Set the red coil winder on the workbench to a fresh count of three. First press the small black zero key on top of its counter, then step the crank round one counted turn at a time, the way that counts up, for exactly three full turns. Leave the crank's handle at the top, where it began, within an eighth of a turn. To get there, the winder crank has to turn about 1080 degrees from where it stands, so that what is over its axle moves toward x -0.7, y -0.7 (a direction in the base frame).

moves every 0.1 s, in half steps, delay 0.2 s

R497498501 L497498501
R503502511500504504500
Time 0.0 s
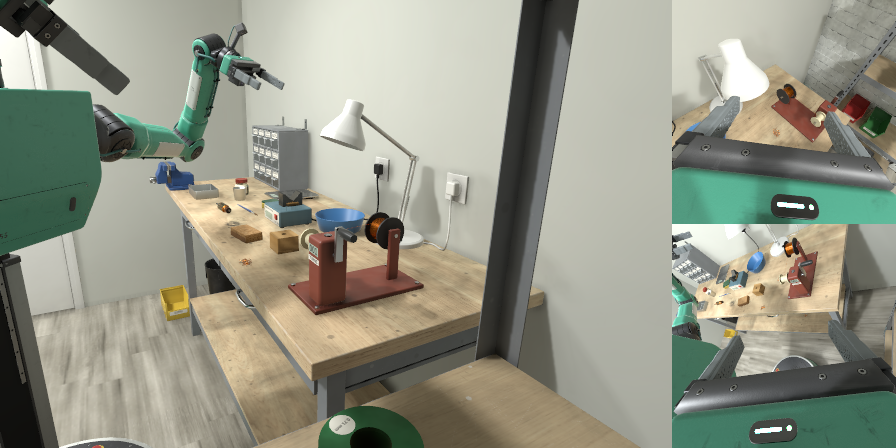C518 R440497363532557576570540441110e365535297 L458499544583545467462502407110e373545607

R513508530500508509500 L497498498
R527516554498514515500
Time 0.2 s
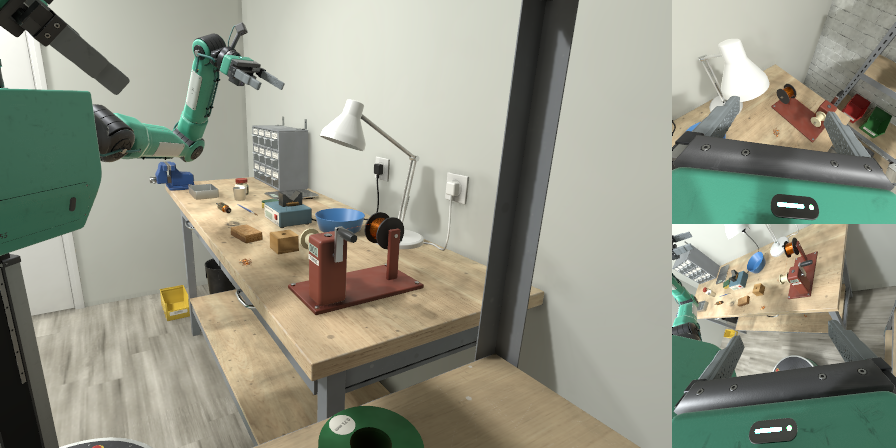C518 R440497363532557576570540440110e365535297 L458499544583545467462502407110e373545607

R538524575498522524500
R544528588497526526500
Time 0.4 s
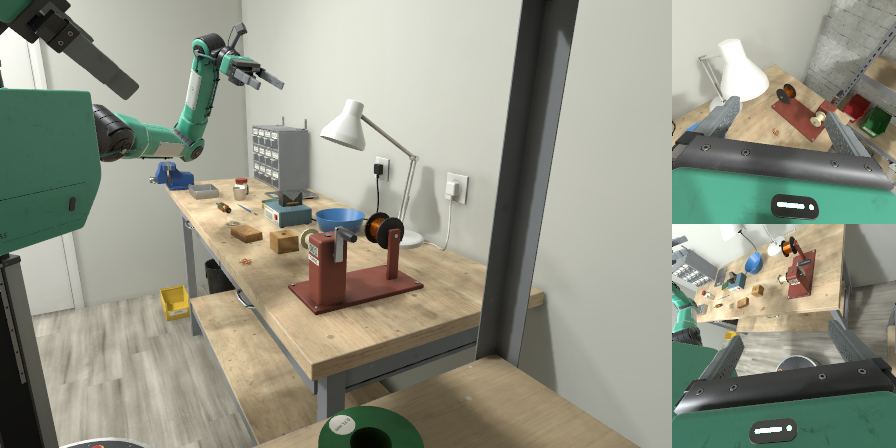C518 R443498367533558574565543438110e367534298 L458499544583545467462502407110e373545607

R545530590497528526500
R542530588498530524500
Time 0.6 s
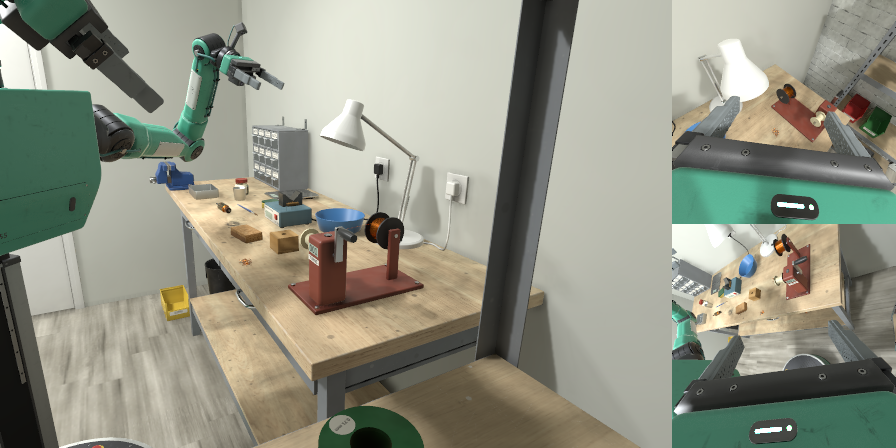C518 R446500373533561572558547433110e372533301 L458499544583545467462502407110e373545607

R540532587498530524500
R541534586498530524500
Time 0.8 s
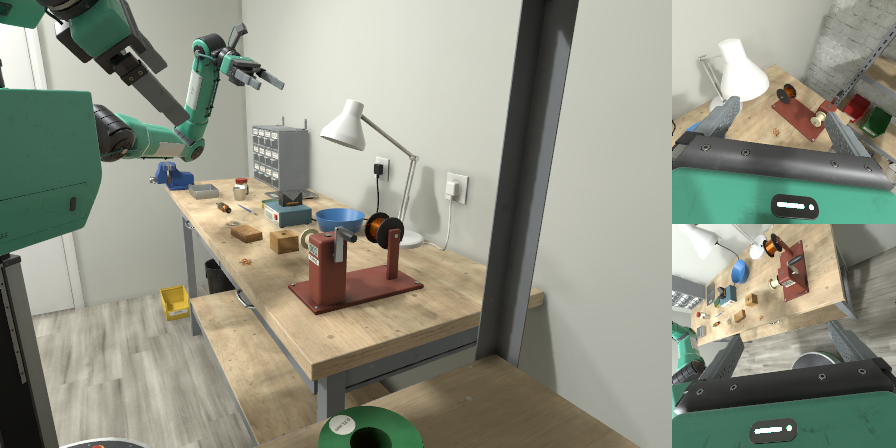C518 R453505386534567566543552426110e378530304 L458499544583545467462502407110e373545607

R541536586499530522486
R541538586499530522500
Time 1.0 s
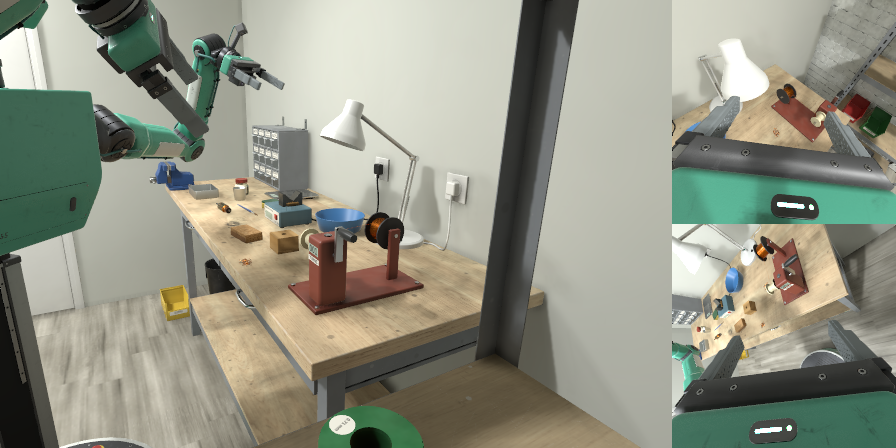C518 R457509395535571562529555421110e384528309 L458499544583545467462502407110e373545607

R541538586499532522479
R539540585500534521500
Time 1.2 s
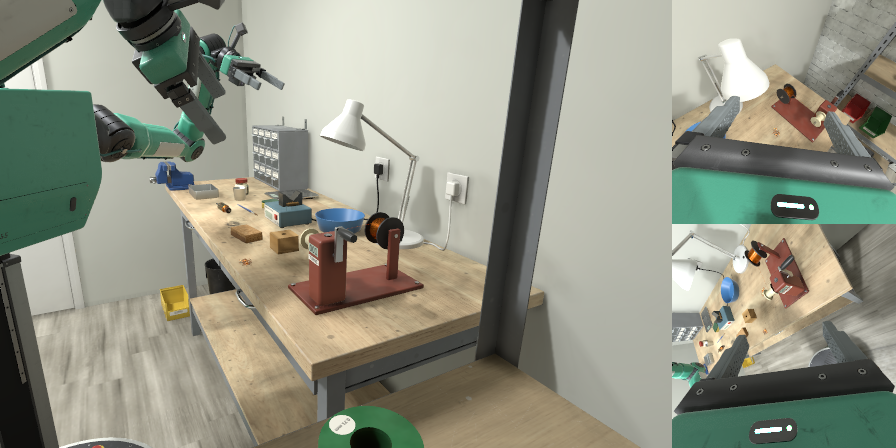C518 R462513405535574558516556419096e391526314 L458499544583545467462502407110e373545607

R537542584499534518479
R538544582499534518500
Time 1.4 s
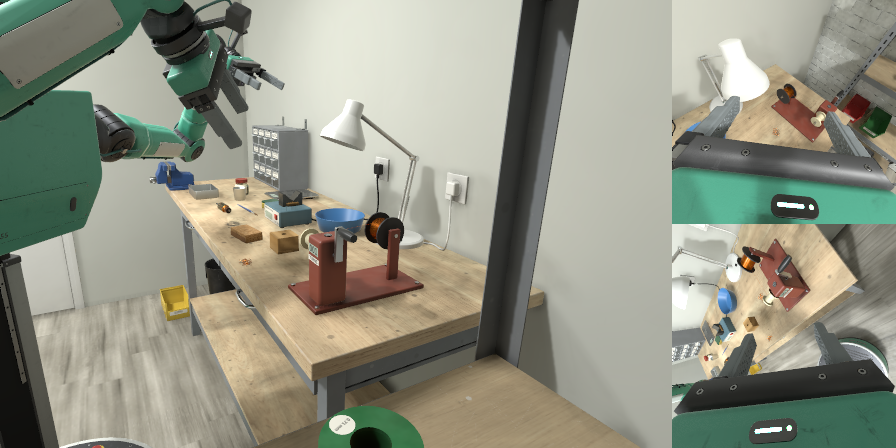C518 R467517414535577553501556417075e397524320 L458499544583545467462502407110e373545607

R540546583499534518480
R538548582499534518500
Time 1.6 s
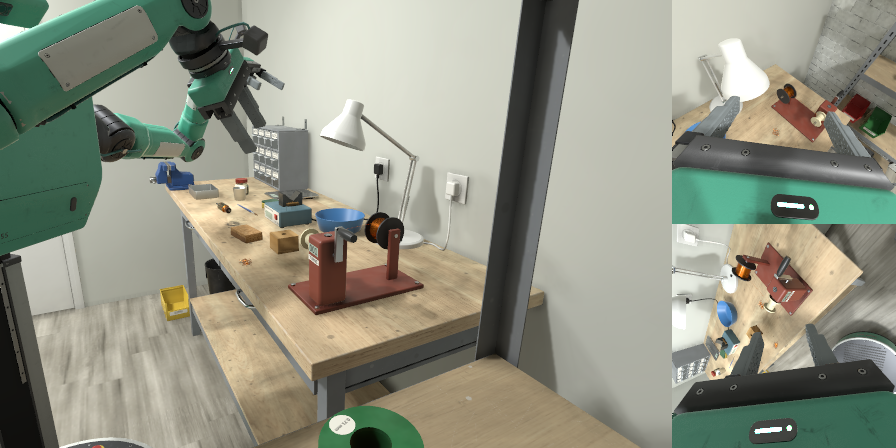C518 R472522423536580548487555418055e403522327 L458499544583545467462502407110e373545607

R538550579497534517479
R539552577498534515500
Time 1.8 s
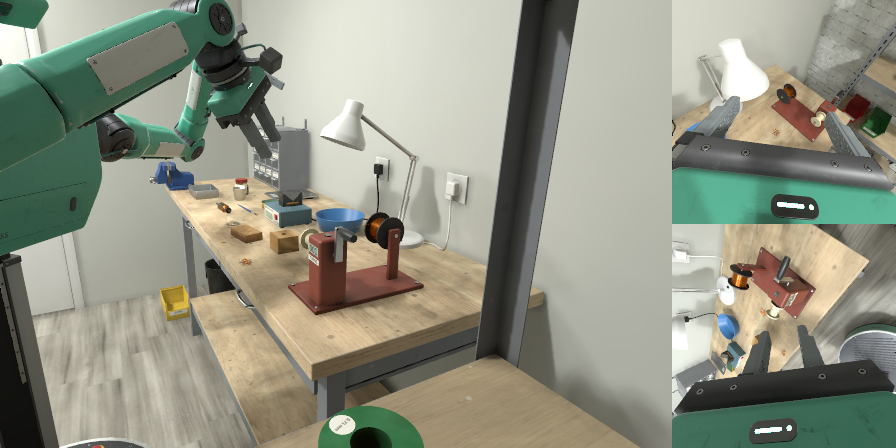C518 R476527432536583543472554420035e409521336 L458499544583545467462502407110e373545607

R538556575499536513486
R537560572499536513500
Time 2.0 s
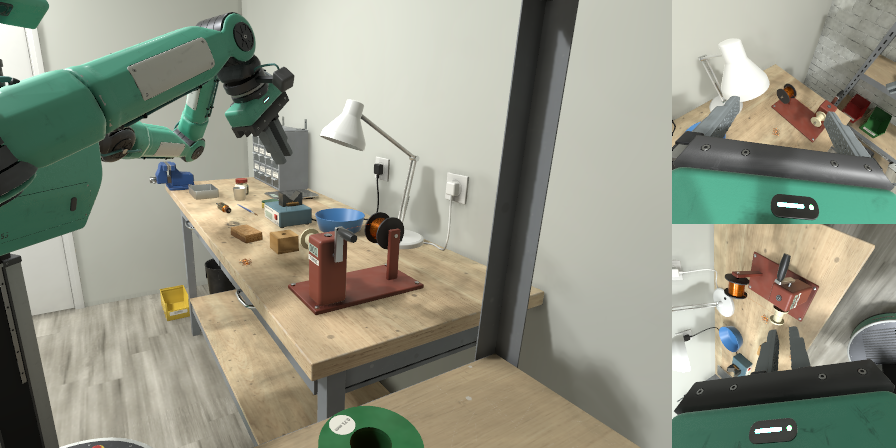C518 R481533441536586538459550424014e414520345 L458499544583545467462502407110e373545607

R537564567499536513500
R538568563499536511500
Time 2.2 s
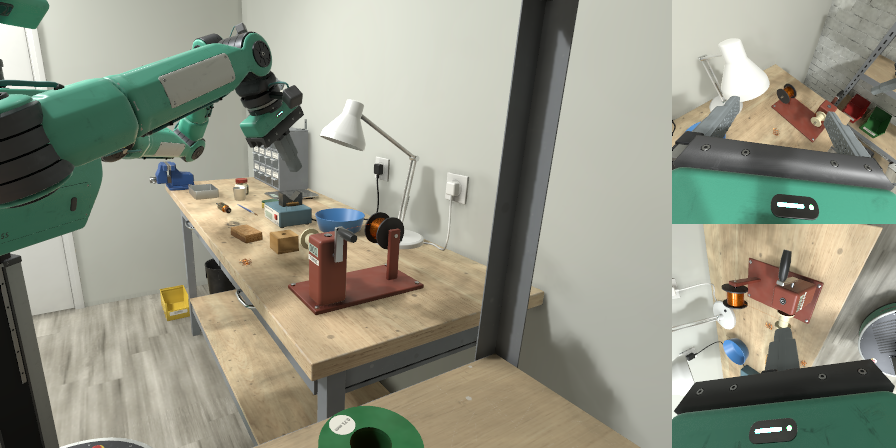C518 R485540449536588532446548430000e418520354 L458499544583545467462502407110e373544607

R539576557499538511500
R532570541498532508500
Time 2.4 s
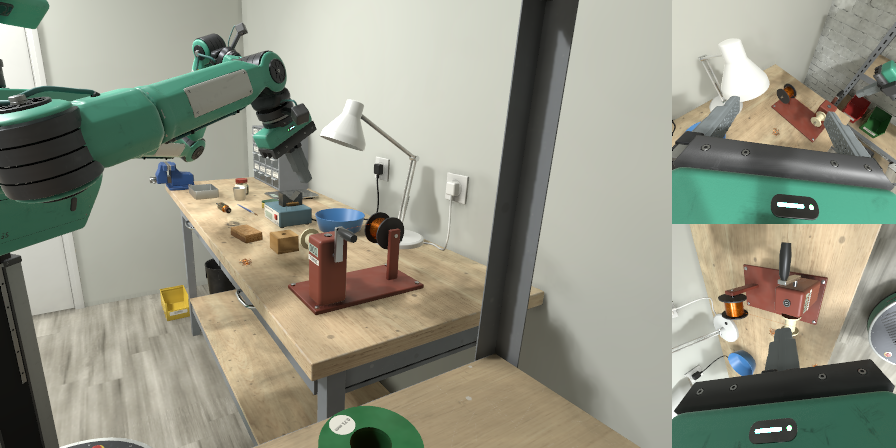C518 R490547457535590527435544438000e421521363 L458499544583545467462502407110e373544607

R523556525500524504500
R511534509501516503500
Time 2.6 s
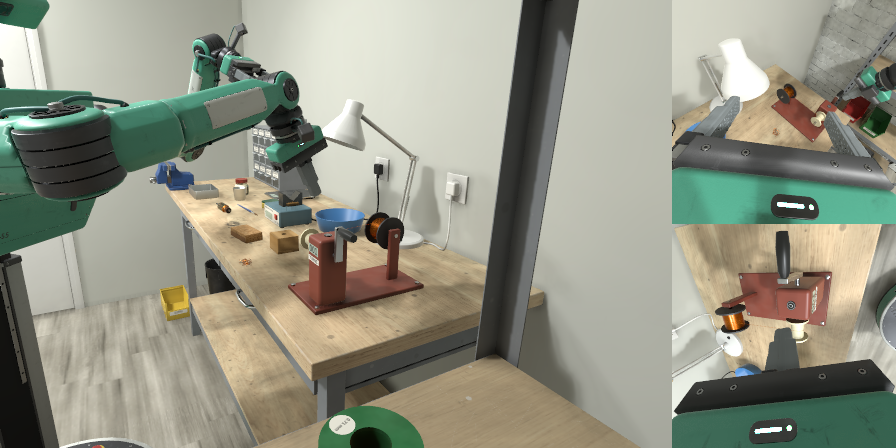C518 R494555463535591522426541447000e423523373 L458499544583545467462502407110e373544607

R503514499
hold
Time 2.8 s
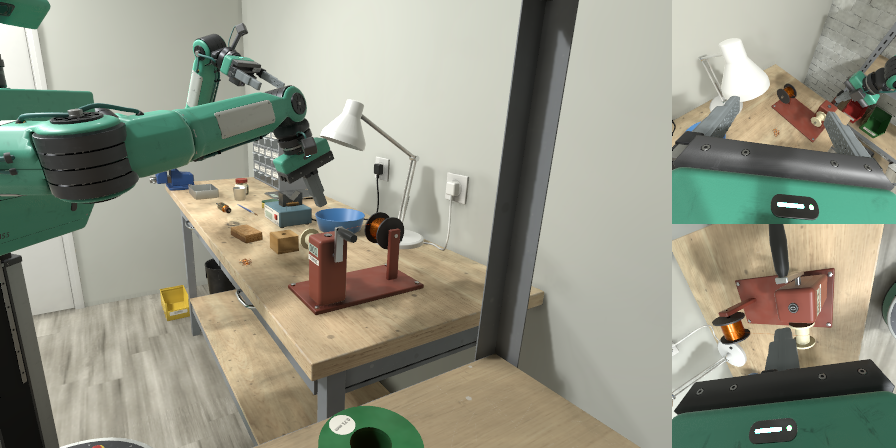C518 R497561465535592519421540453000e424525379 L458499544583545467462502407110e373544607

hold
hold
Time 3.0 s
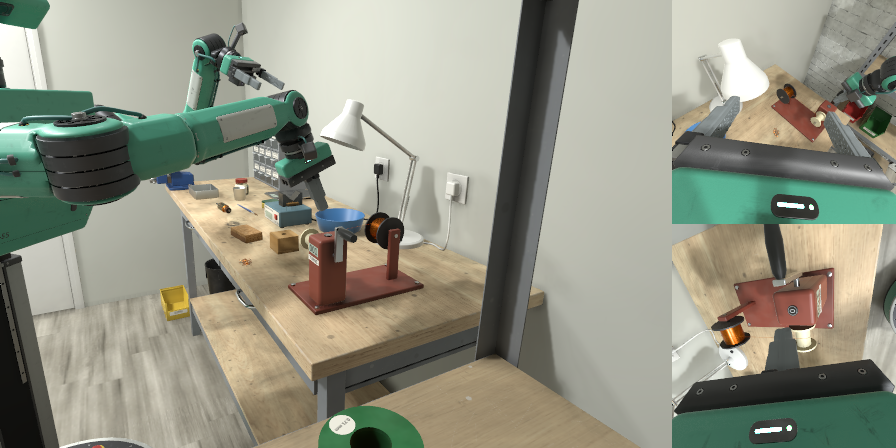C518 R497562465535592518420539454000e424526380 L458499544583545467462502407110e373544607

hold
R497496498
R495494497
hold
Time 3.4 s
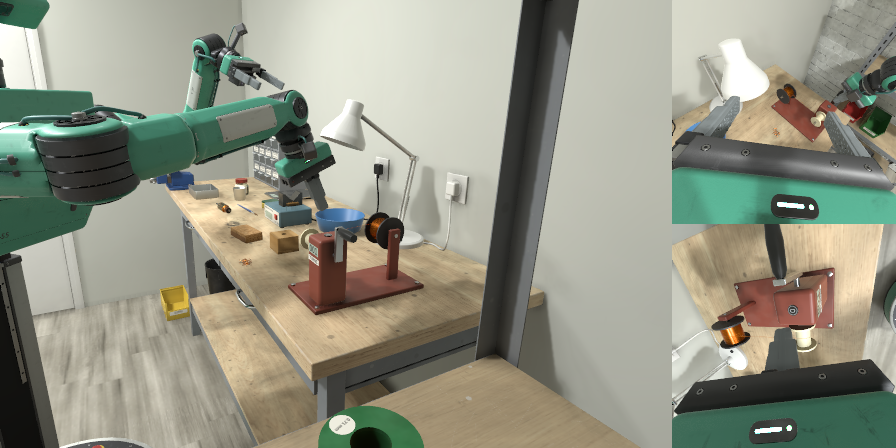C518 R497562465535592518420539454000e424526380 L458499544583545467462502407110e373544607

hold
R497498498
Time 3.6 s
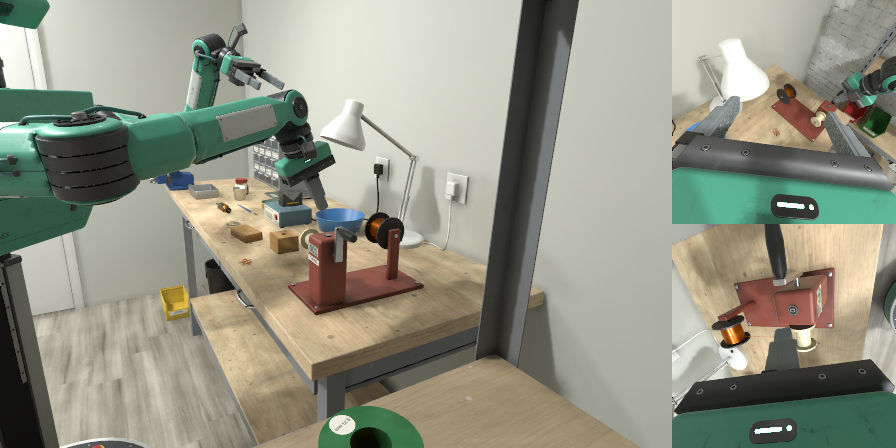C518 R497562465535592518420539454000e424525380 L458499544583545467462502407110e373544607

hold
R497500498
R502508497
R509516496
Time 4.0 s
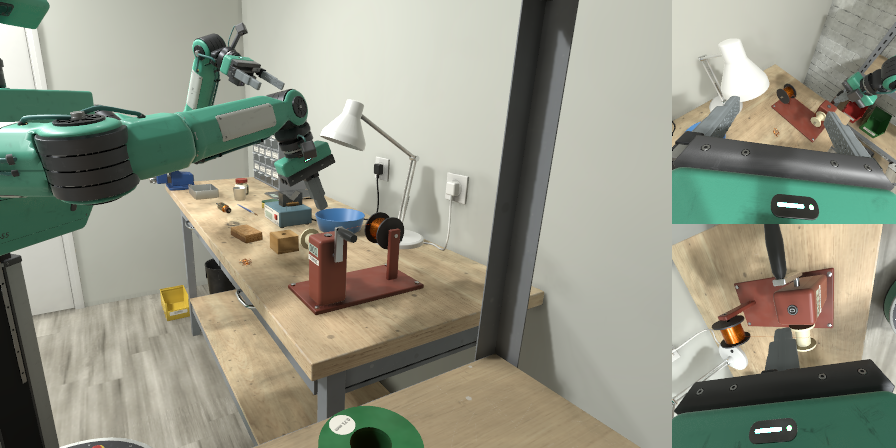C518 R497561465535592518420539454000e424525380 L458499544583545467462502407110e373544607

R514528496
R514536496
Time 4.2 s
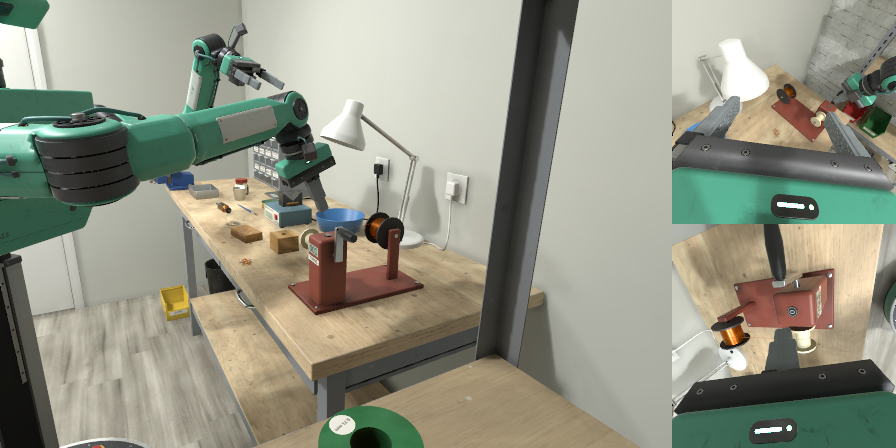C518 R497563465535592518420539454000e424526380 L458499544583545467462502407110e373544607

R511542497
R507542495
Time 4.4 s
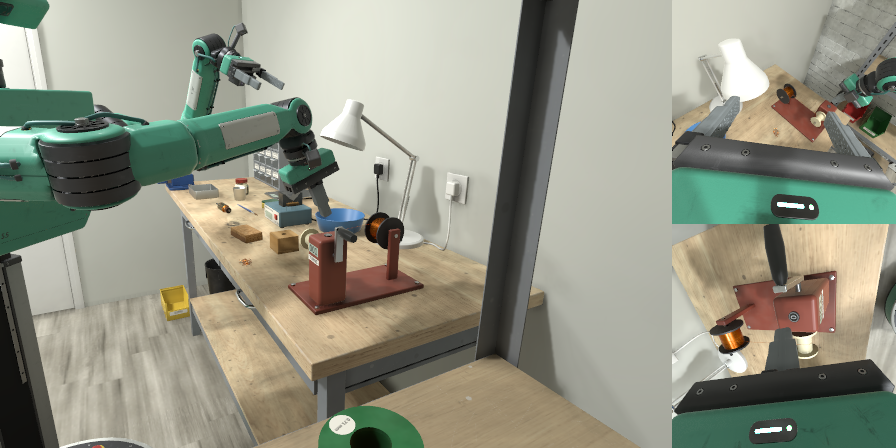C518 R499566465535592518420539454000e424527380 L458499544583545467462502407110e373544607

R502534497
R499524497
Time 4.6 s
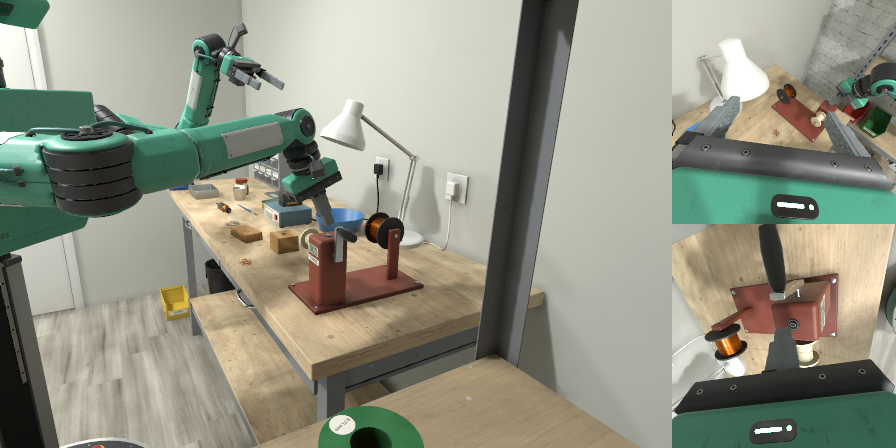C518 R501570464535592518420539454000e424530381 L458499544583545467462502407110e373544607

R497516498
R497510498
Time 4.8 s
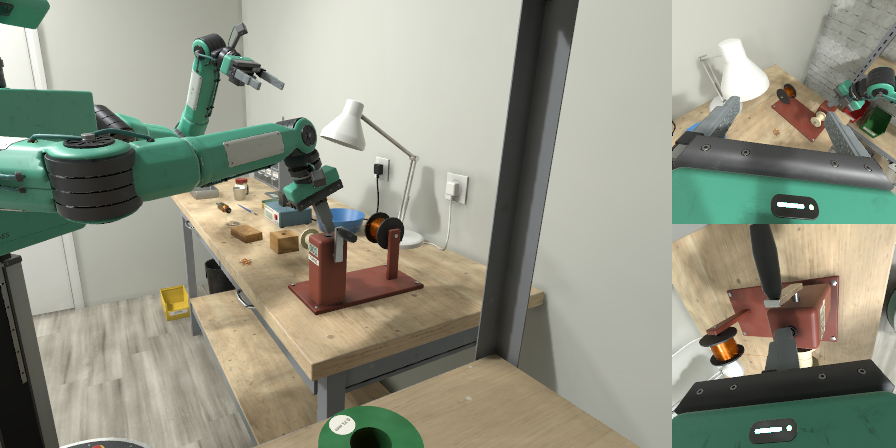C518 R501574464535592518420539454000e424532381 L458499544583545467462502407110e373544607

R497510498
hold
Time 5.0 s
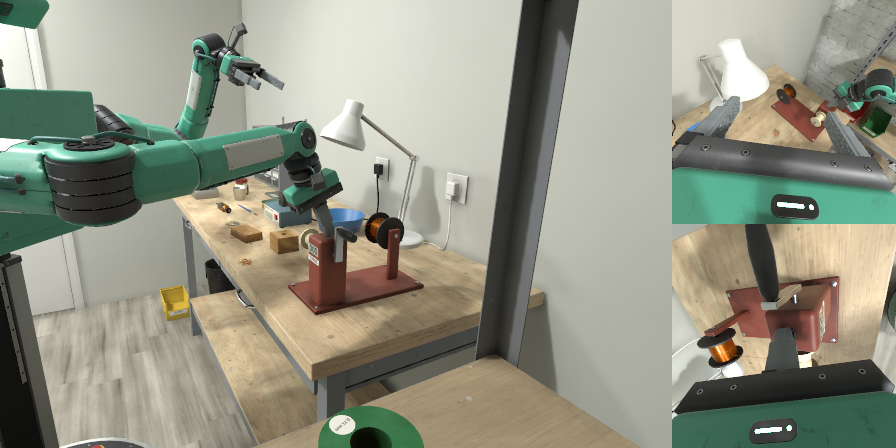C518 R501576464535592518420540454000e424533381 L458499544583545467462502407110e373544607

hold
R493494496503498499500
R487480490507496500517 L498498499
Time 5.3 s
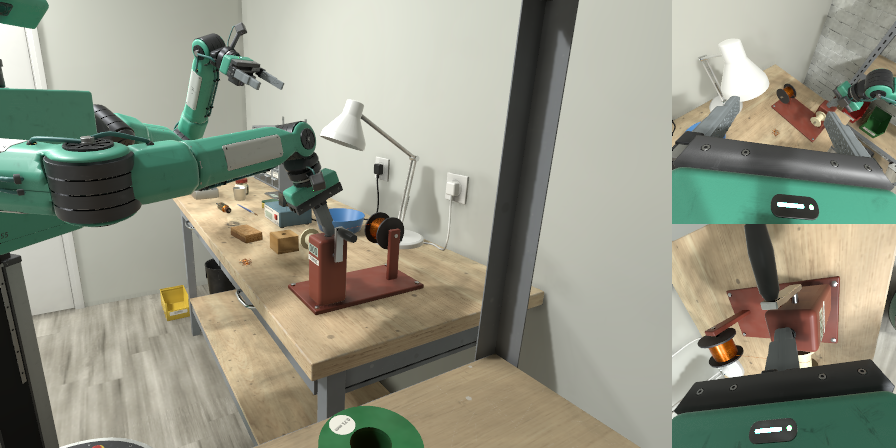C518 R501576464536592519421540454000e424533381 L458499544583545467462502407110e373544607

R485458478513494498500
R487442463517492498536
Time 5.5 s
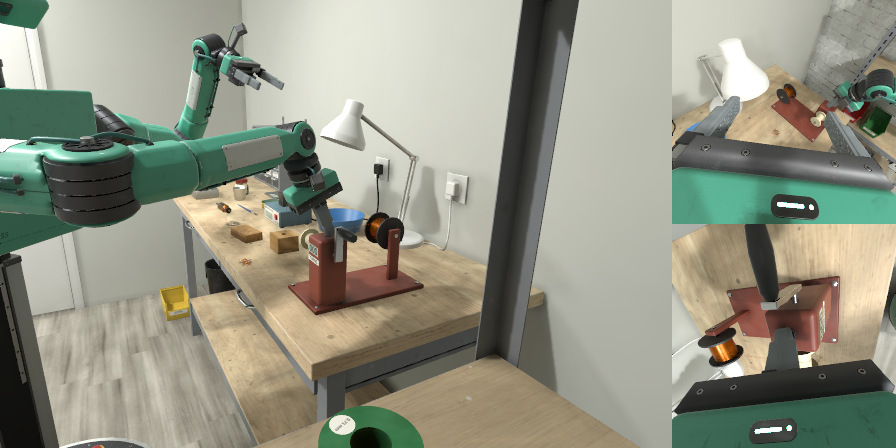C518 R501575464536591520421541454000e424533380 L458499544583545467462502407110e373544607

R496446451520492498500
R504456445520492498510
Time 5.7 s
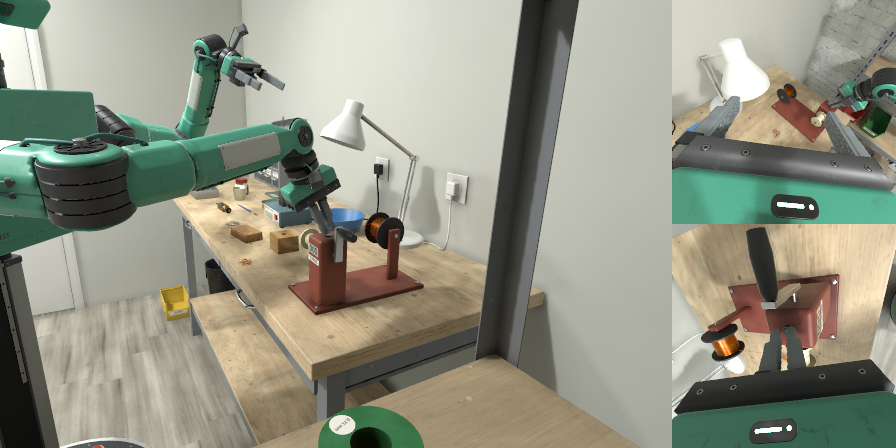C518 R500572462536590524422543454017e423533375 L458499544583545467462502407110e373544607

R515472442520490498500
R523488444520490498500
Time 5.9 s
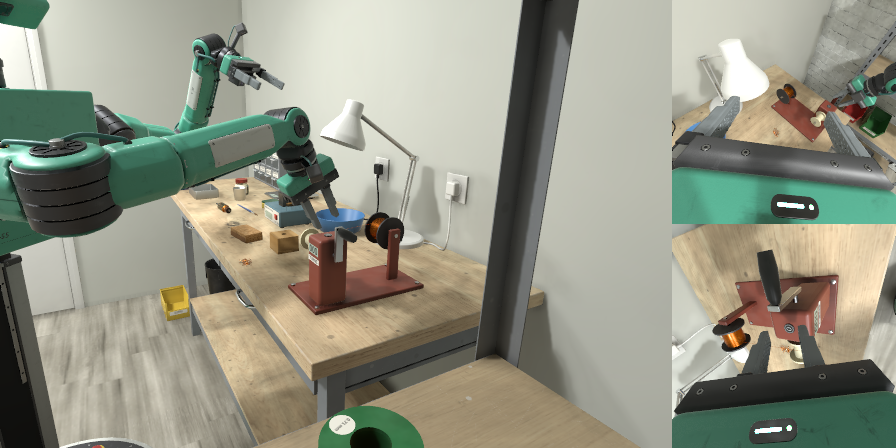C518 R499566457536588532424547455036e422533368 L458499544583545467462502407110e373544607

R532510452520492498500
R539526465518492497500
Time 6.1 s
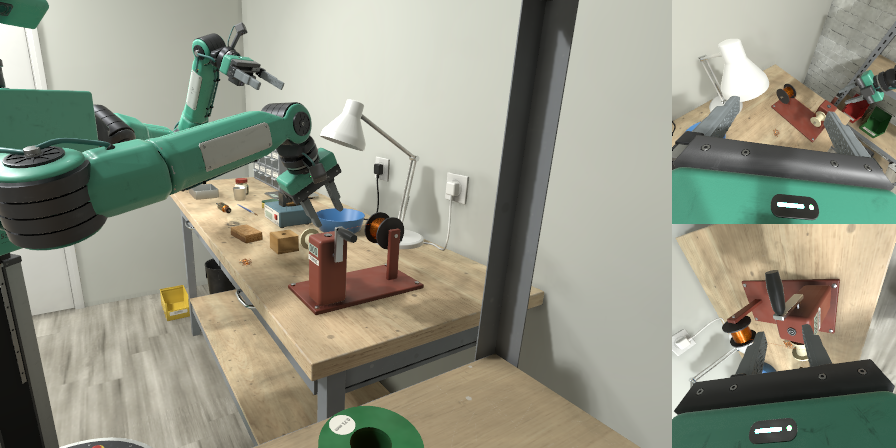C518 R501563451535585539426551456046e420535361 L458499544583545467462502407110e373544607

R538542490514494496500
R534550508508496498500
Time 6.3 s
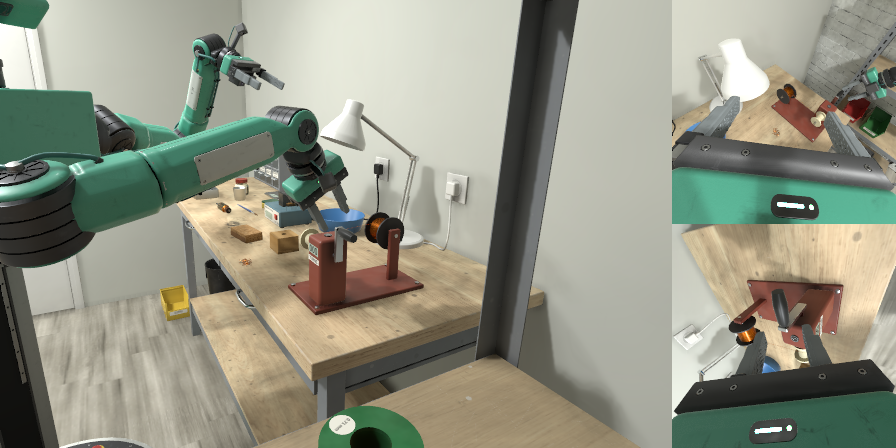C518 R504562447535582545427554457046e419538358 L458499544583545467462502407110e373545607

R524544518
R514530515
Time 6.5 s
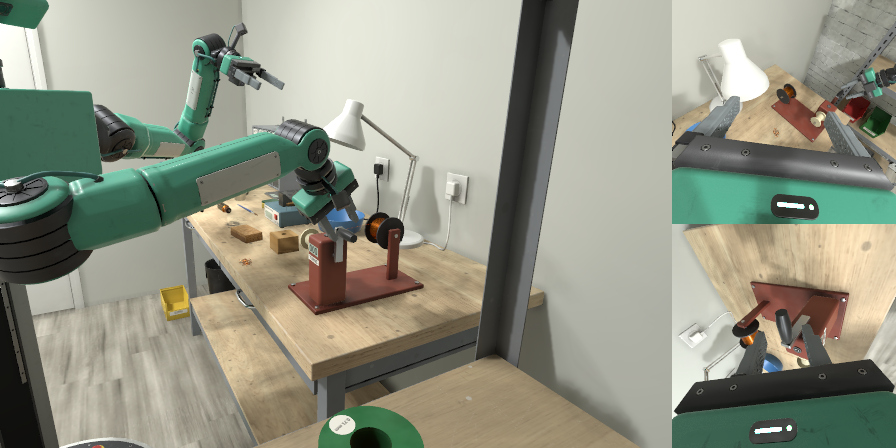C518 R509568444534579552429558459046e419543358 L458499544583545467462502407110e373545607

R504514509
hold
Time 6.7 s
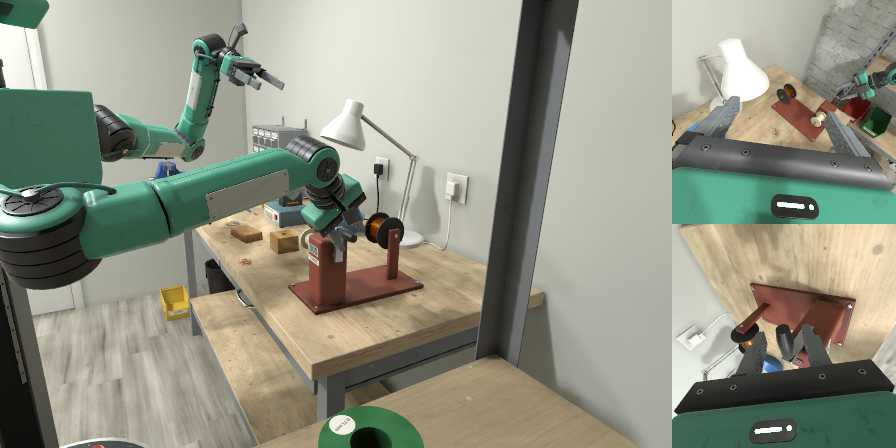C518 R513573446534578553430558459046e419545362 L458499544583545467462502407110e373545607

hold
R497498498501500498460
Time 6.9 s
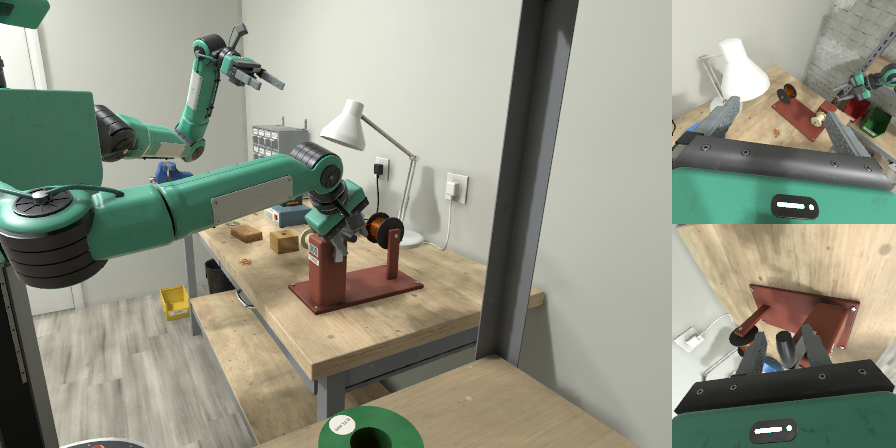C518 R514575447534578553430558459046e420546364 L458499544583545467462502407110e373545607

R496498500501500498460
R497498498500500500460
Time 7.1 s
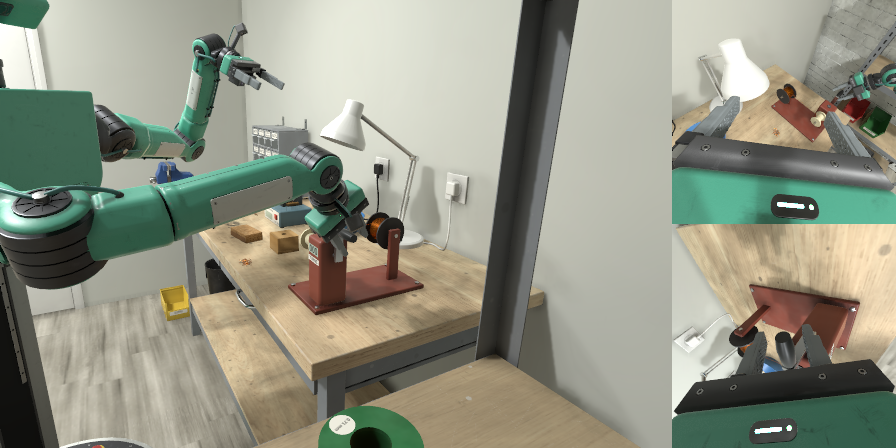C518 R514575447534578553430558459046e420546364 L458499544583545467462502407110e373545607

R497496498500500500475
hold
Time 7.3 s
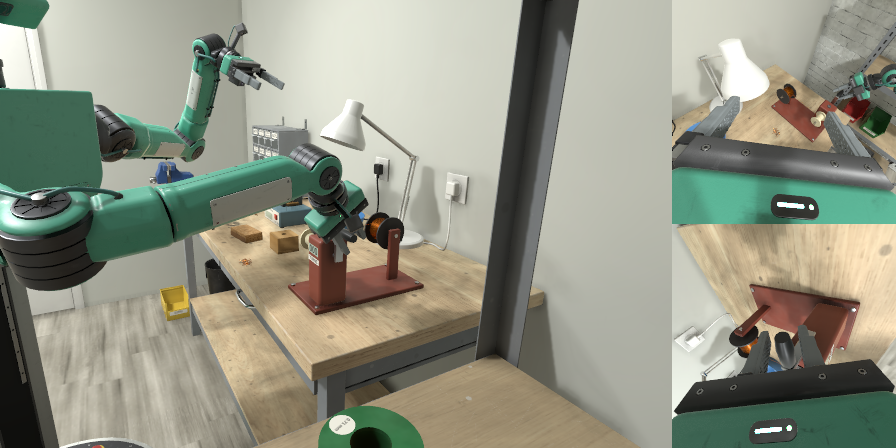C518 R513575447534577553430559459025e419547363 L458499544583545467462502407110e373545607

hold
hold
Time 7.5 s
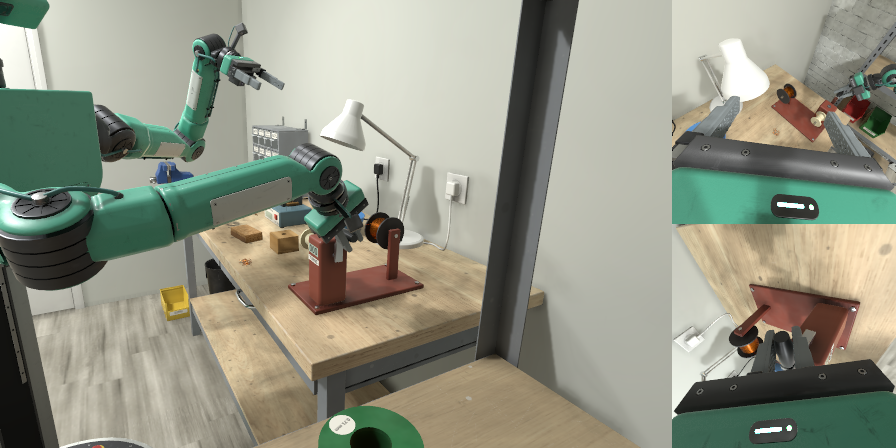C518 R513575447534578553430559459020e420546364 L458499544583545467462502407110e373545607

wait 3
R498496496
hold
hold
R484494488
R470496480
R452506470
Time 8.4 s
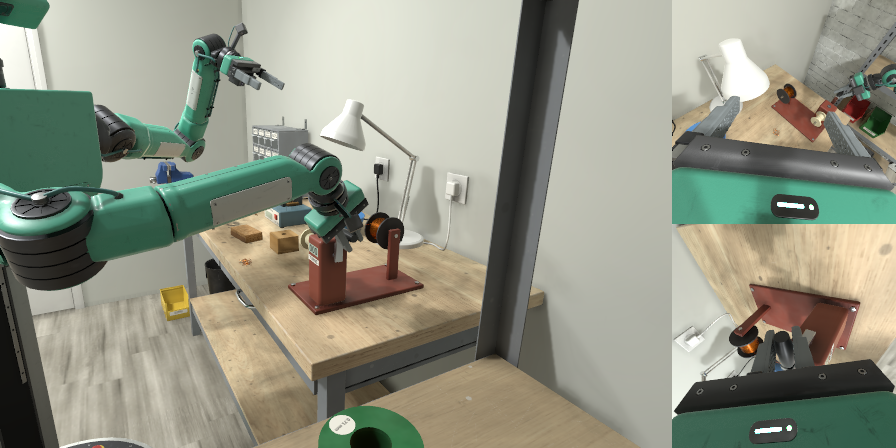C518 R513575447534577553430559459021e420547364 L458499544583545467462502407110e373545607

R443520463
R445540464
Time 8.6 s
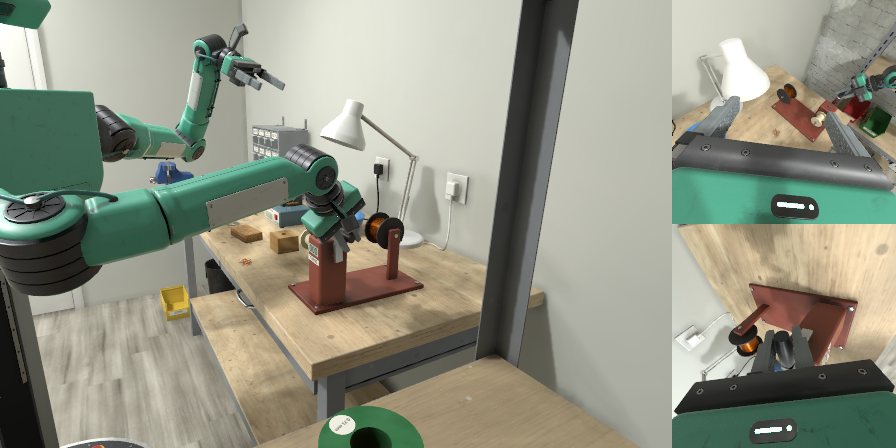C518 R512575447535577553431560460021e418547360 L458499544583545467462502407110e373544607

R455556470
R472570480
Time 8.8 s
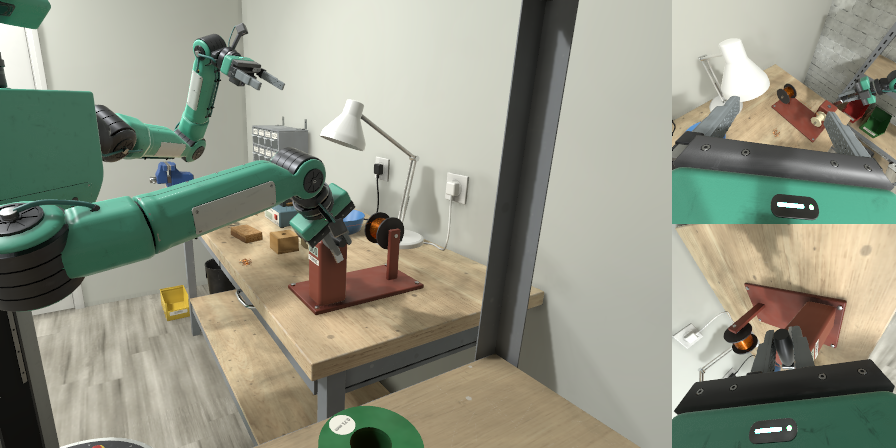C518 R506577443536576554431560460021e416550353 L458499544583545467462502407110e373544607

R487580490
R504582500
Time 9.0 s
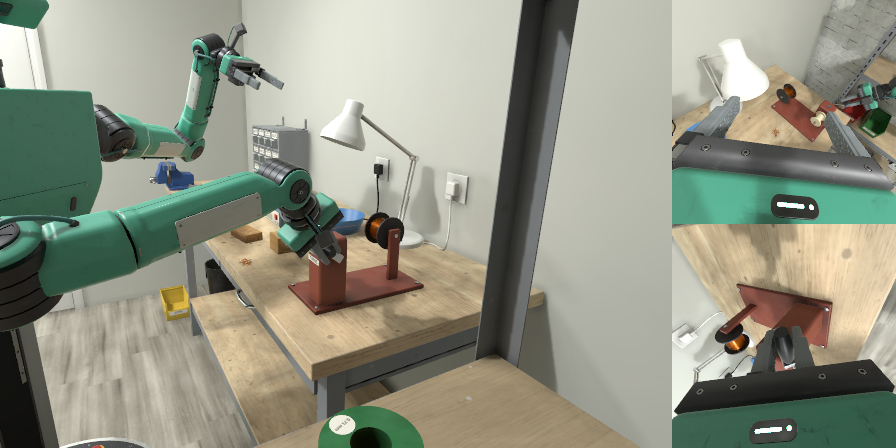C518 R501581440536576554431561460021e413553349 L457499544583545467462502407110e373544607

R517580510
R533570519498502503500
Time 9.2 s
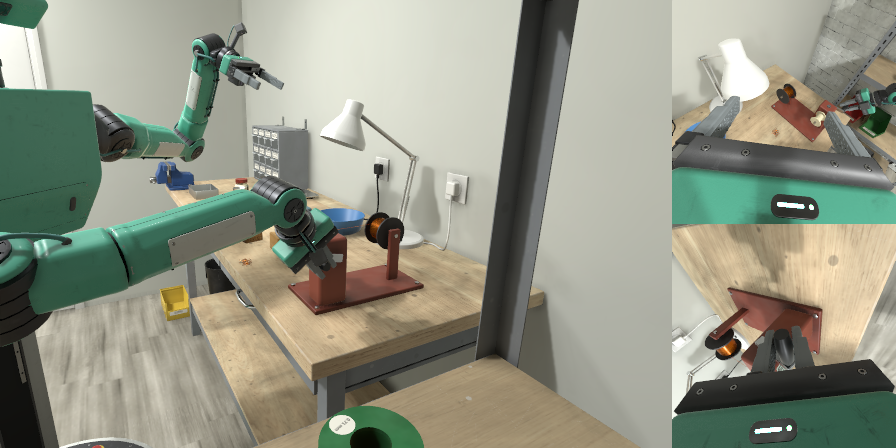C518 R500589440536576554431561460021e411557348 L458499544583545467462502407110e373544607

R544558528
R555540534
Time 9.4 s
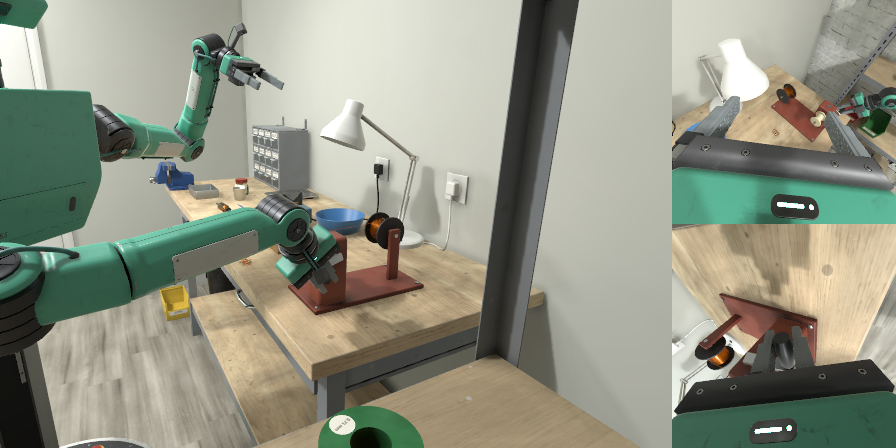C518 R502597441535576554431560460021e411561351 L458499544583545467462502407110e373544607

R562522537 L498498499
R563496538
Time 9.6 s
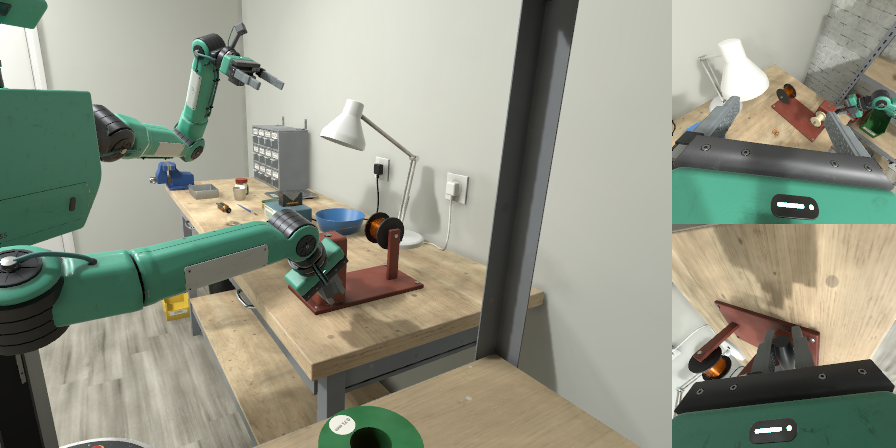C518 R505602442535577554430560460021e413563357 L458499544583545467462502407110e373545607

R560476536
R552454534
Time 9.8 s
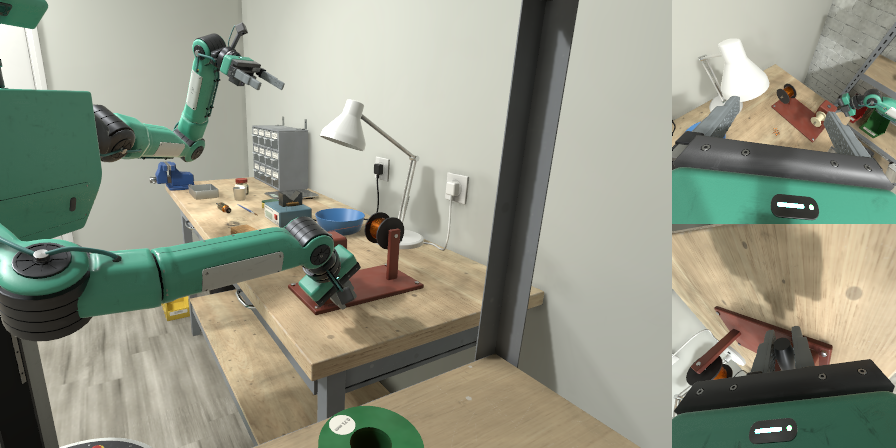C518 R513607447535577553430559460020e416563366 L458499544583545467462502407110e373545607

R541440528
R529426519
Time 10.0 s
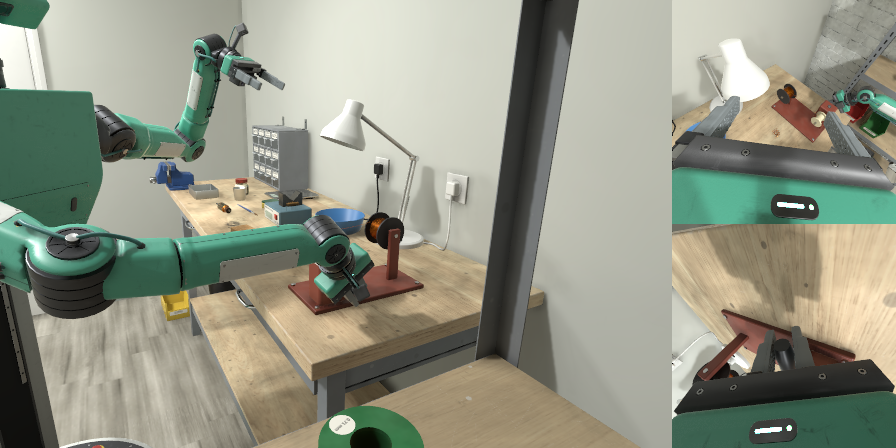C518 R520606451535577553430559460021e418560376 L458499544583545467462502407110e373545607

R515420511
R498418499
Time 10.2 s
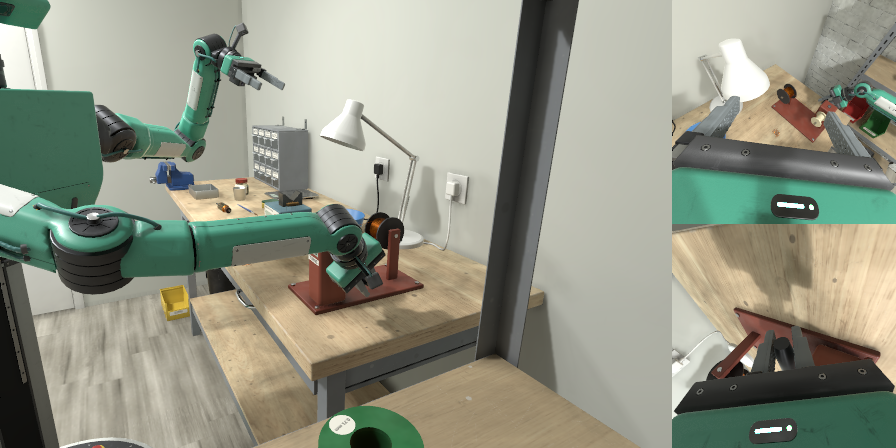C518 R524603453535577553430559460021e421555384 L458499544583545467462502407110e373544607

R486418492
R471420481
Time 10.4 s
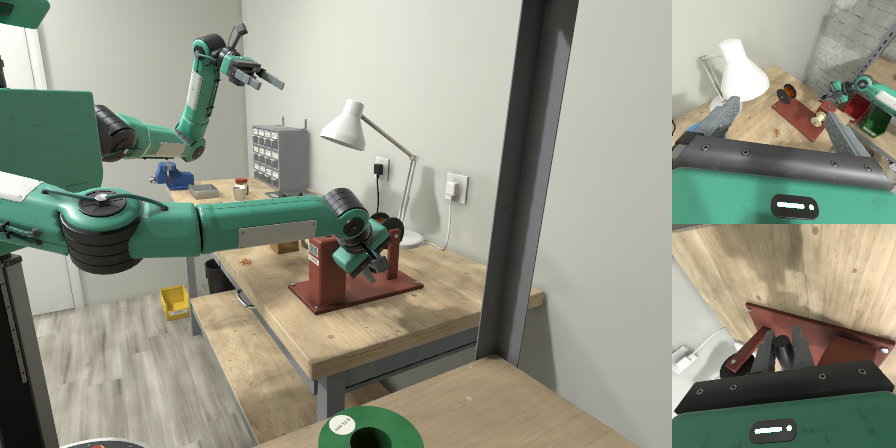C518 R527594455535577553430560460020e422550387 L458499544583545467462502407110e373544607

R458428473
R446442465
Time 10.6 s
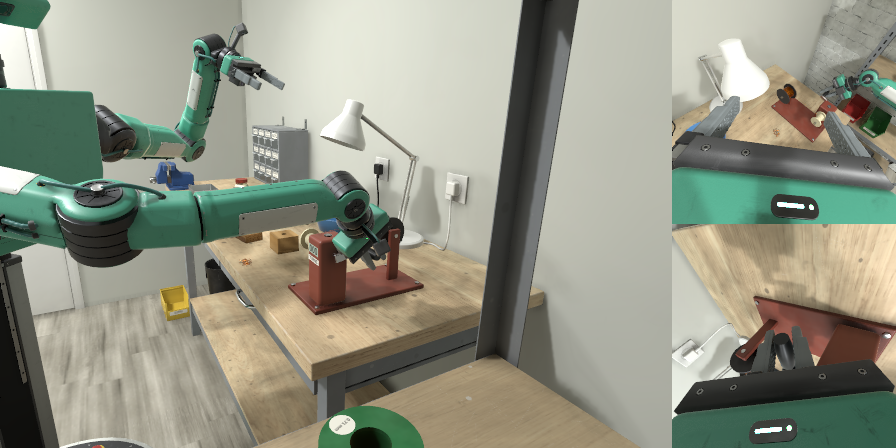C518 R526586454535577553430559460021e423547383 L458499544583545467462502407110e373544607

R441456462
R446474465
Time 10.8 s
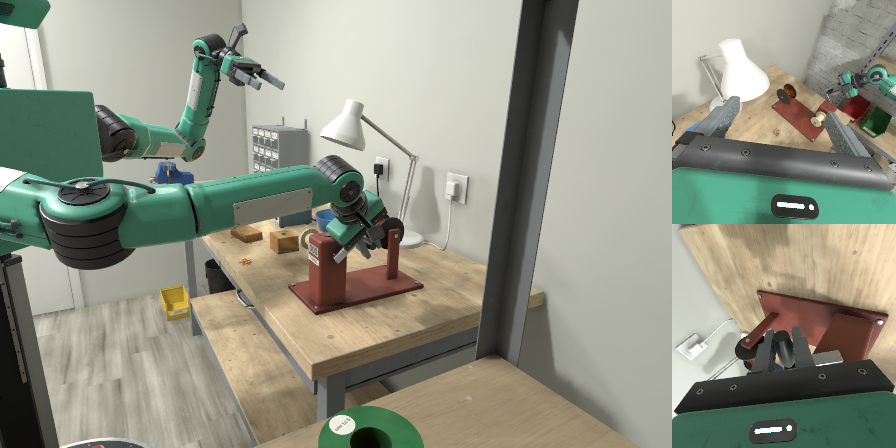C518 R522579452535577553430559460021e422546376 L458499544583545467462502407110e373544607

R459490472
R476498482 L496498500
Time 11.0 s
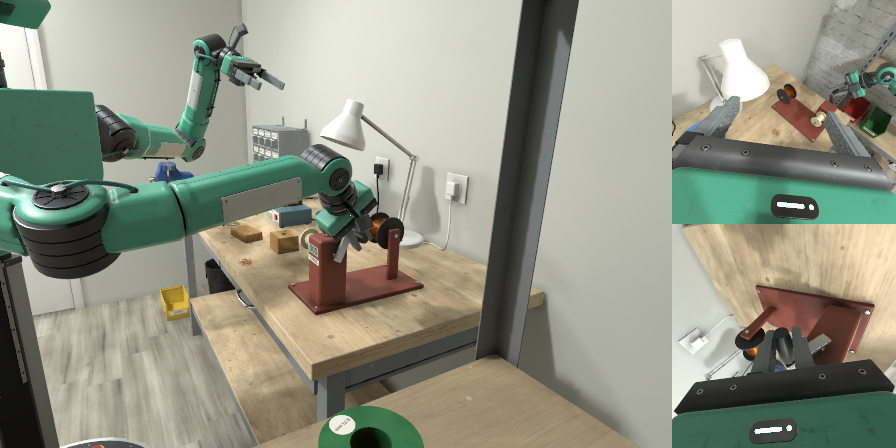C518 R517575449535577553431560460021e421545367 L458499544583545467462502407110e373544607

R486502488
R492502491
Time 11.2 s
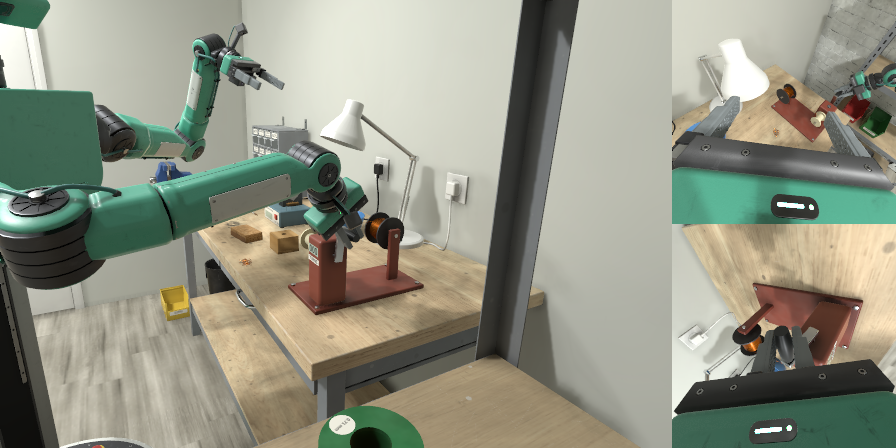C518 R513574447536576554431560460021e419546362 L458499544583545467462502407110e373544607

hold
L496496495
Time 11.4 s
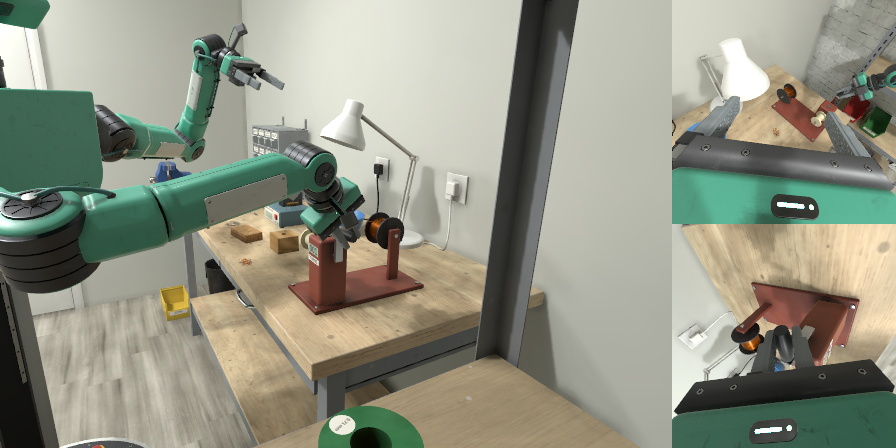C518 R512573447536576554431560460021e419546361 L458499544583545467462502407110e373545607

R492502491
R482504483
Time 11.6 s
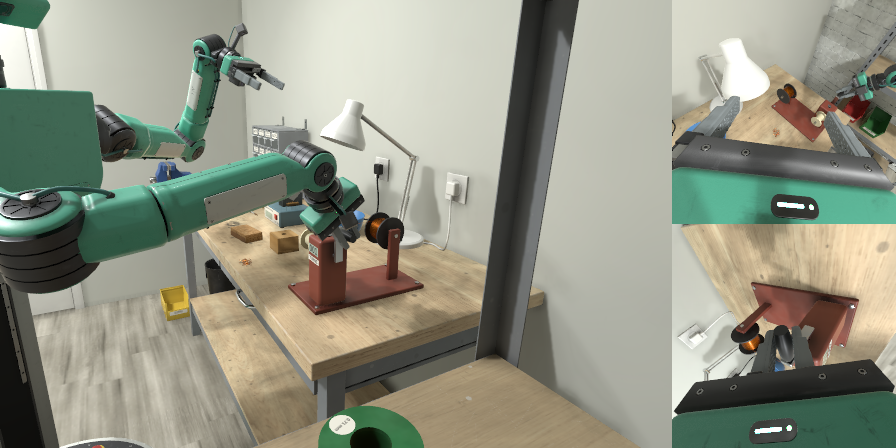C518 R512573446535576554431560460020e419546360 L458499544583545467462502407110e373545607

R470508476
R458520469
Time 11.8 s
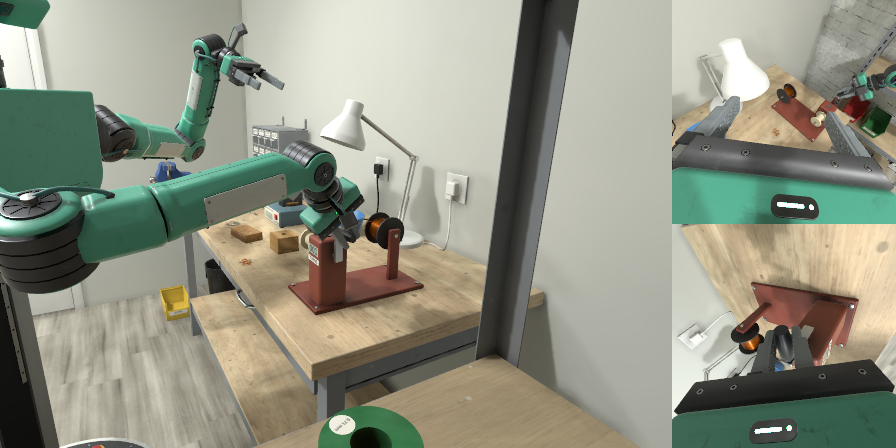C518 R512573446535576554431560460020e419546360 L458499544583545467462502407110e373544607

R449538464
R453558466
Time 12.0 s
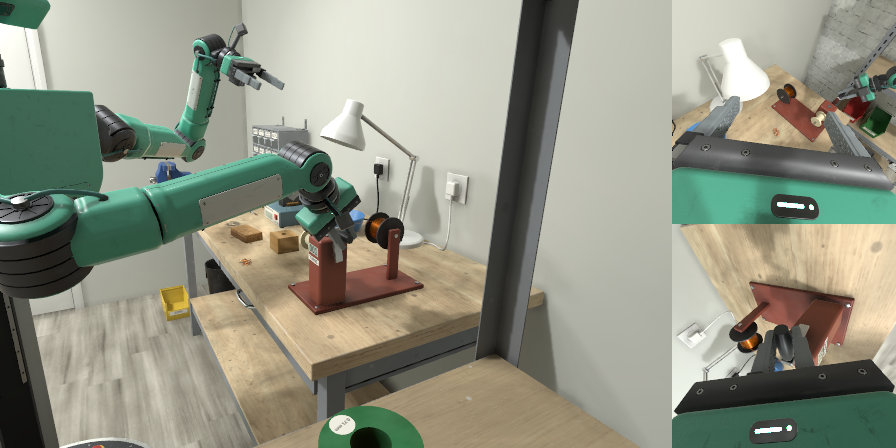C518 R509573445536576554431561460021e417547357 L458499544583545467462502407110e373544607

R466572476
R481578485
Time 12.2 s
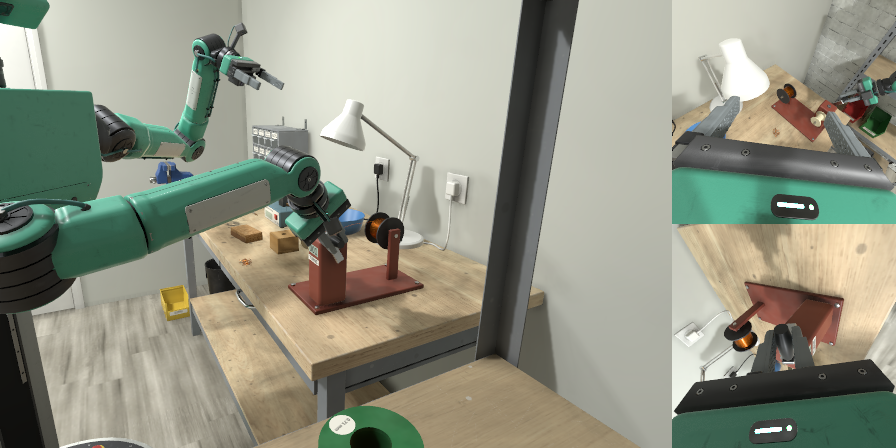C518 R504576442536576554431561461021e415549351 L458499544583545467462502407110e373544607

R494584494
R510582503
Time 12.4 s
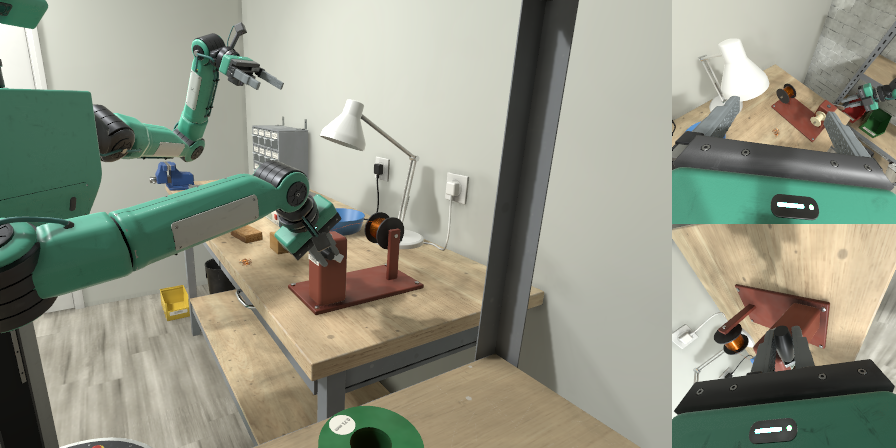C518 R501582440536576554431561461020e412553348 L457499544583545467462502407110e373544607

R523576513
R536564521
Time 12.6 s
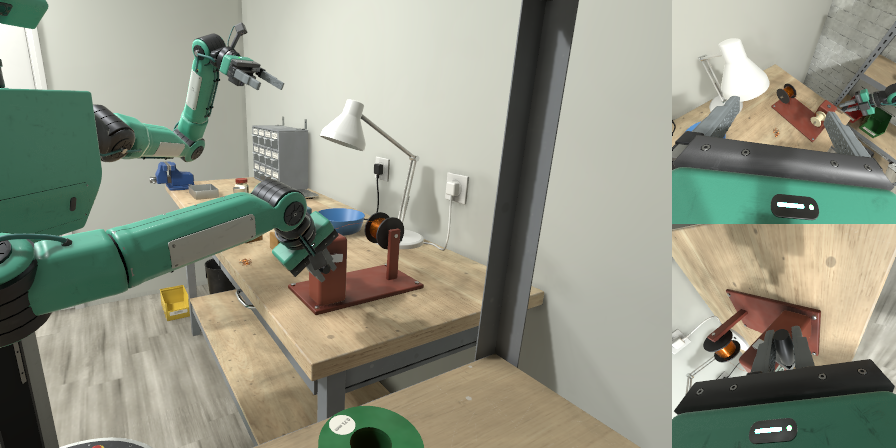C518 R500590440535576554431560460021e411557348 L458499544583545467462502407110e373545607

R548552530
R556534534
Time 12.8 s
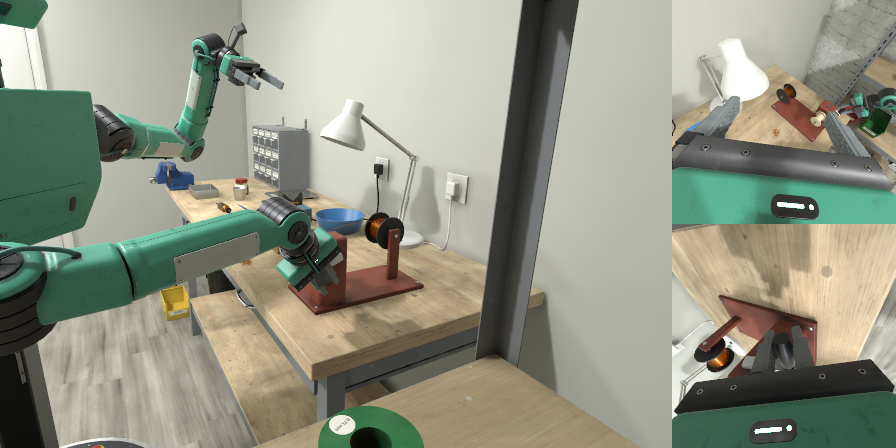C518 R502598441535577554430560460021e412560352 L458499544583545467462502407110e373545607

R562516537
R562492537 L497498498
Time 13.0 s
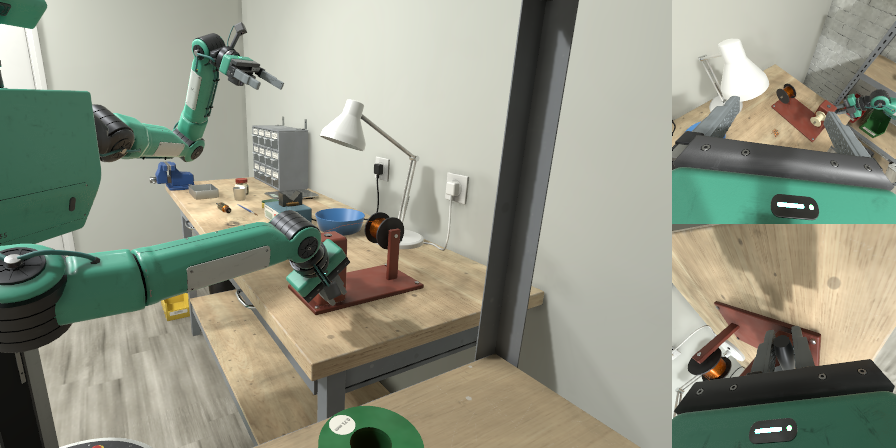C518 R507604443535577554430559460021e413562358 L458499544583545467462502407110e373545607

R557472537
R547452531
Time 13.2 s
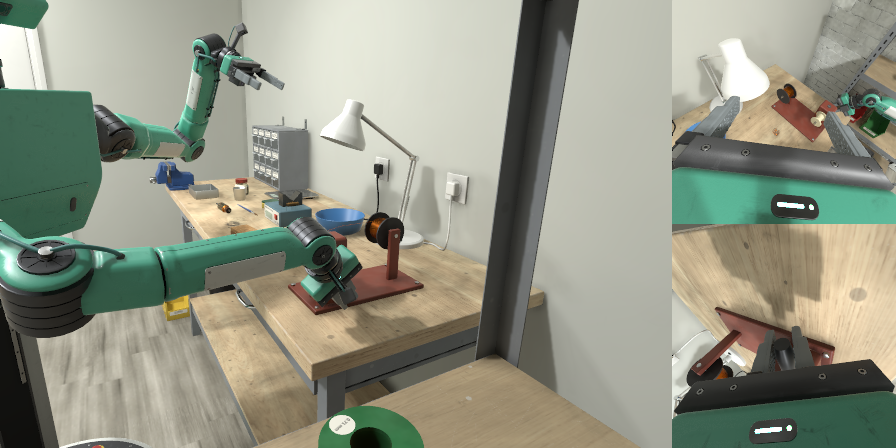C518 R514607447534577553430559460021e416562367 L458499544583545467462502407110e373545607

R536440525
R525428517
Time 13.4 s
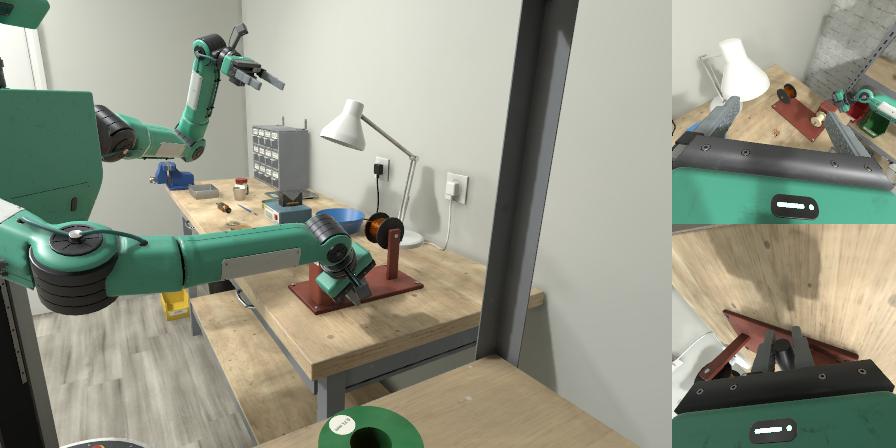C518 R519607450535577553430559460021e419559377 L458499544583545467462502407110e373545607

R513422510
R498420499
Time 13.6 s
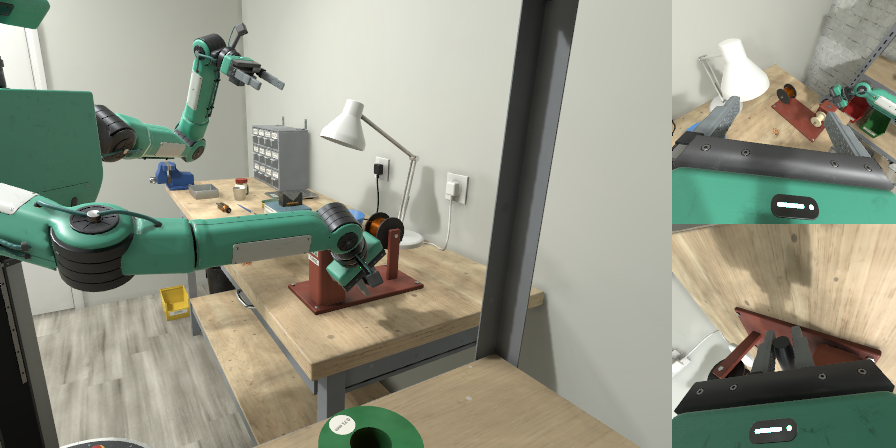C518 R525600454535577553430559460021e421555384 L458499544583545467462502407110e373545607

R484420491
R470424480
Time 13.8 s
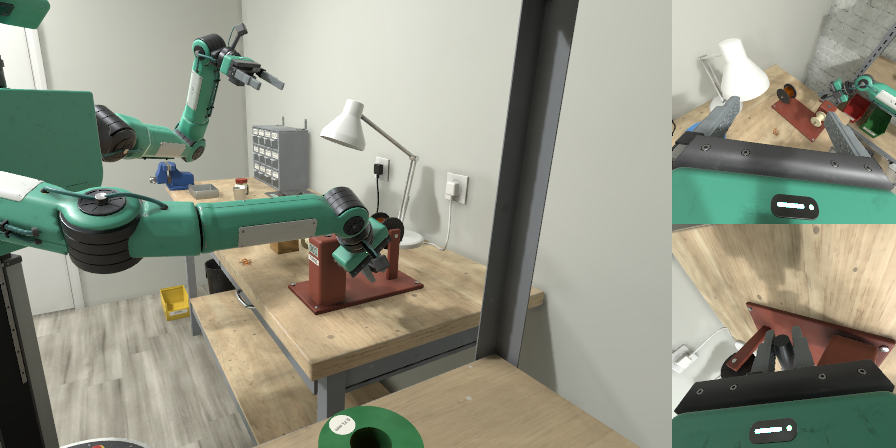C518 R527593455535577553430559460021e422550386 L458499544583545467462502407110e373545607

R458430473
R448442466
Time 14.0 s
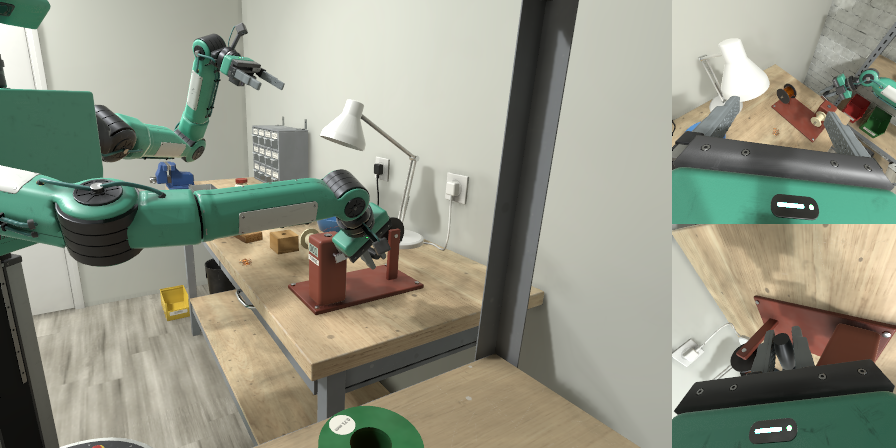C518 R526586454535577553430560460021e423547383 L458499544583545467462502407110e373544607

R443456463
R448474466
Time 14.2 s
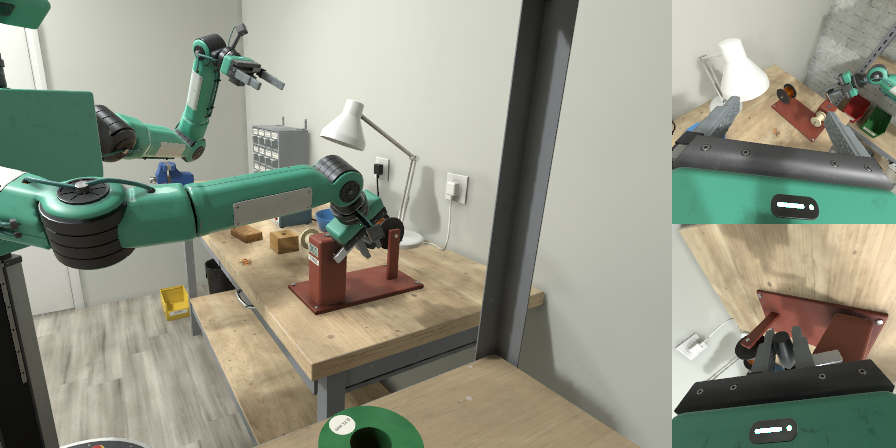C518 R522579452535577553430559460021e422545375 L458499544583545467462502407110e373544607

R457486471
R474494481 L496498500
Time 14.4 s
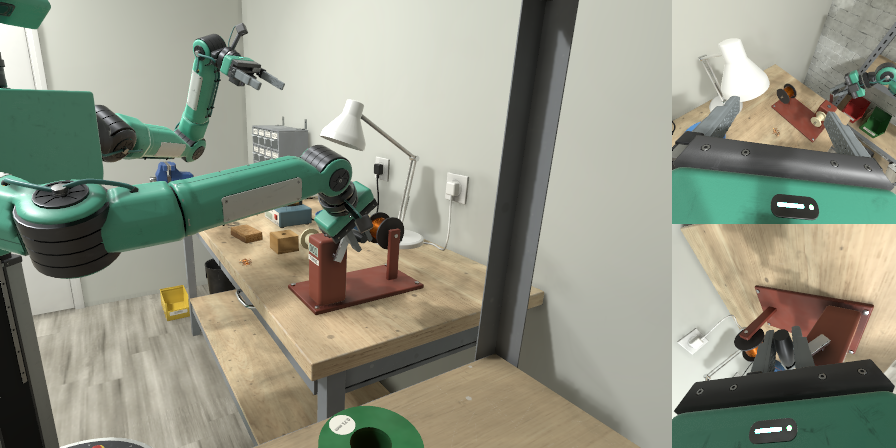C518 R517575449535577553430560460021e421545367 L458499544583545467462502407110e373544607

hold
hold
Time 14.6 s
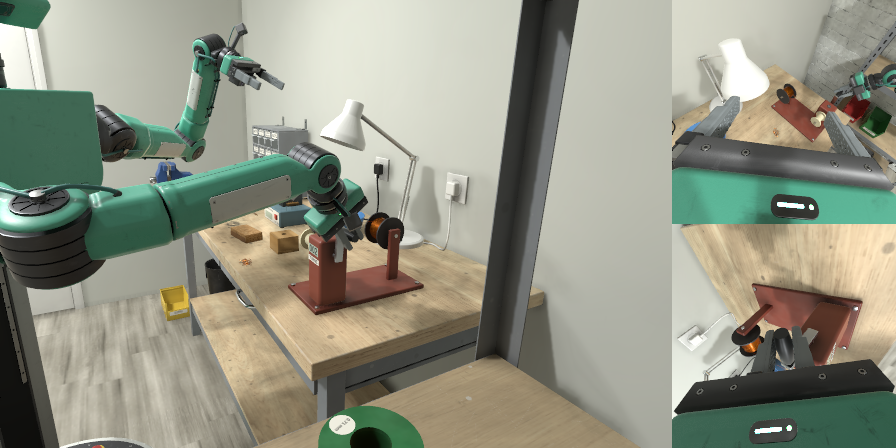C518 R513574447536577554431560460021e419546361 L458499544583545467462502407110e373544607

hold
R484498484 L496496495
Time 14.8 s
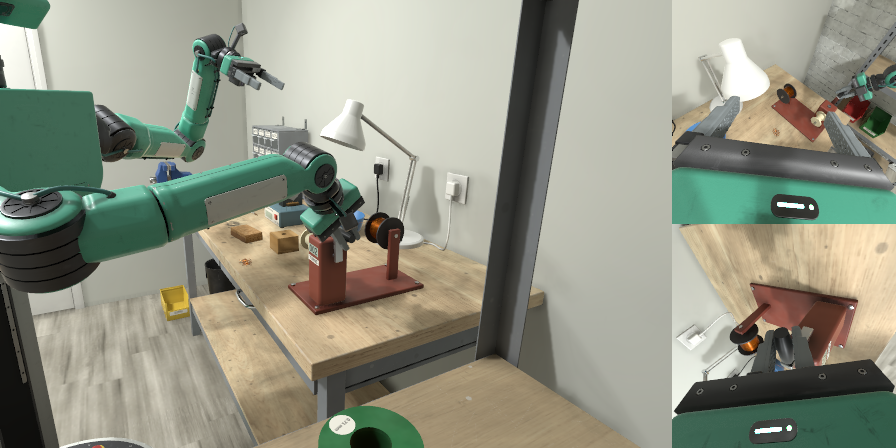C518 R512574446535577554430560460020e419546360 L458499544583545467462502407110e373545607

R470500476
R454514467
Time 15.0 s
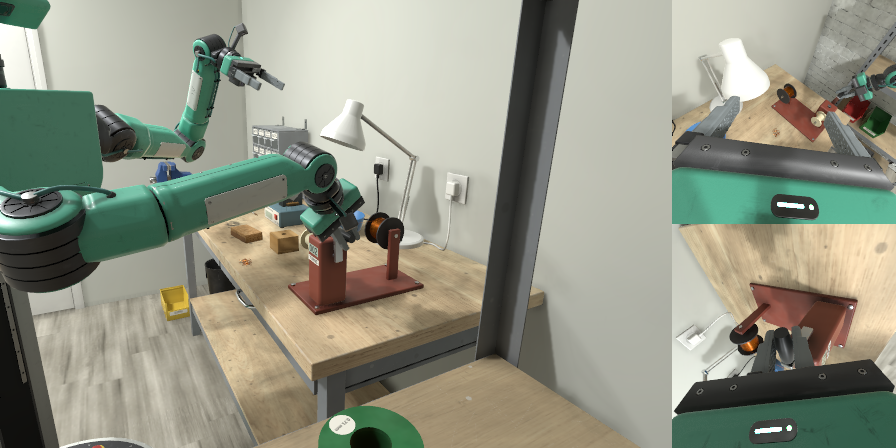C518 R512574446535577553430560460020e419546360 L458499544583545467462502407110e373545607

R447530463
R453552466
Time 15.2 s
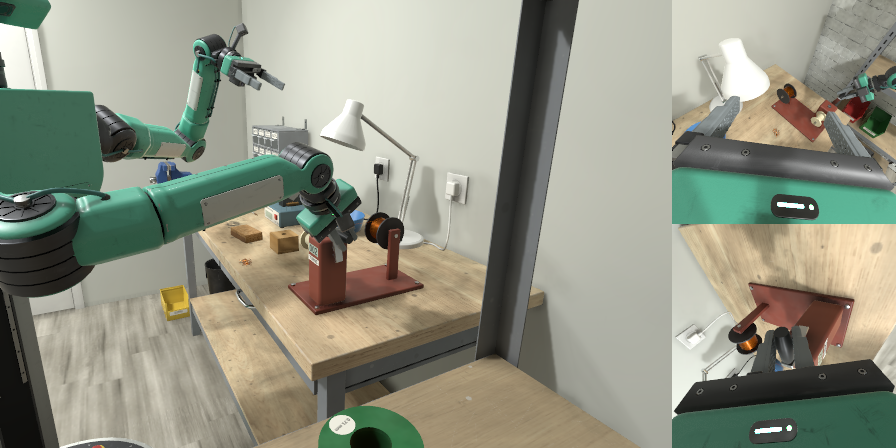C518 R510574446535577554431560460020e418547357 L458499544583545467462502407110e373544607

R464568475 L499498497
R479580484
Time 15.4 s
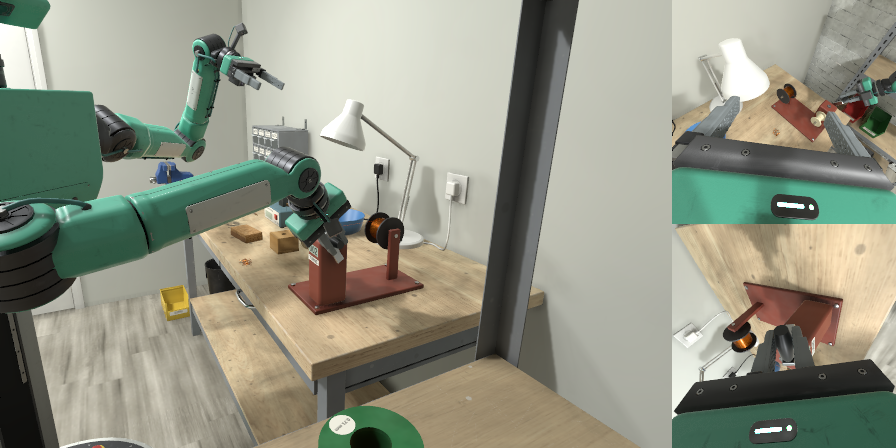C518 R504576442536576554431561460021e415549351 L458499544583545467462502407110e373544607

R494582494
R511582504
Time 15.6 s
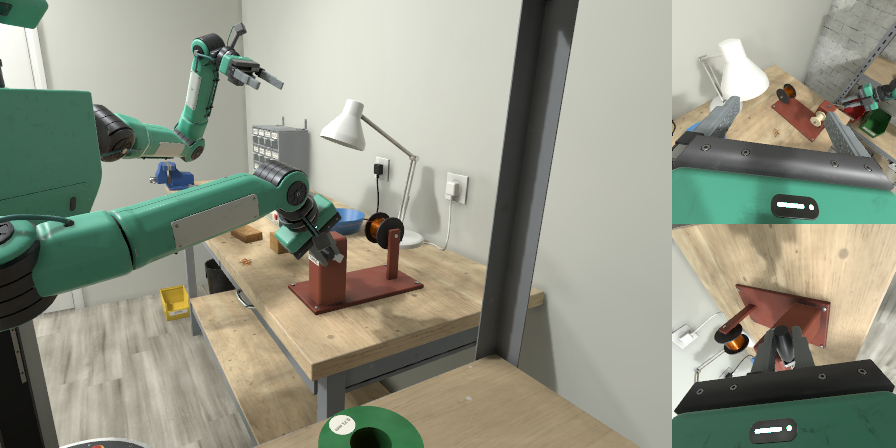C518 R501582440536576554431561460020e413553348 L457499544583545467462502407110e373544607

R524580514
R538566522
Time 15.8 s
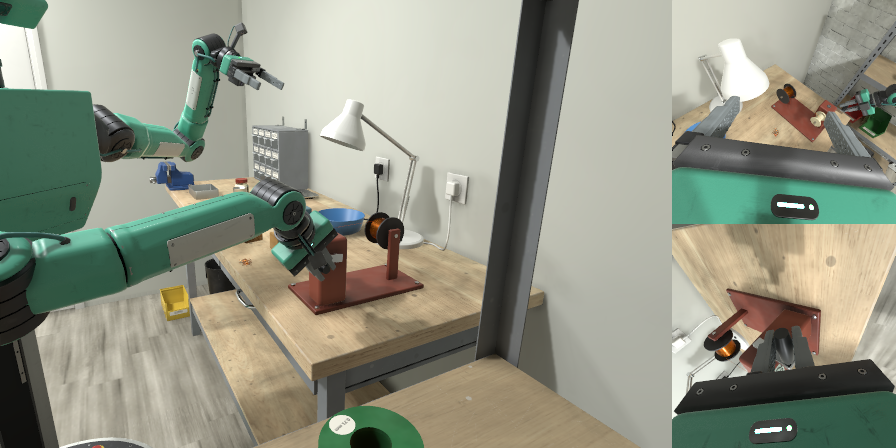C518 R500590439536576554431561461021e411557348 L458499544583545467462502407110e373544607

R548552530
R556534534
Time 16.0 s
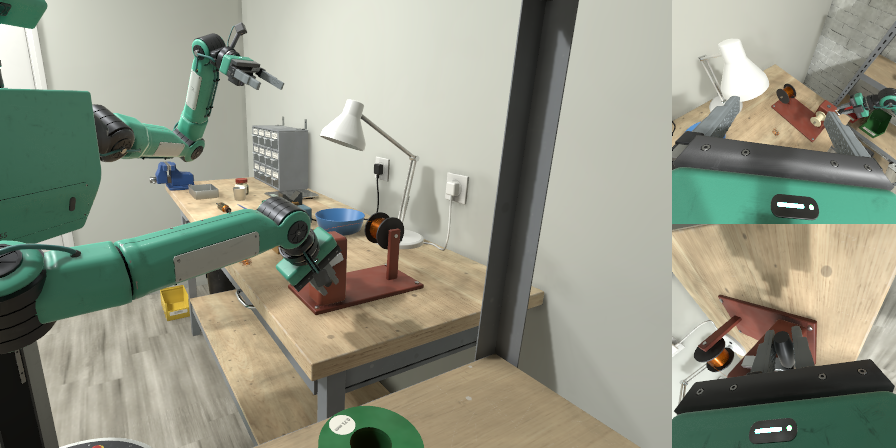C518 R502598441535577554430560460021e412560351 L458499544583545467462502407110e373545607

R560516536
R560494536
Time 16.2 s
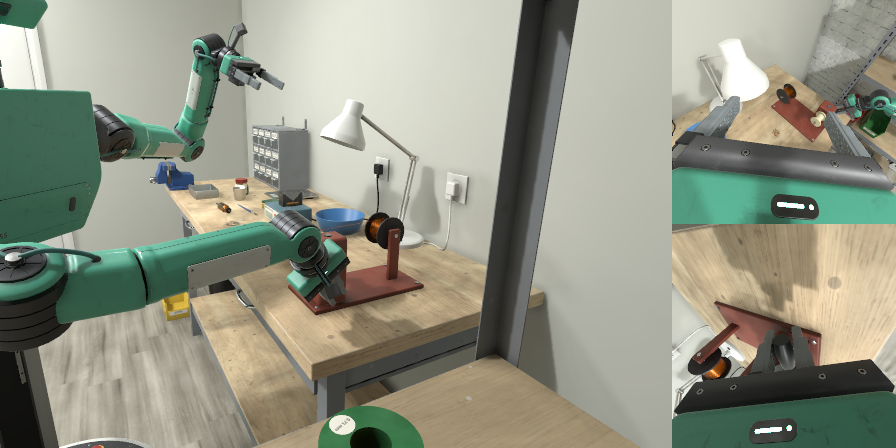C518 R507604443535577553430559460021e414562358 L458499544583545467462502407110e373545607

R556476534
R548456532
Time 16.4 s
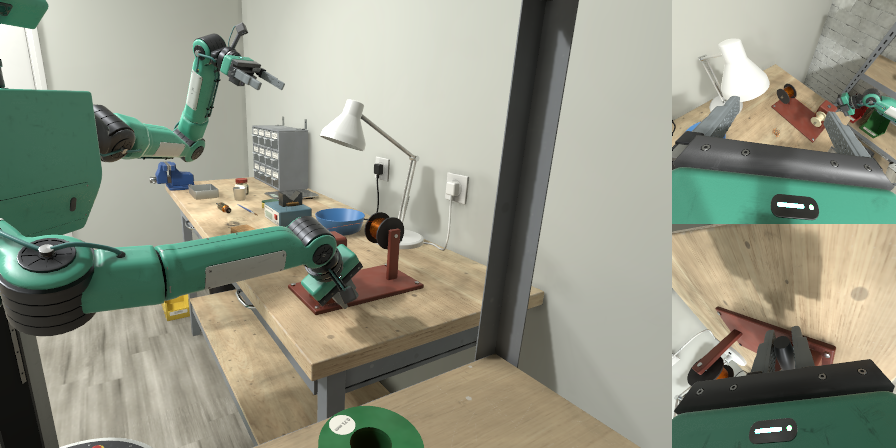C518 R512607446535577553430559460021e416562367 L458499544583545467462502407110e373545607

R539440525
R525428517
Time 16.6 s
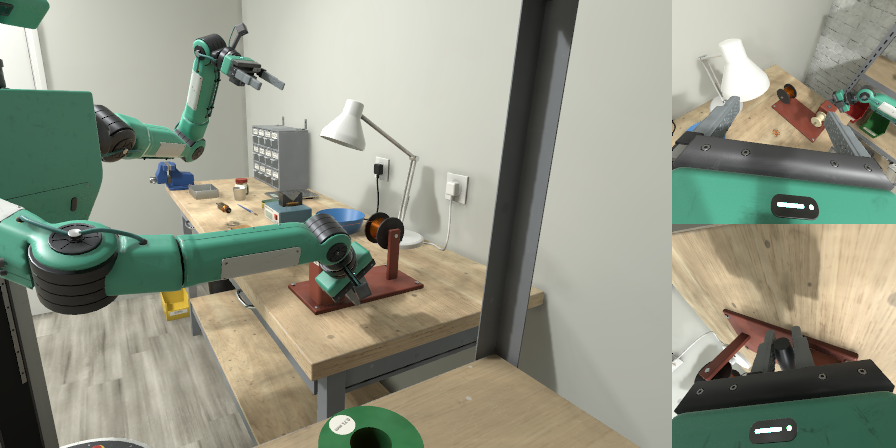C518 R520606451535577553430559460021e419559377 L458499544583545467462502407110e373545607

R511422509
R498420499
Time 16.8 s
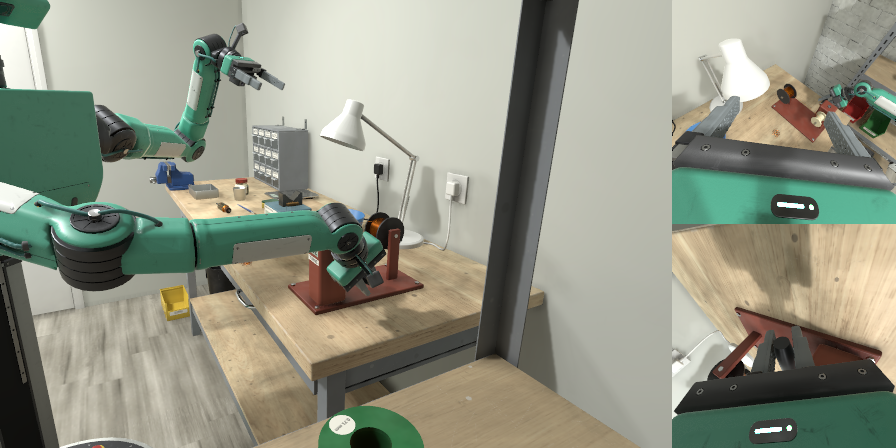C518 R525600454535577553430560460021e421554384 L458499544583545467462502407110e373545607

R484420491
R470422480
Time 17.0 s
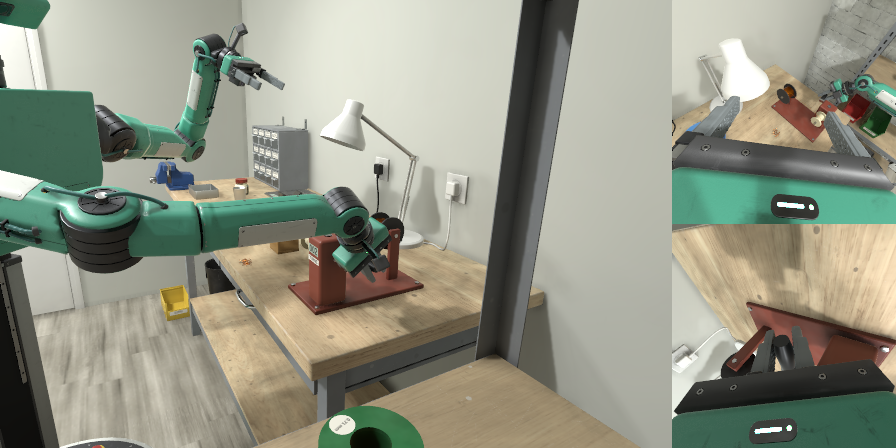C518 R527595455535577553430560460021e422550386 L458499544583545467462502407110e373545607

R458430473
R448442466
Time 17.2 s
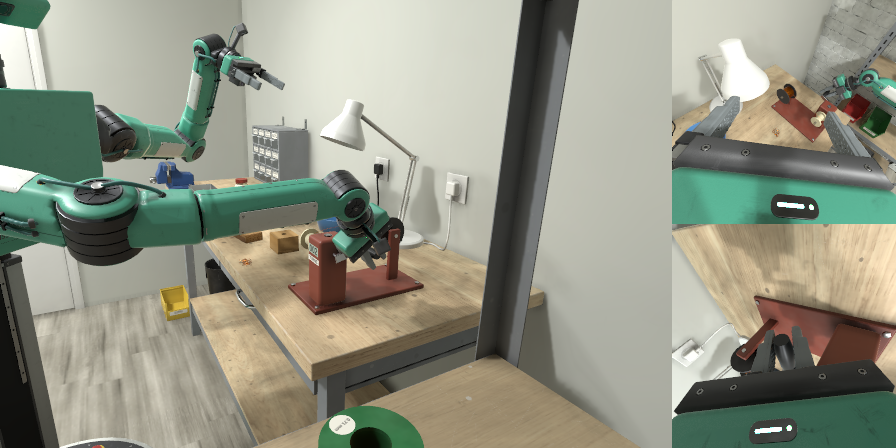C518 R526586454535577553430560460021e423547383 L458499544583545467462502407110e373544607

R443456463
R446472465
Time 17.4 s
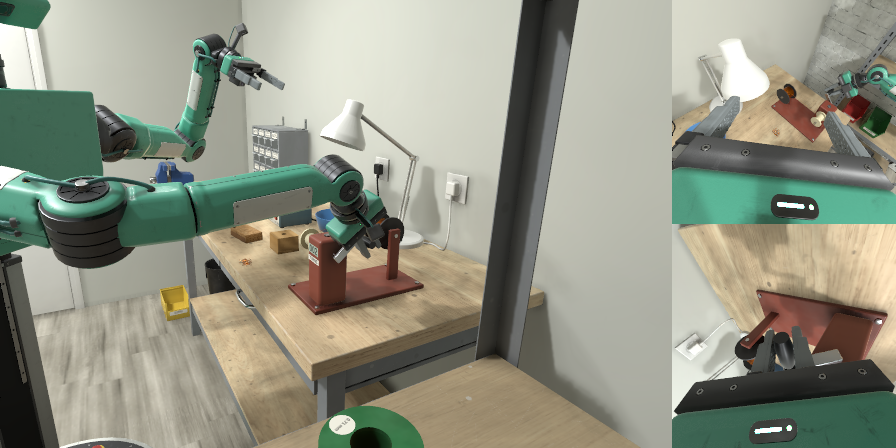C518 R522579452535577553430559460021e422545375 L458499544583545467462502407110e373544607

R459484472
R474492481
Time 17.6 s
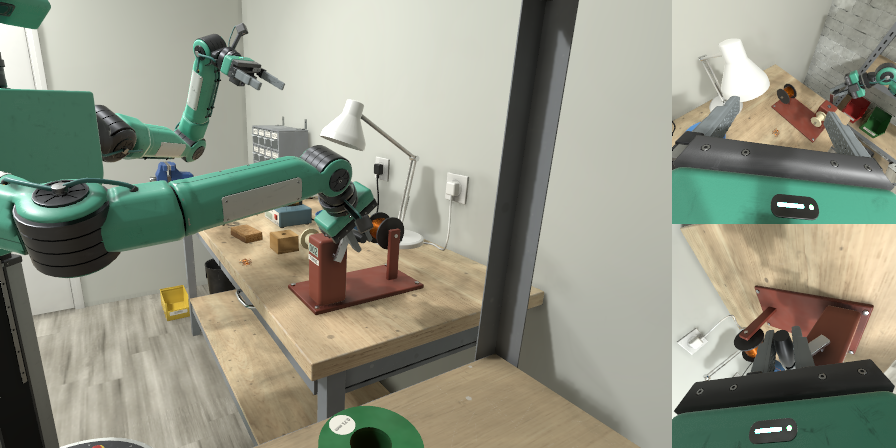C518 R517576449535577553430559460021e421545367 L458499544583545467462502407110e373545607

hold
hold
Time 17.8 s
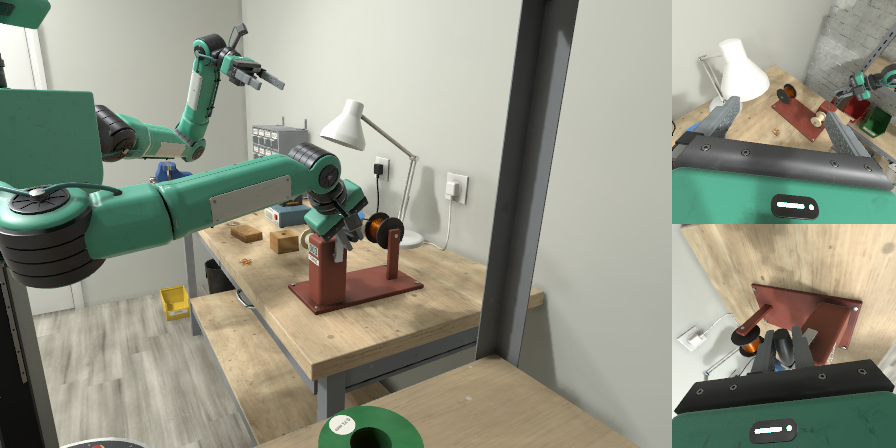C518 R513575447535577554431560460021e419545361 L458499544583545467462502407110e373544607

hold
R494494490499500502540
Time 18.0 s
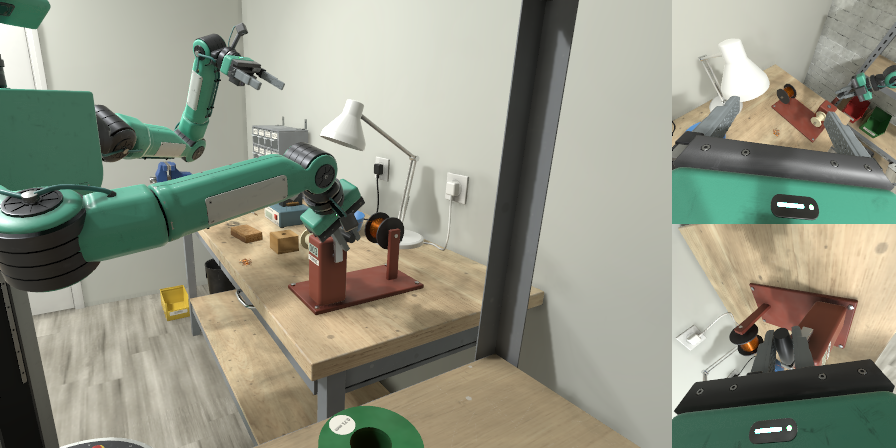C518 R512574447535577553430560460020e419545360 L458499544583545467462502407110e373544607

R494492490499500502540
R493490489499500502540
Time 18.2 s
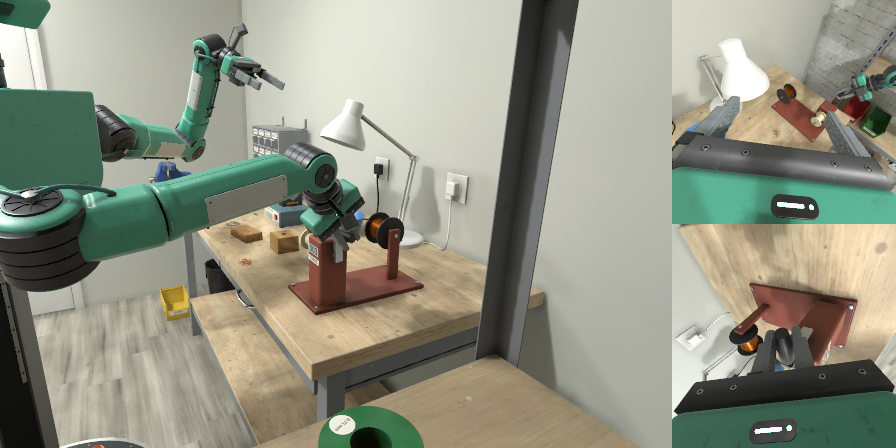C518 R512574447535577553430559460020e419545360 L458499544583545467462502407110e373544607

R492492493500500500540
R491484488497500501540
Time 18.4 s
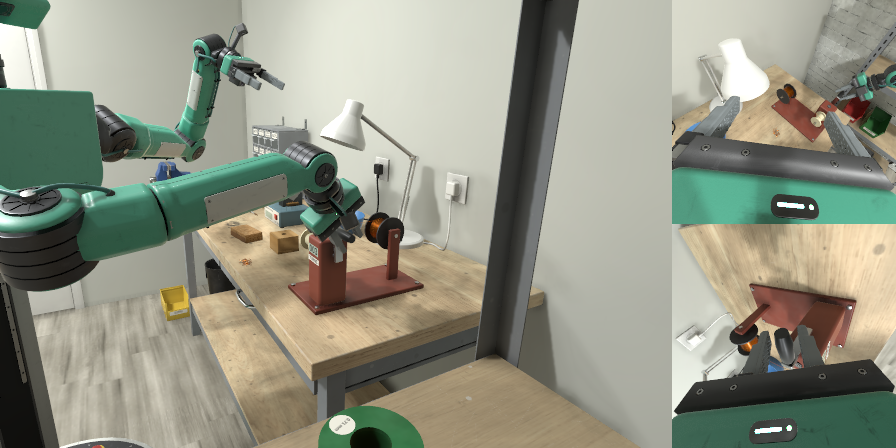C518 R512574446535577553430559460035e419545360 L458499544583545467462502407110e373544607

R485470478493502500525
R476450466490504501500
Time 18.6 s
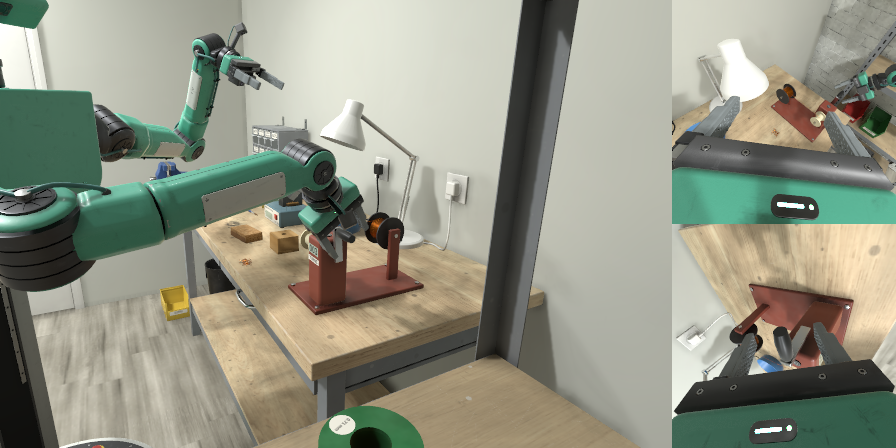C518 R511573445535577553430559460085e419545359 L458499544583545467462502407110e373545607

R469436457487504502500
R467428453486504501500
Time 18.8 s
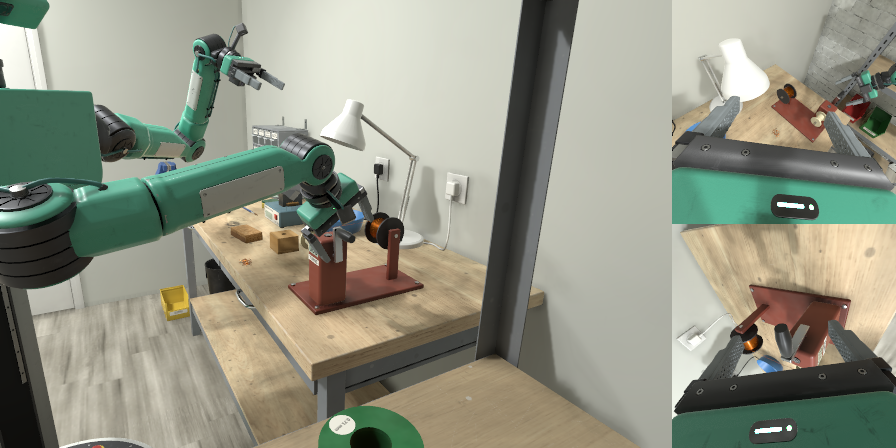C518 R510570443535579551430558459110e418543357 L458499544583545467462502407110e373545607

R466428455486504501500
R467428458486506504500
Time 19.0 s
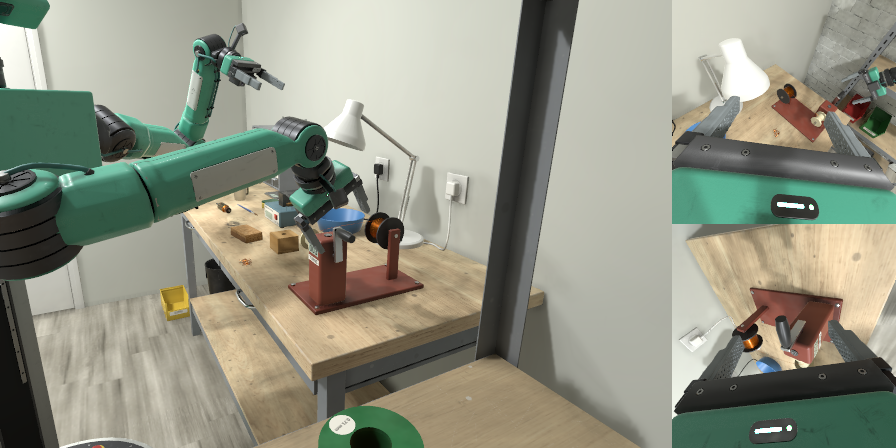C518 R507564438535581547429556457110e418538353 L458499544583545467462502407110e373545607

R469428462486506504500
R473440471487504502500
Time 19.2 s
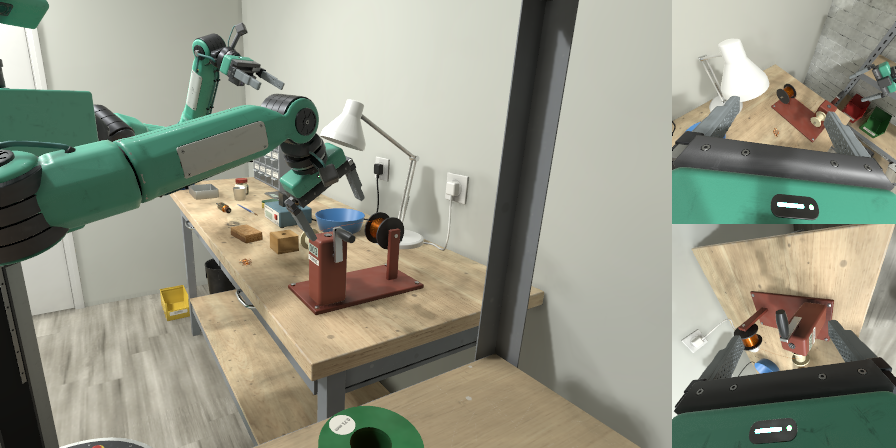C518 R504556434536583542428553456110e416532350 L458499544583545467462502407110e373545607

R480456479493502500500
R488476489
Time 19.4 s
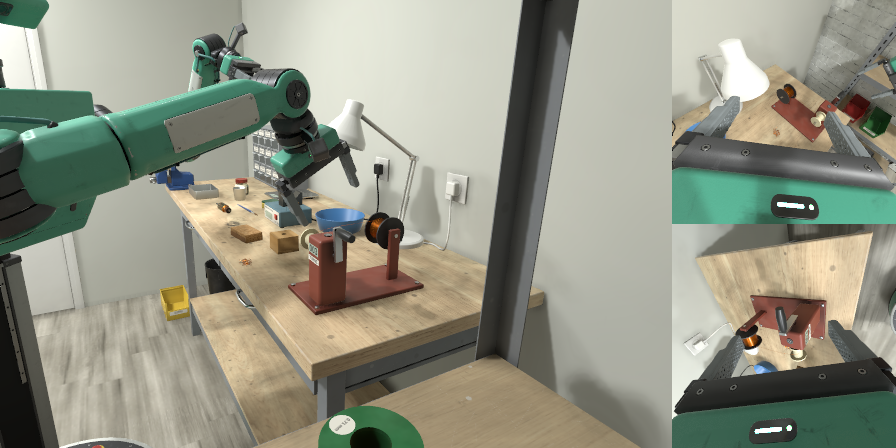C518 R501549430535586537426550455110e416526348 L458499544583545467462502407110e373545607

hold
hold
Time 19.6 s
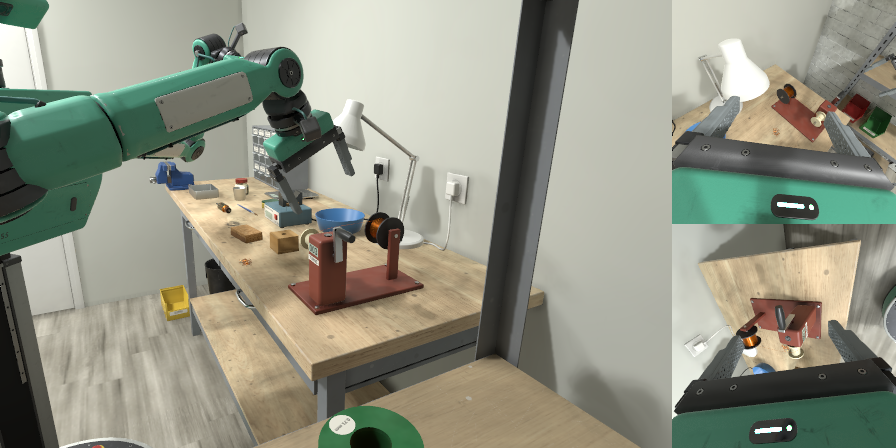C518 R498544427536587534425548454110e415523346 L458499544583545467462502407110e373545607

R497498501498500499500
hold
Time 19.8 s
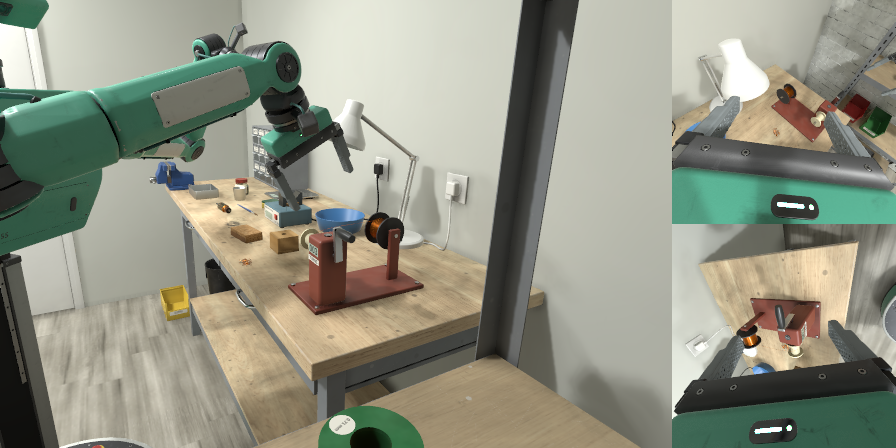C518 R498543427536587534425548454110e415523346 L458499544583545467462502407110e373545607

R497496498500500500500
hold
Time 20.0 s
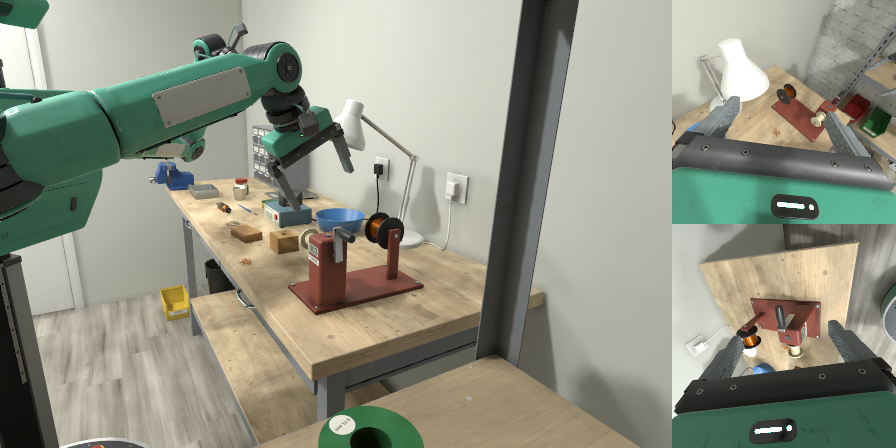C518 R498543427536587533425548454110e415522346 L458499544583545467462502407110e373545607

hold
hold
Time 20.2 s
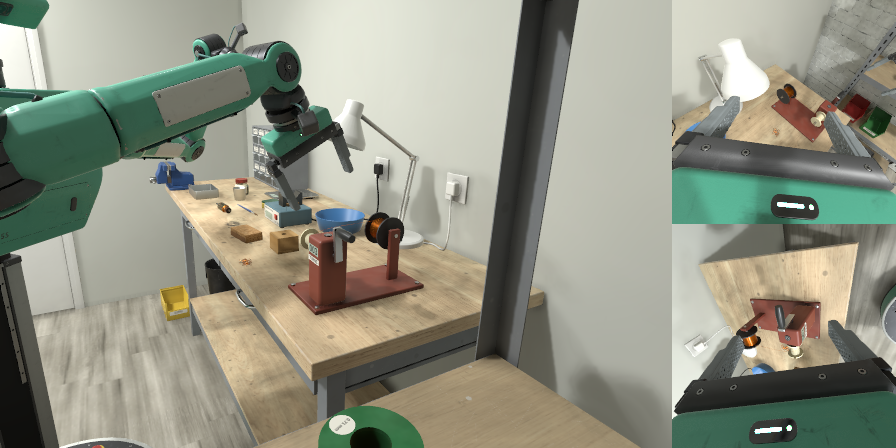C518 R498543427536587533425548454110e415522346 L458499544583545467462502407110e373545607

hold
R496498500
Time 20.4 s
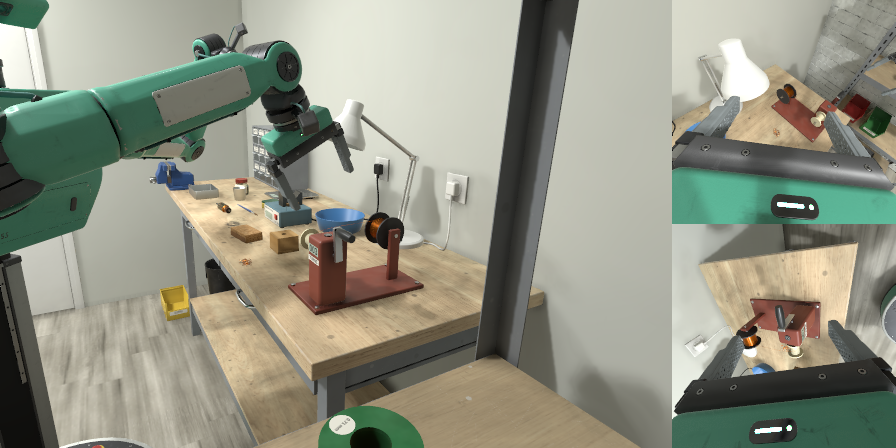C518 R498543427536587533425548454110e415522346 L458499544583545467462502407110e373545607

hold
hold
hold
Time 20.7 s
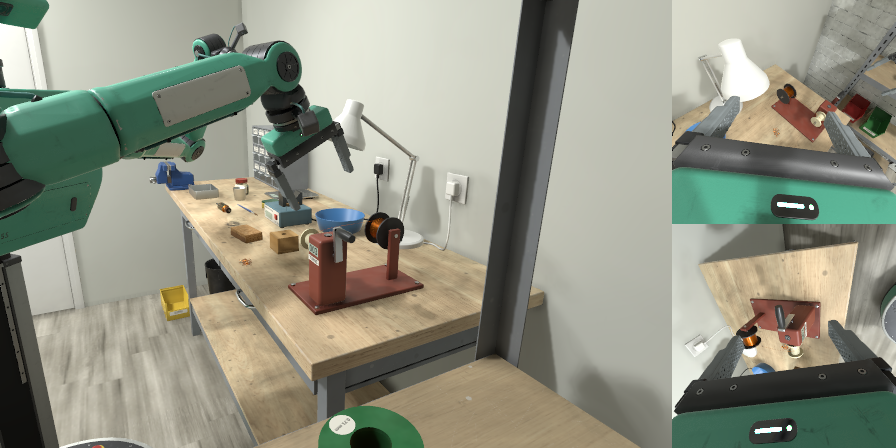C518 R498543427536587533425548454110e415522346 L458499544583545467462502407110e373545607

hold
hold
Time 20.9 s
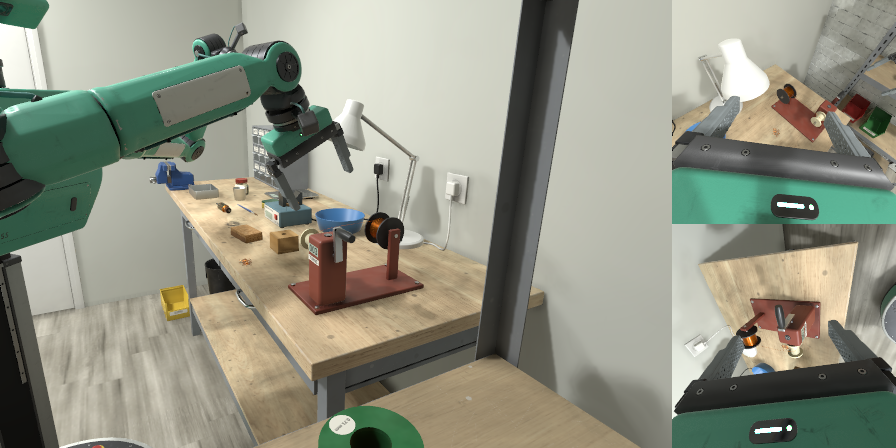C518 R498543427536587533425548454110e415522346 L458499544583545467462502407110e373545607

hold
hold
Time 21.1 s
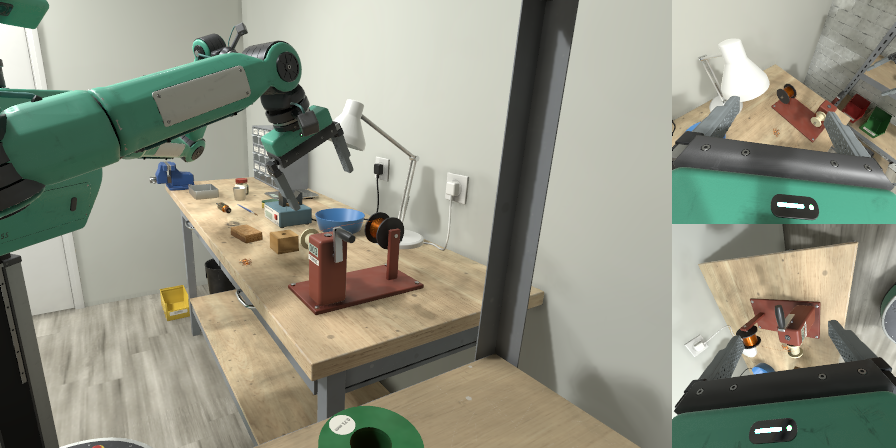C518 R498543427536587533425548454110e415522346 L458499544583545467462502407110e373545607

hold
hold
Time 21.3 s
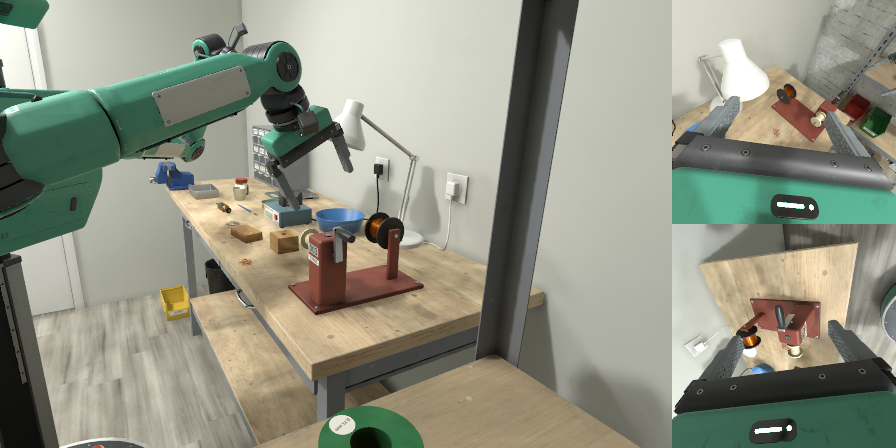C518 R498543427536587533425548454110e415522346 L458499544583545467462502407110e373545607

done
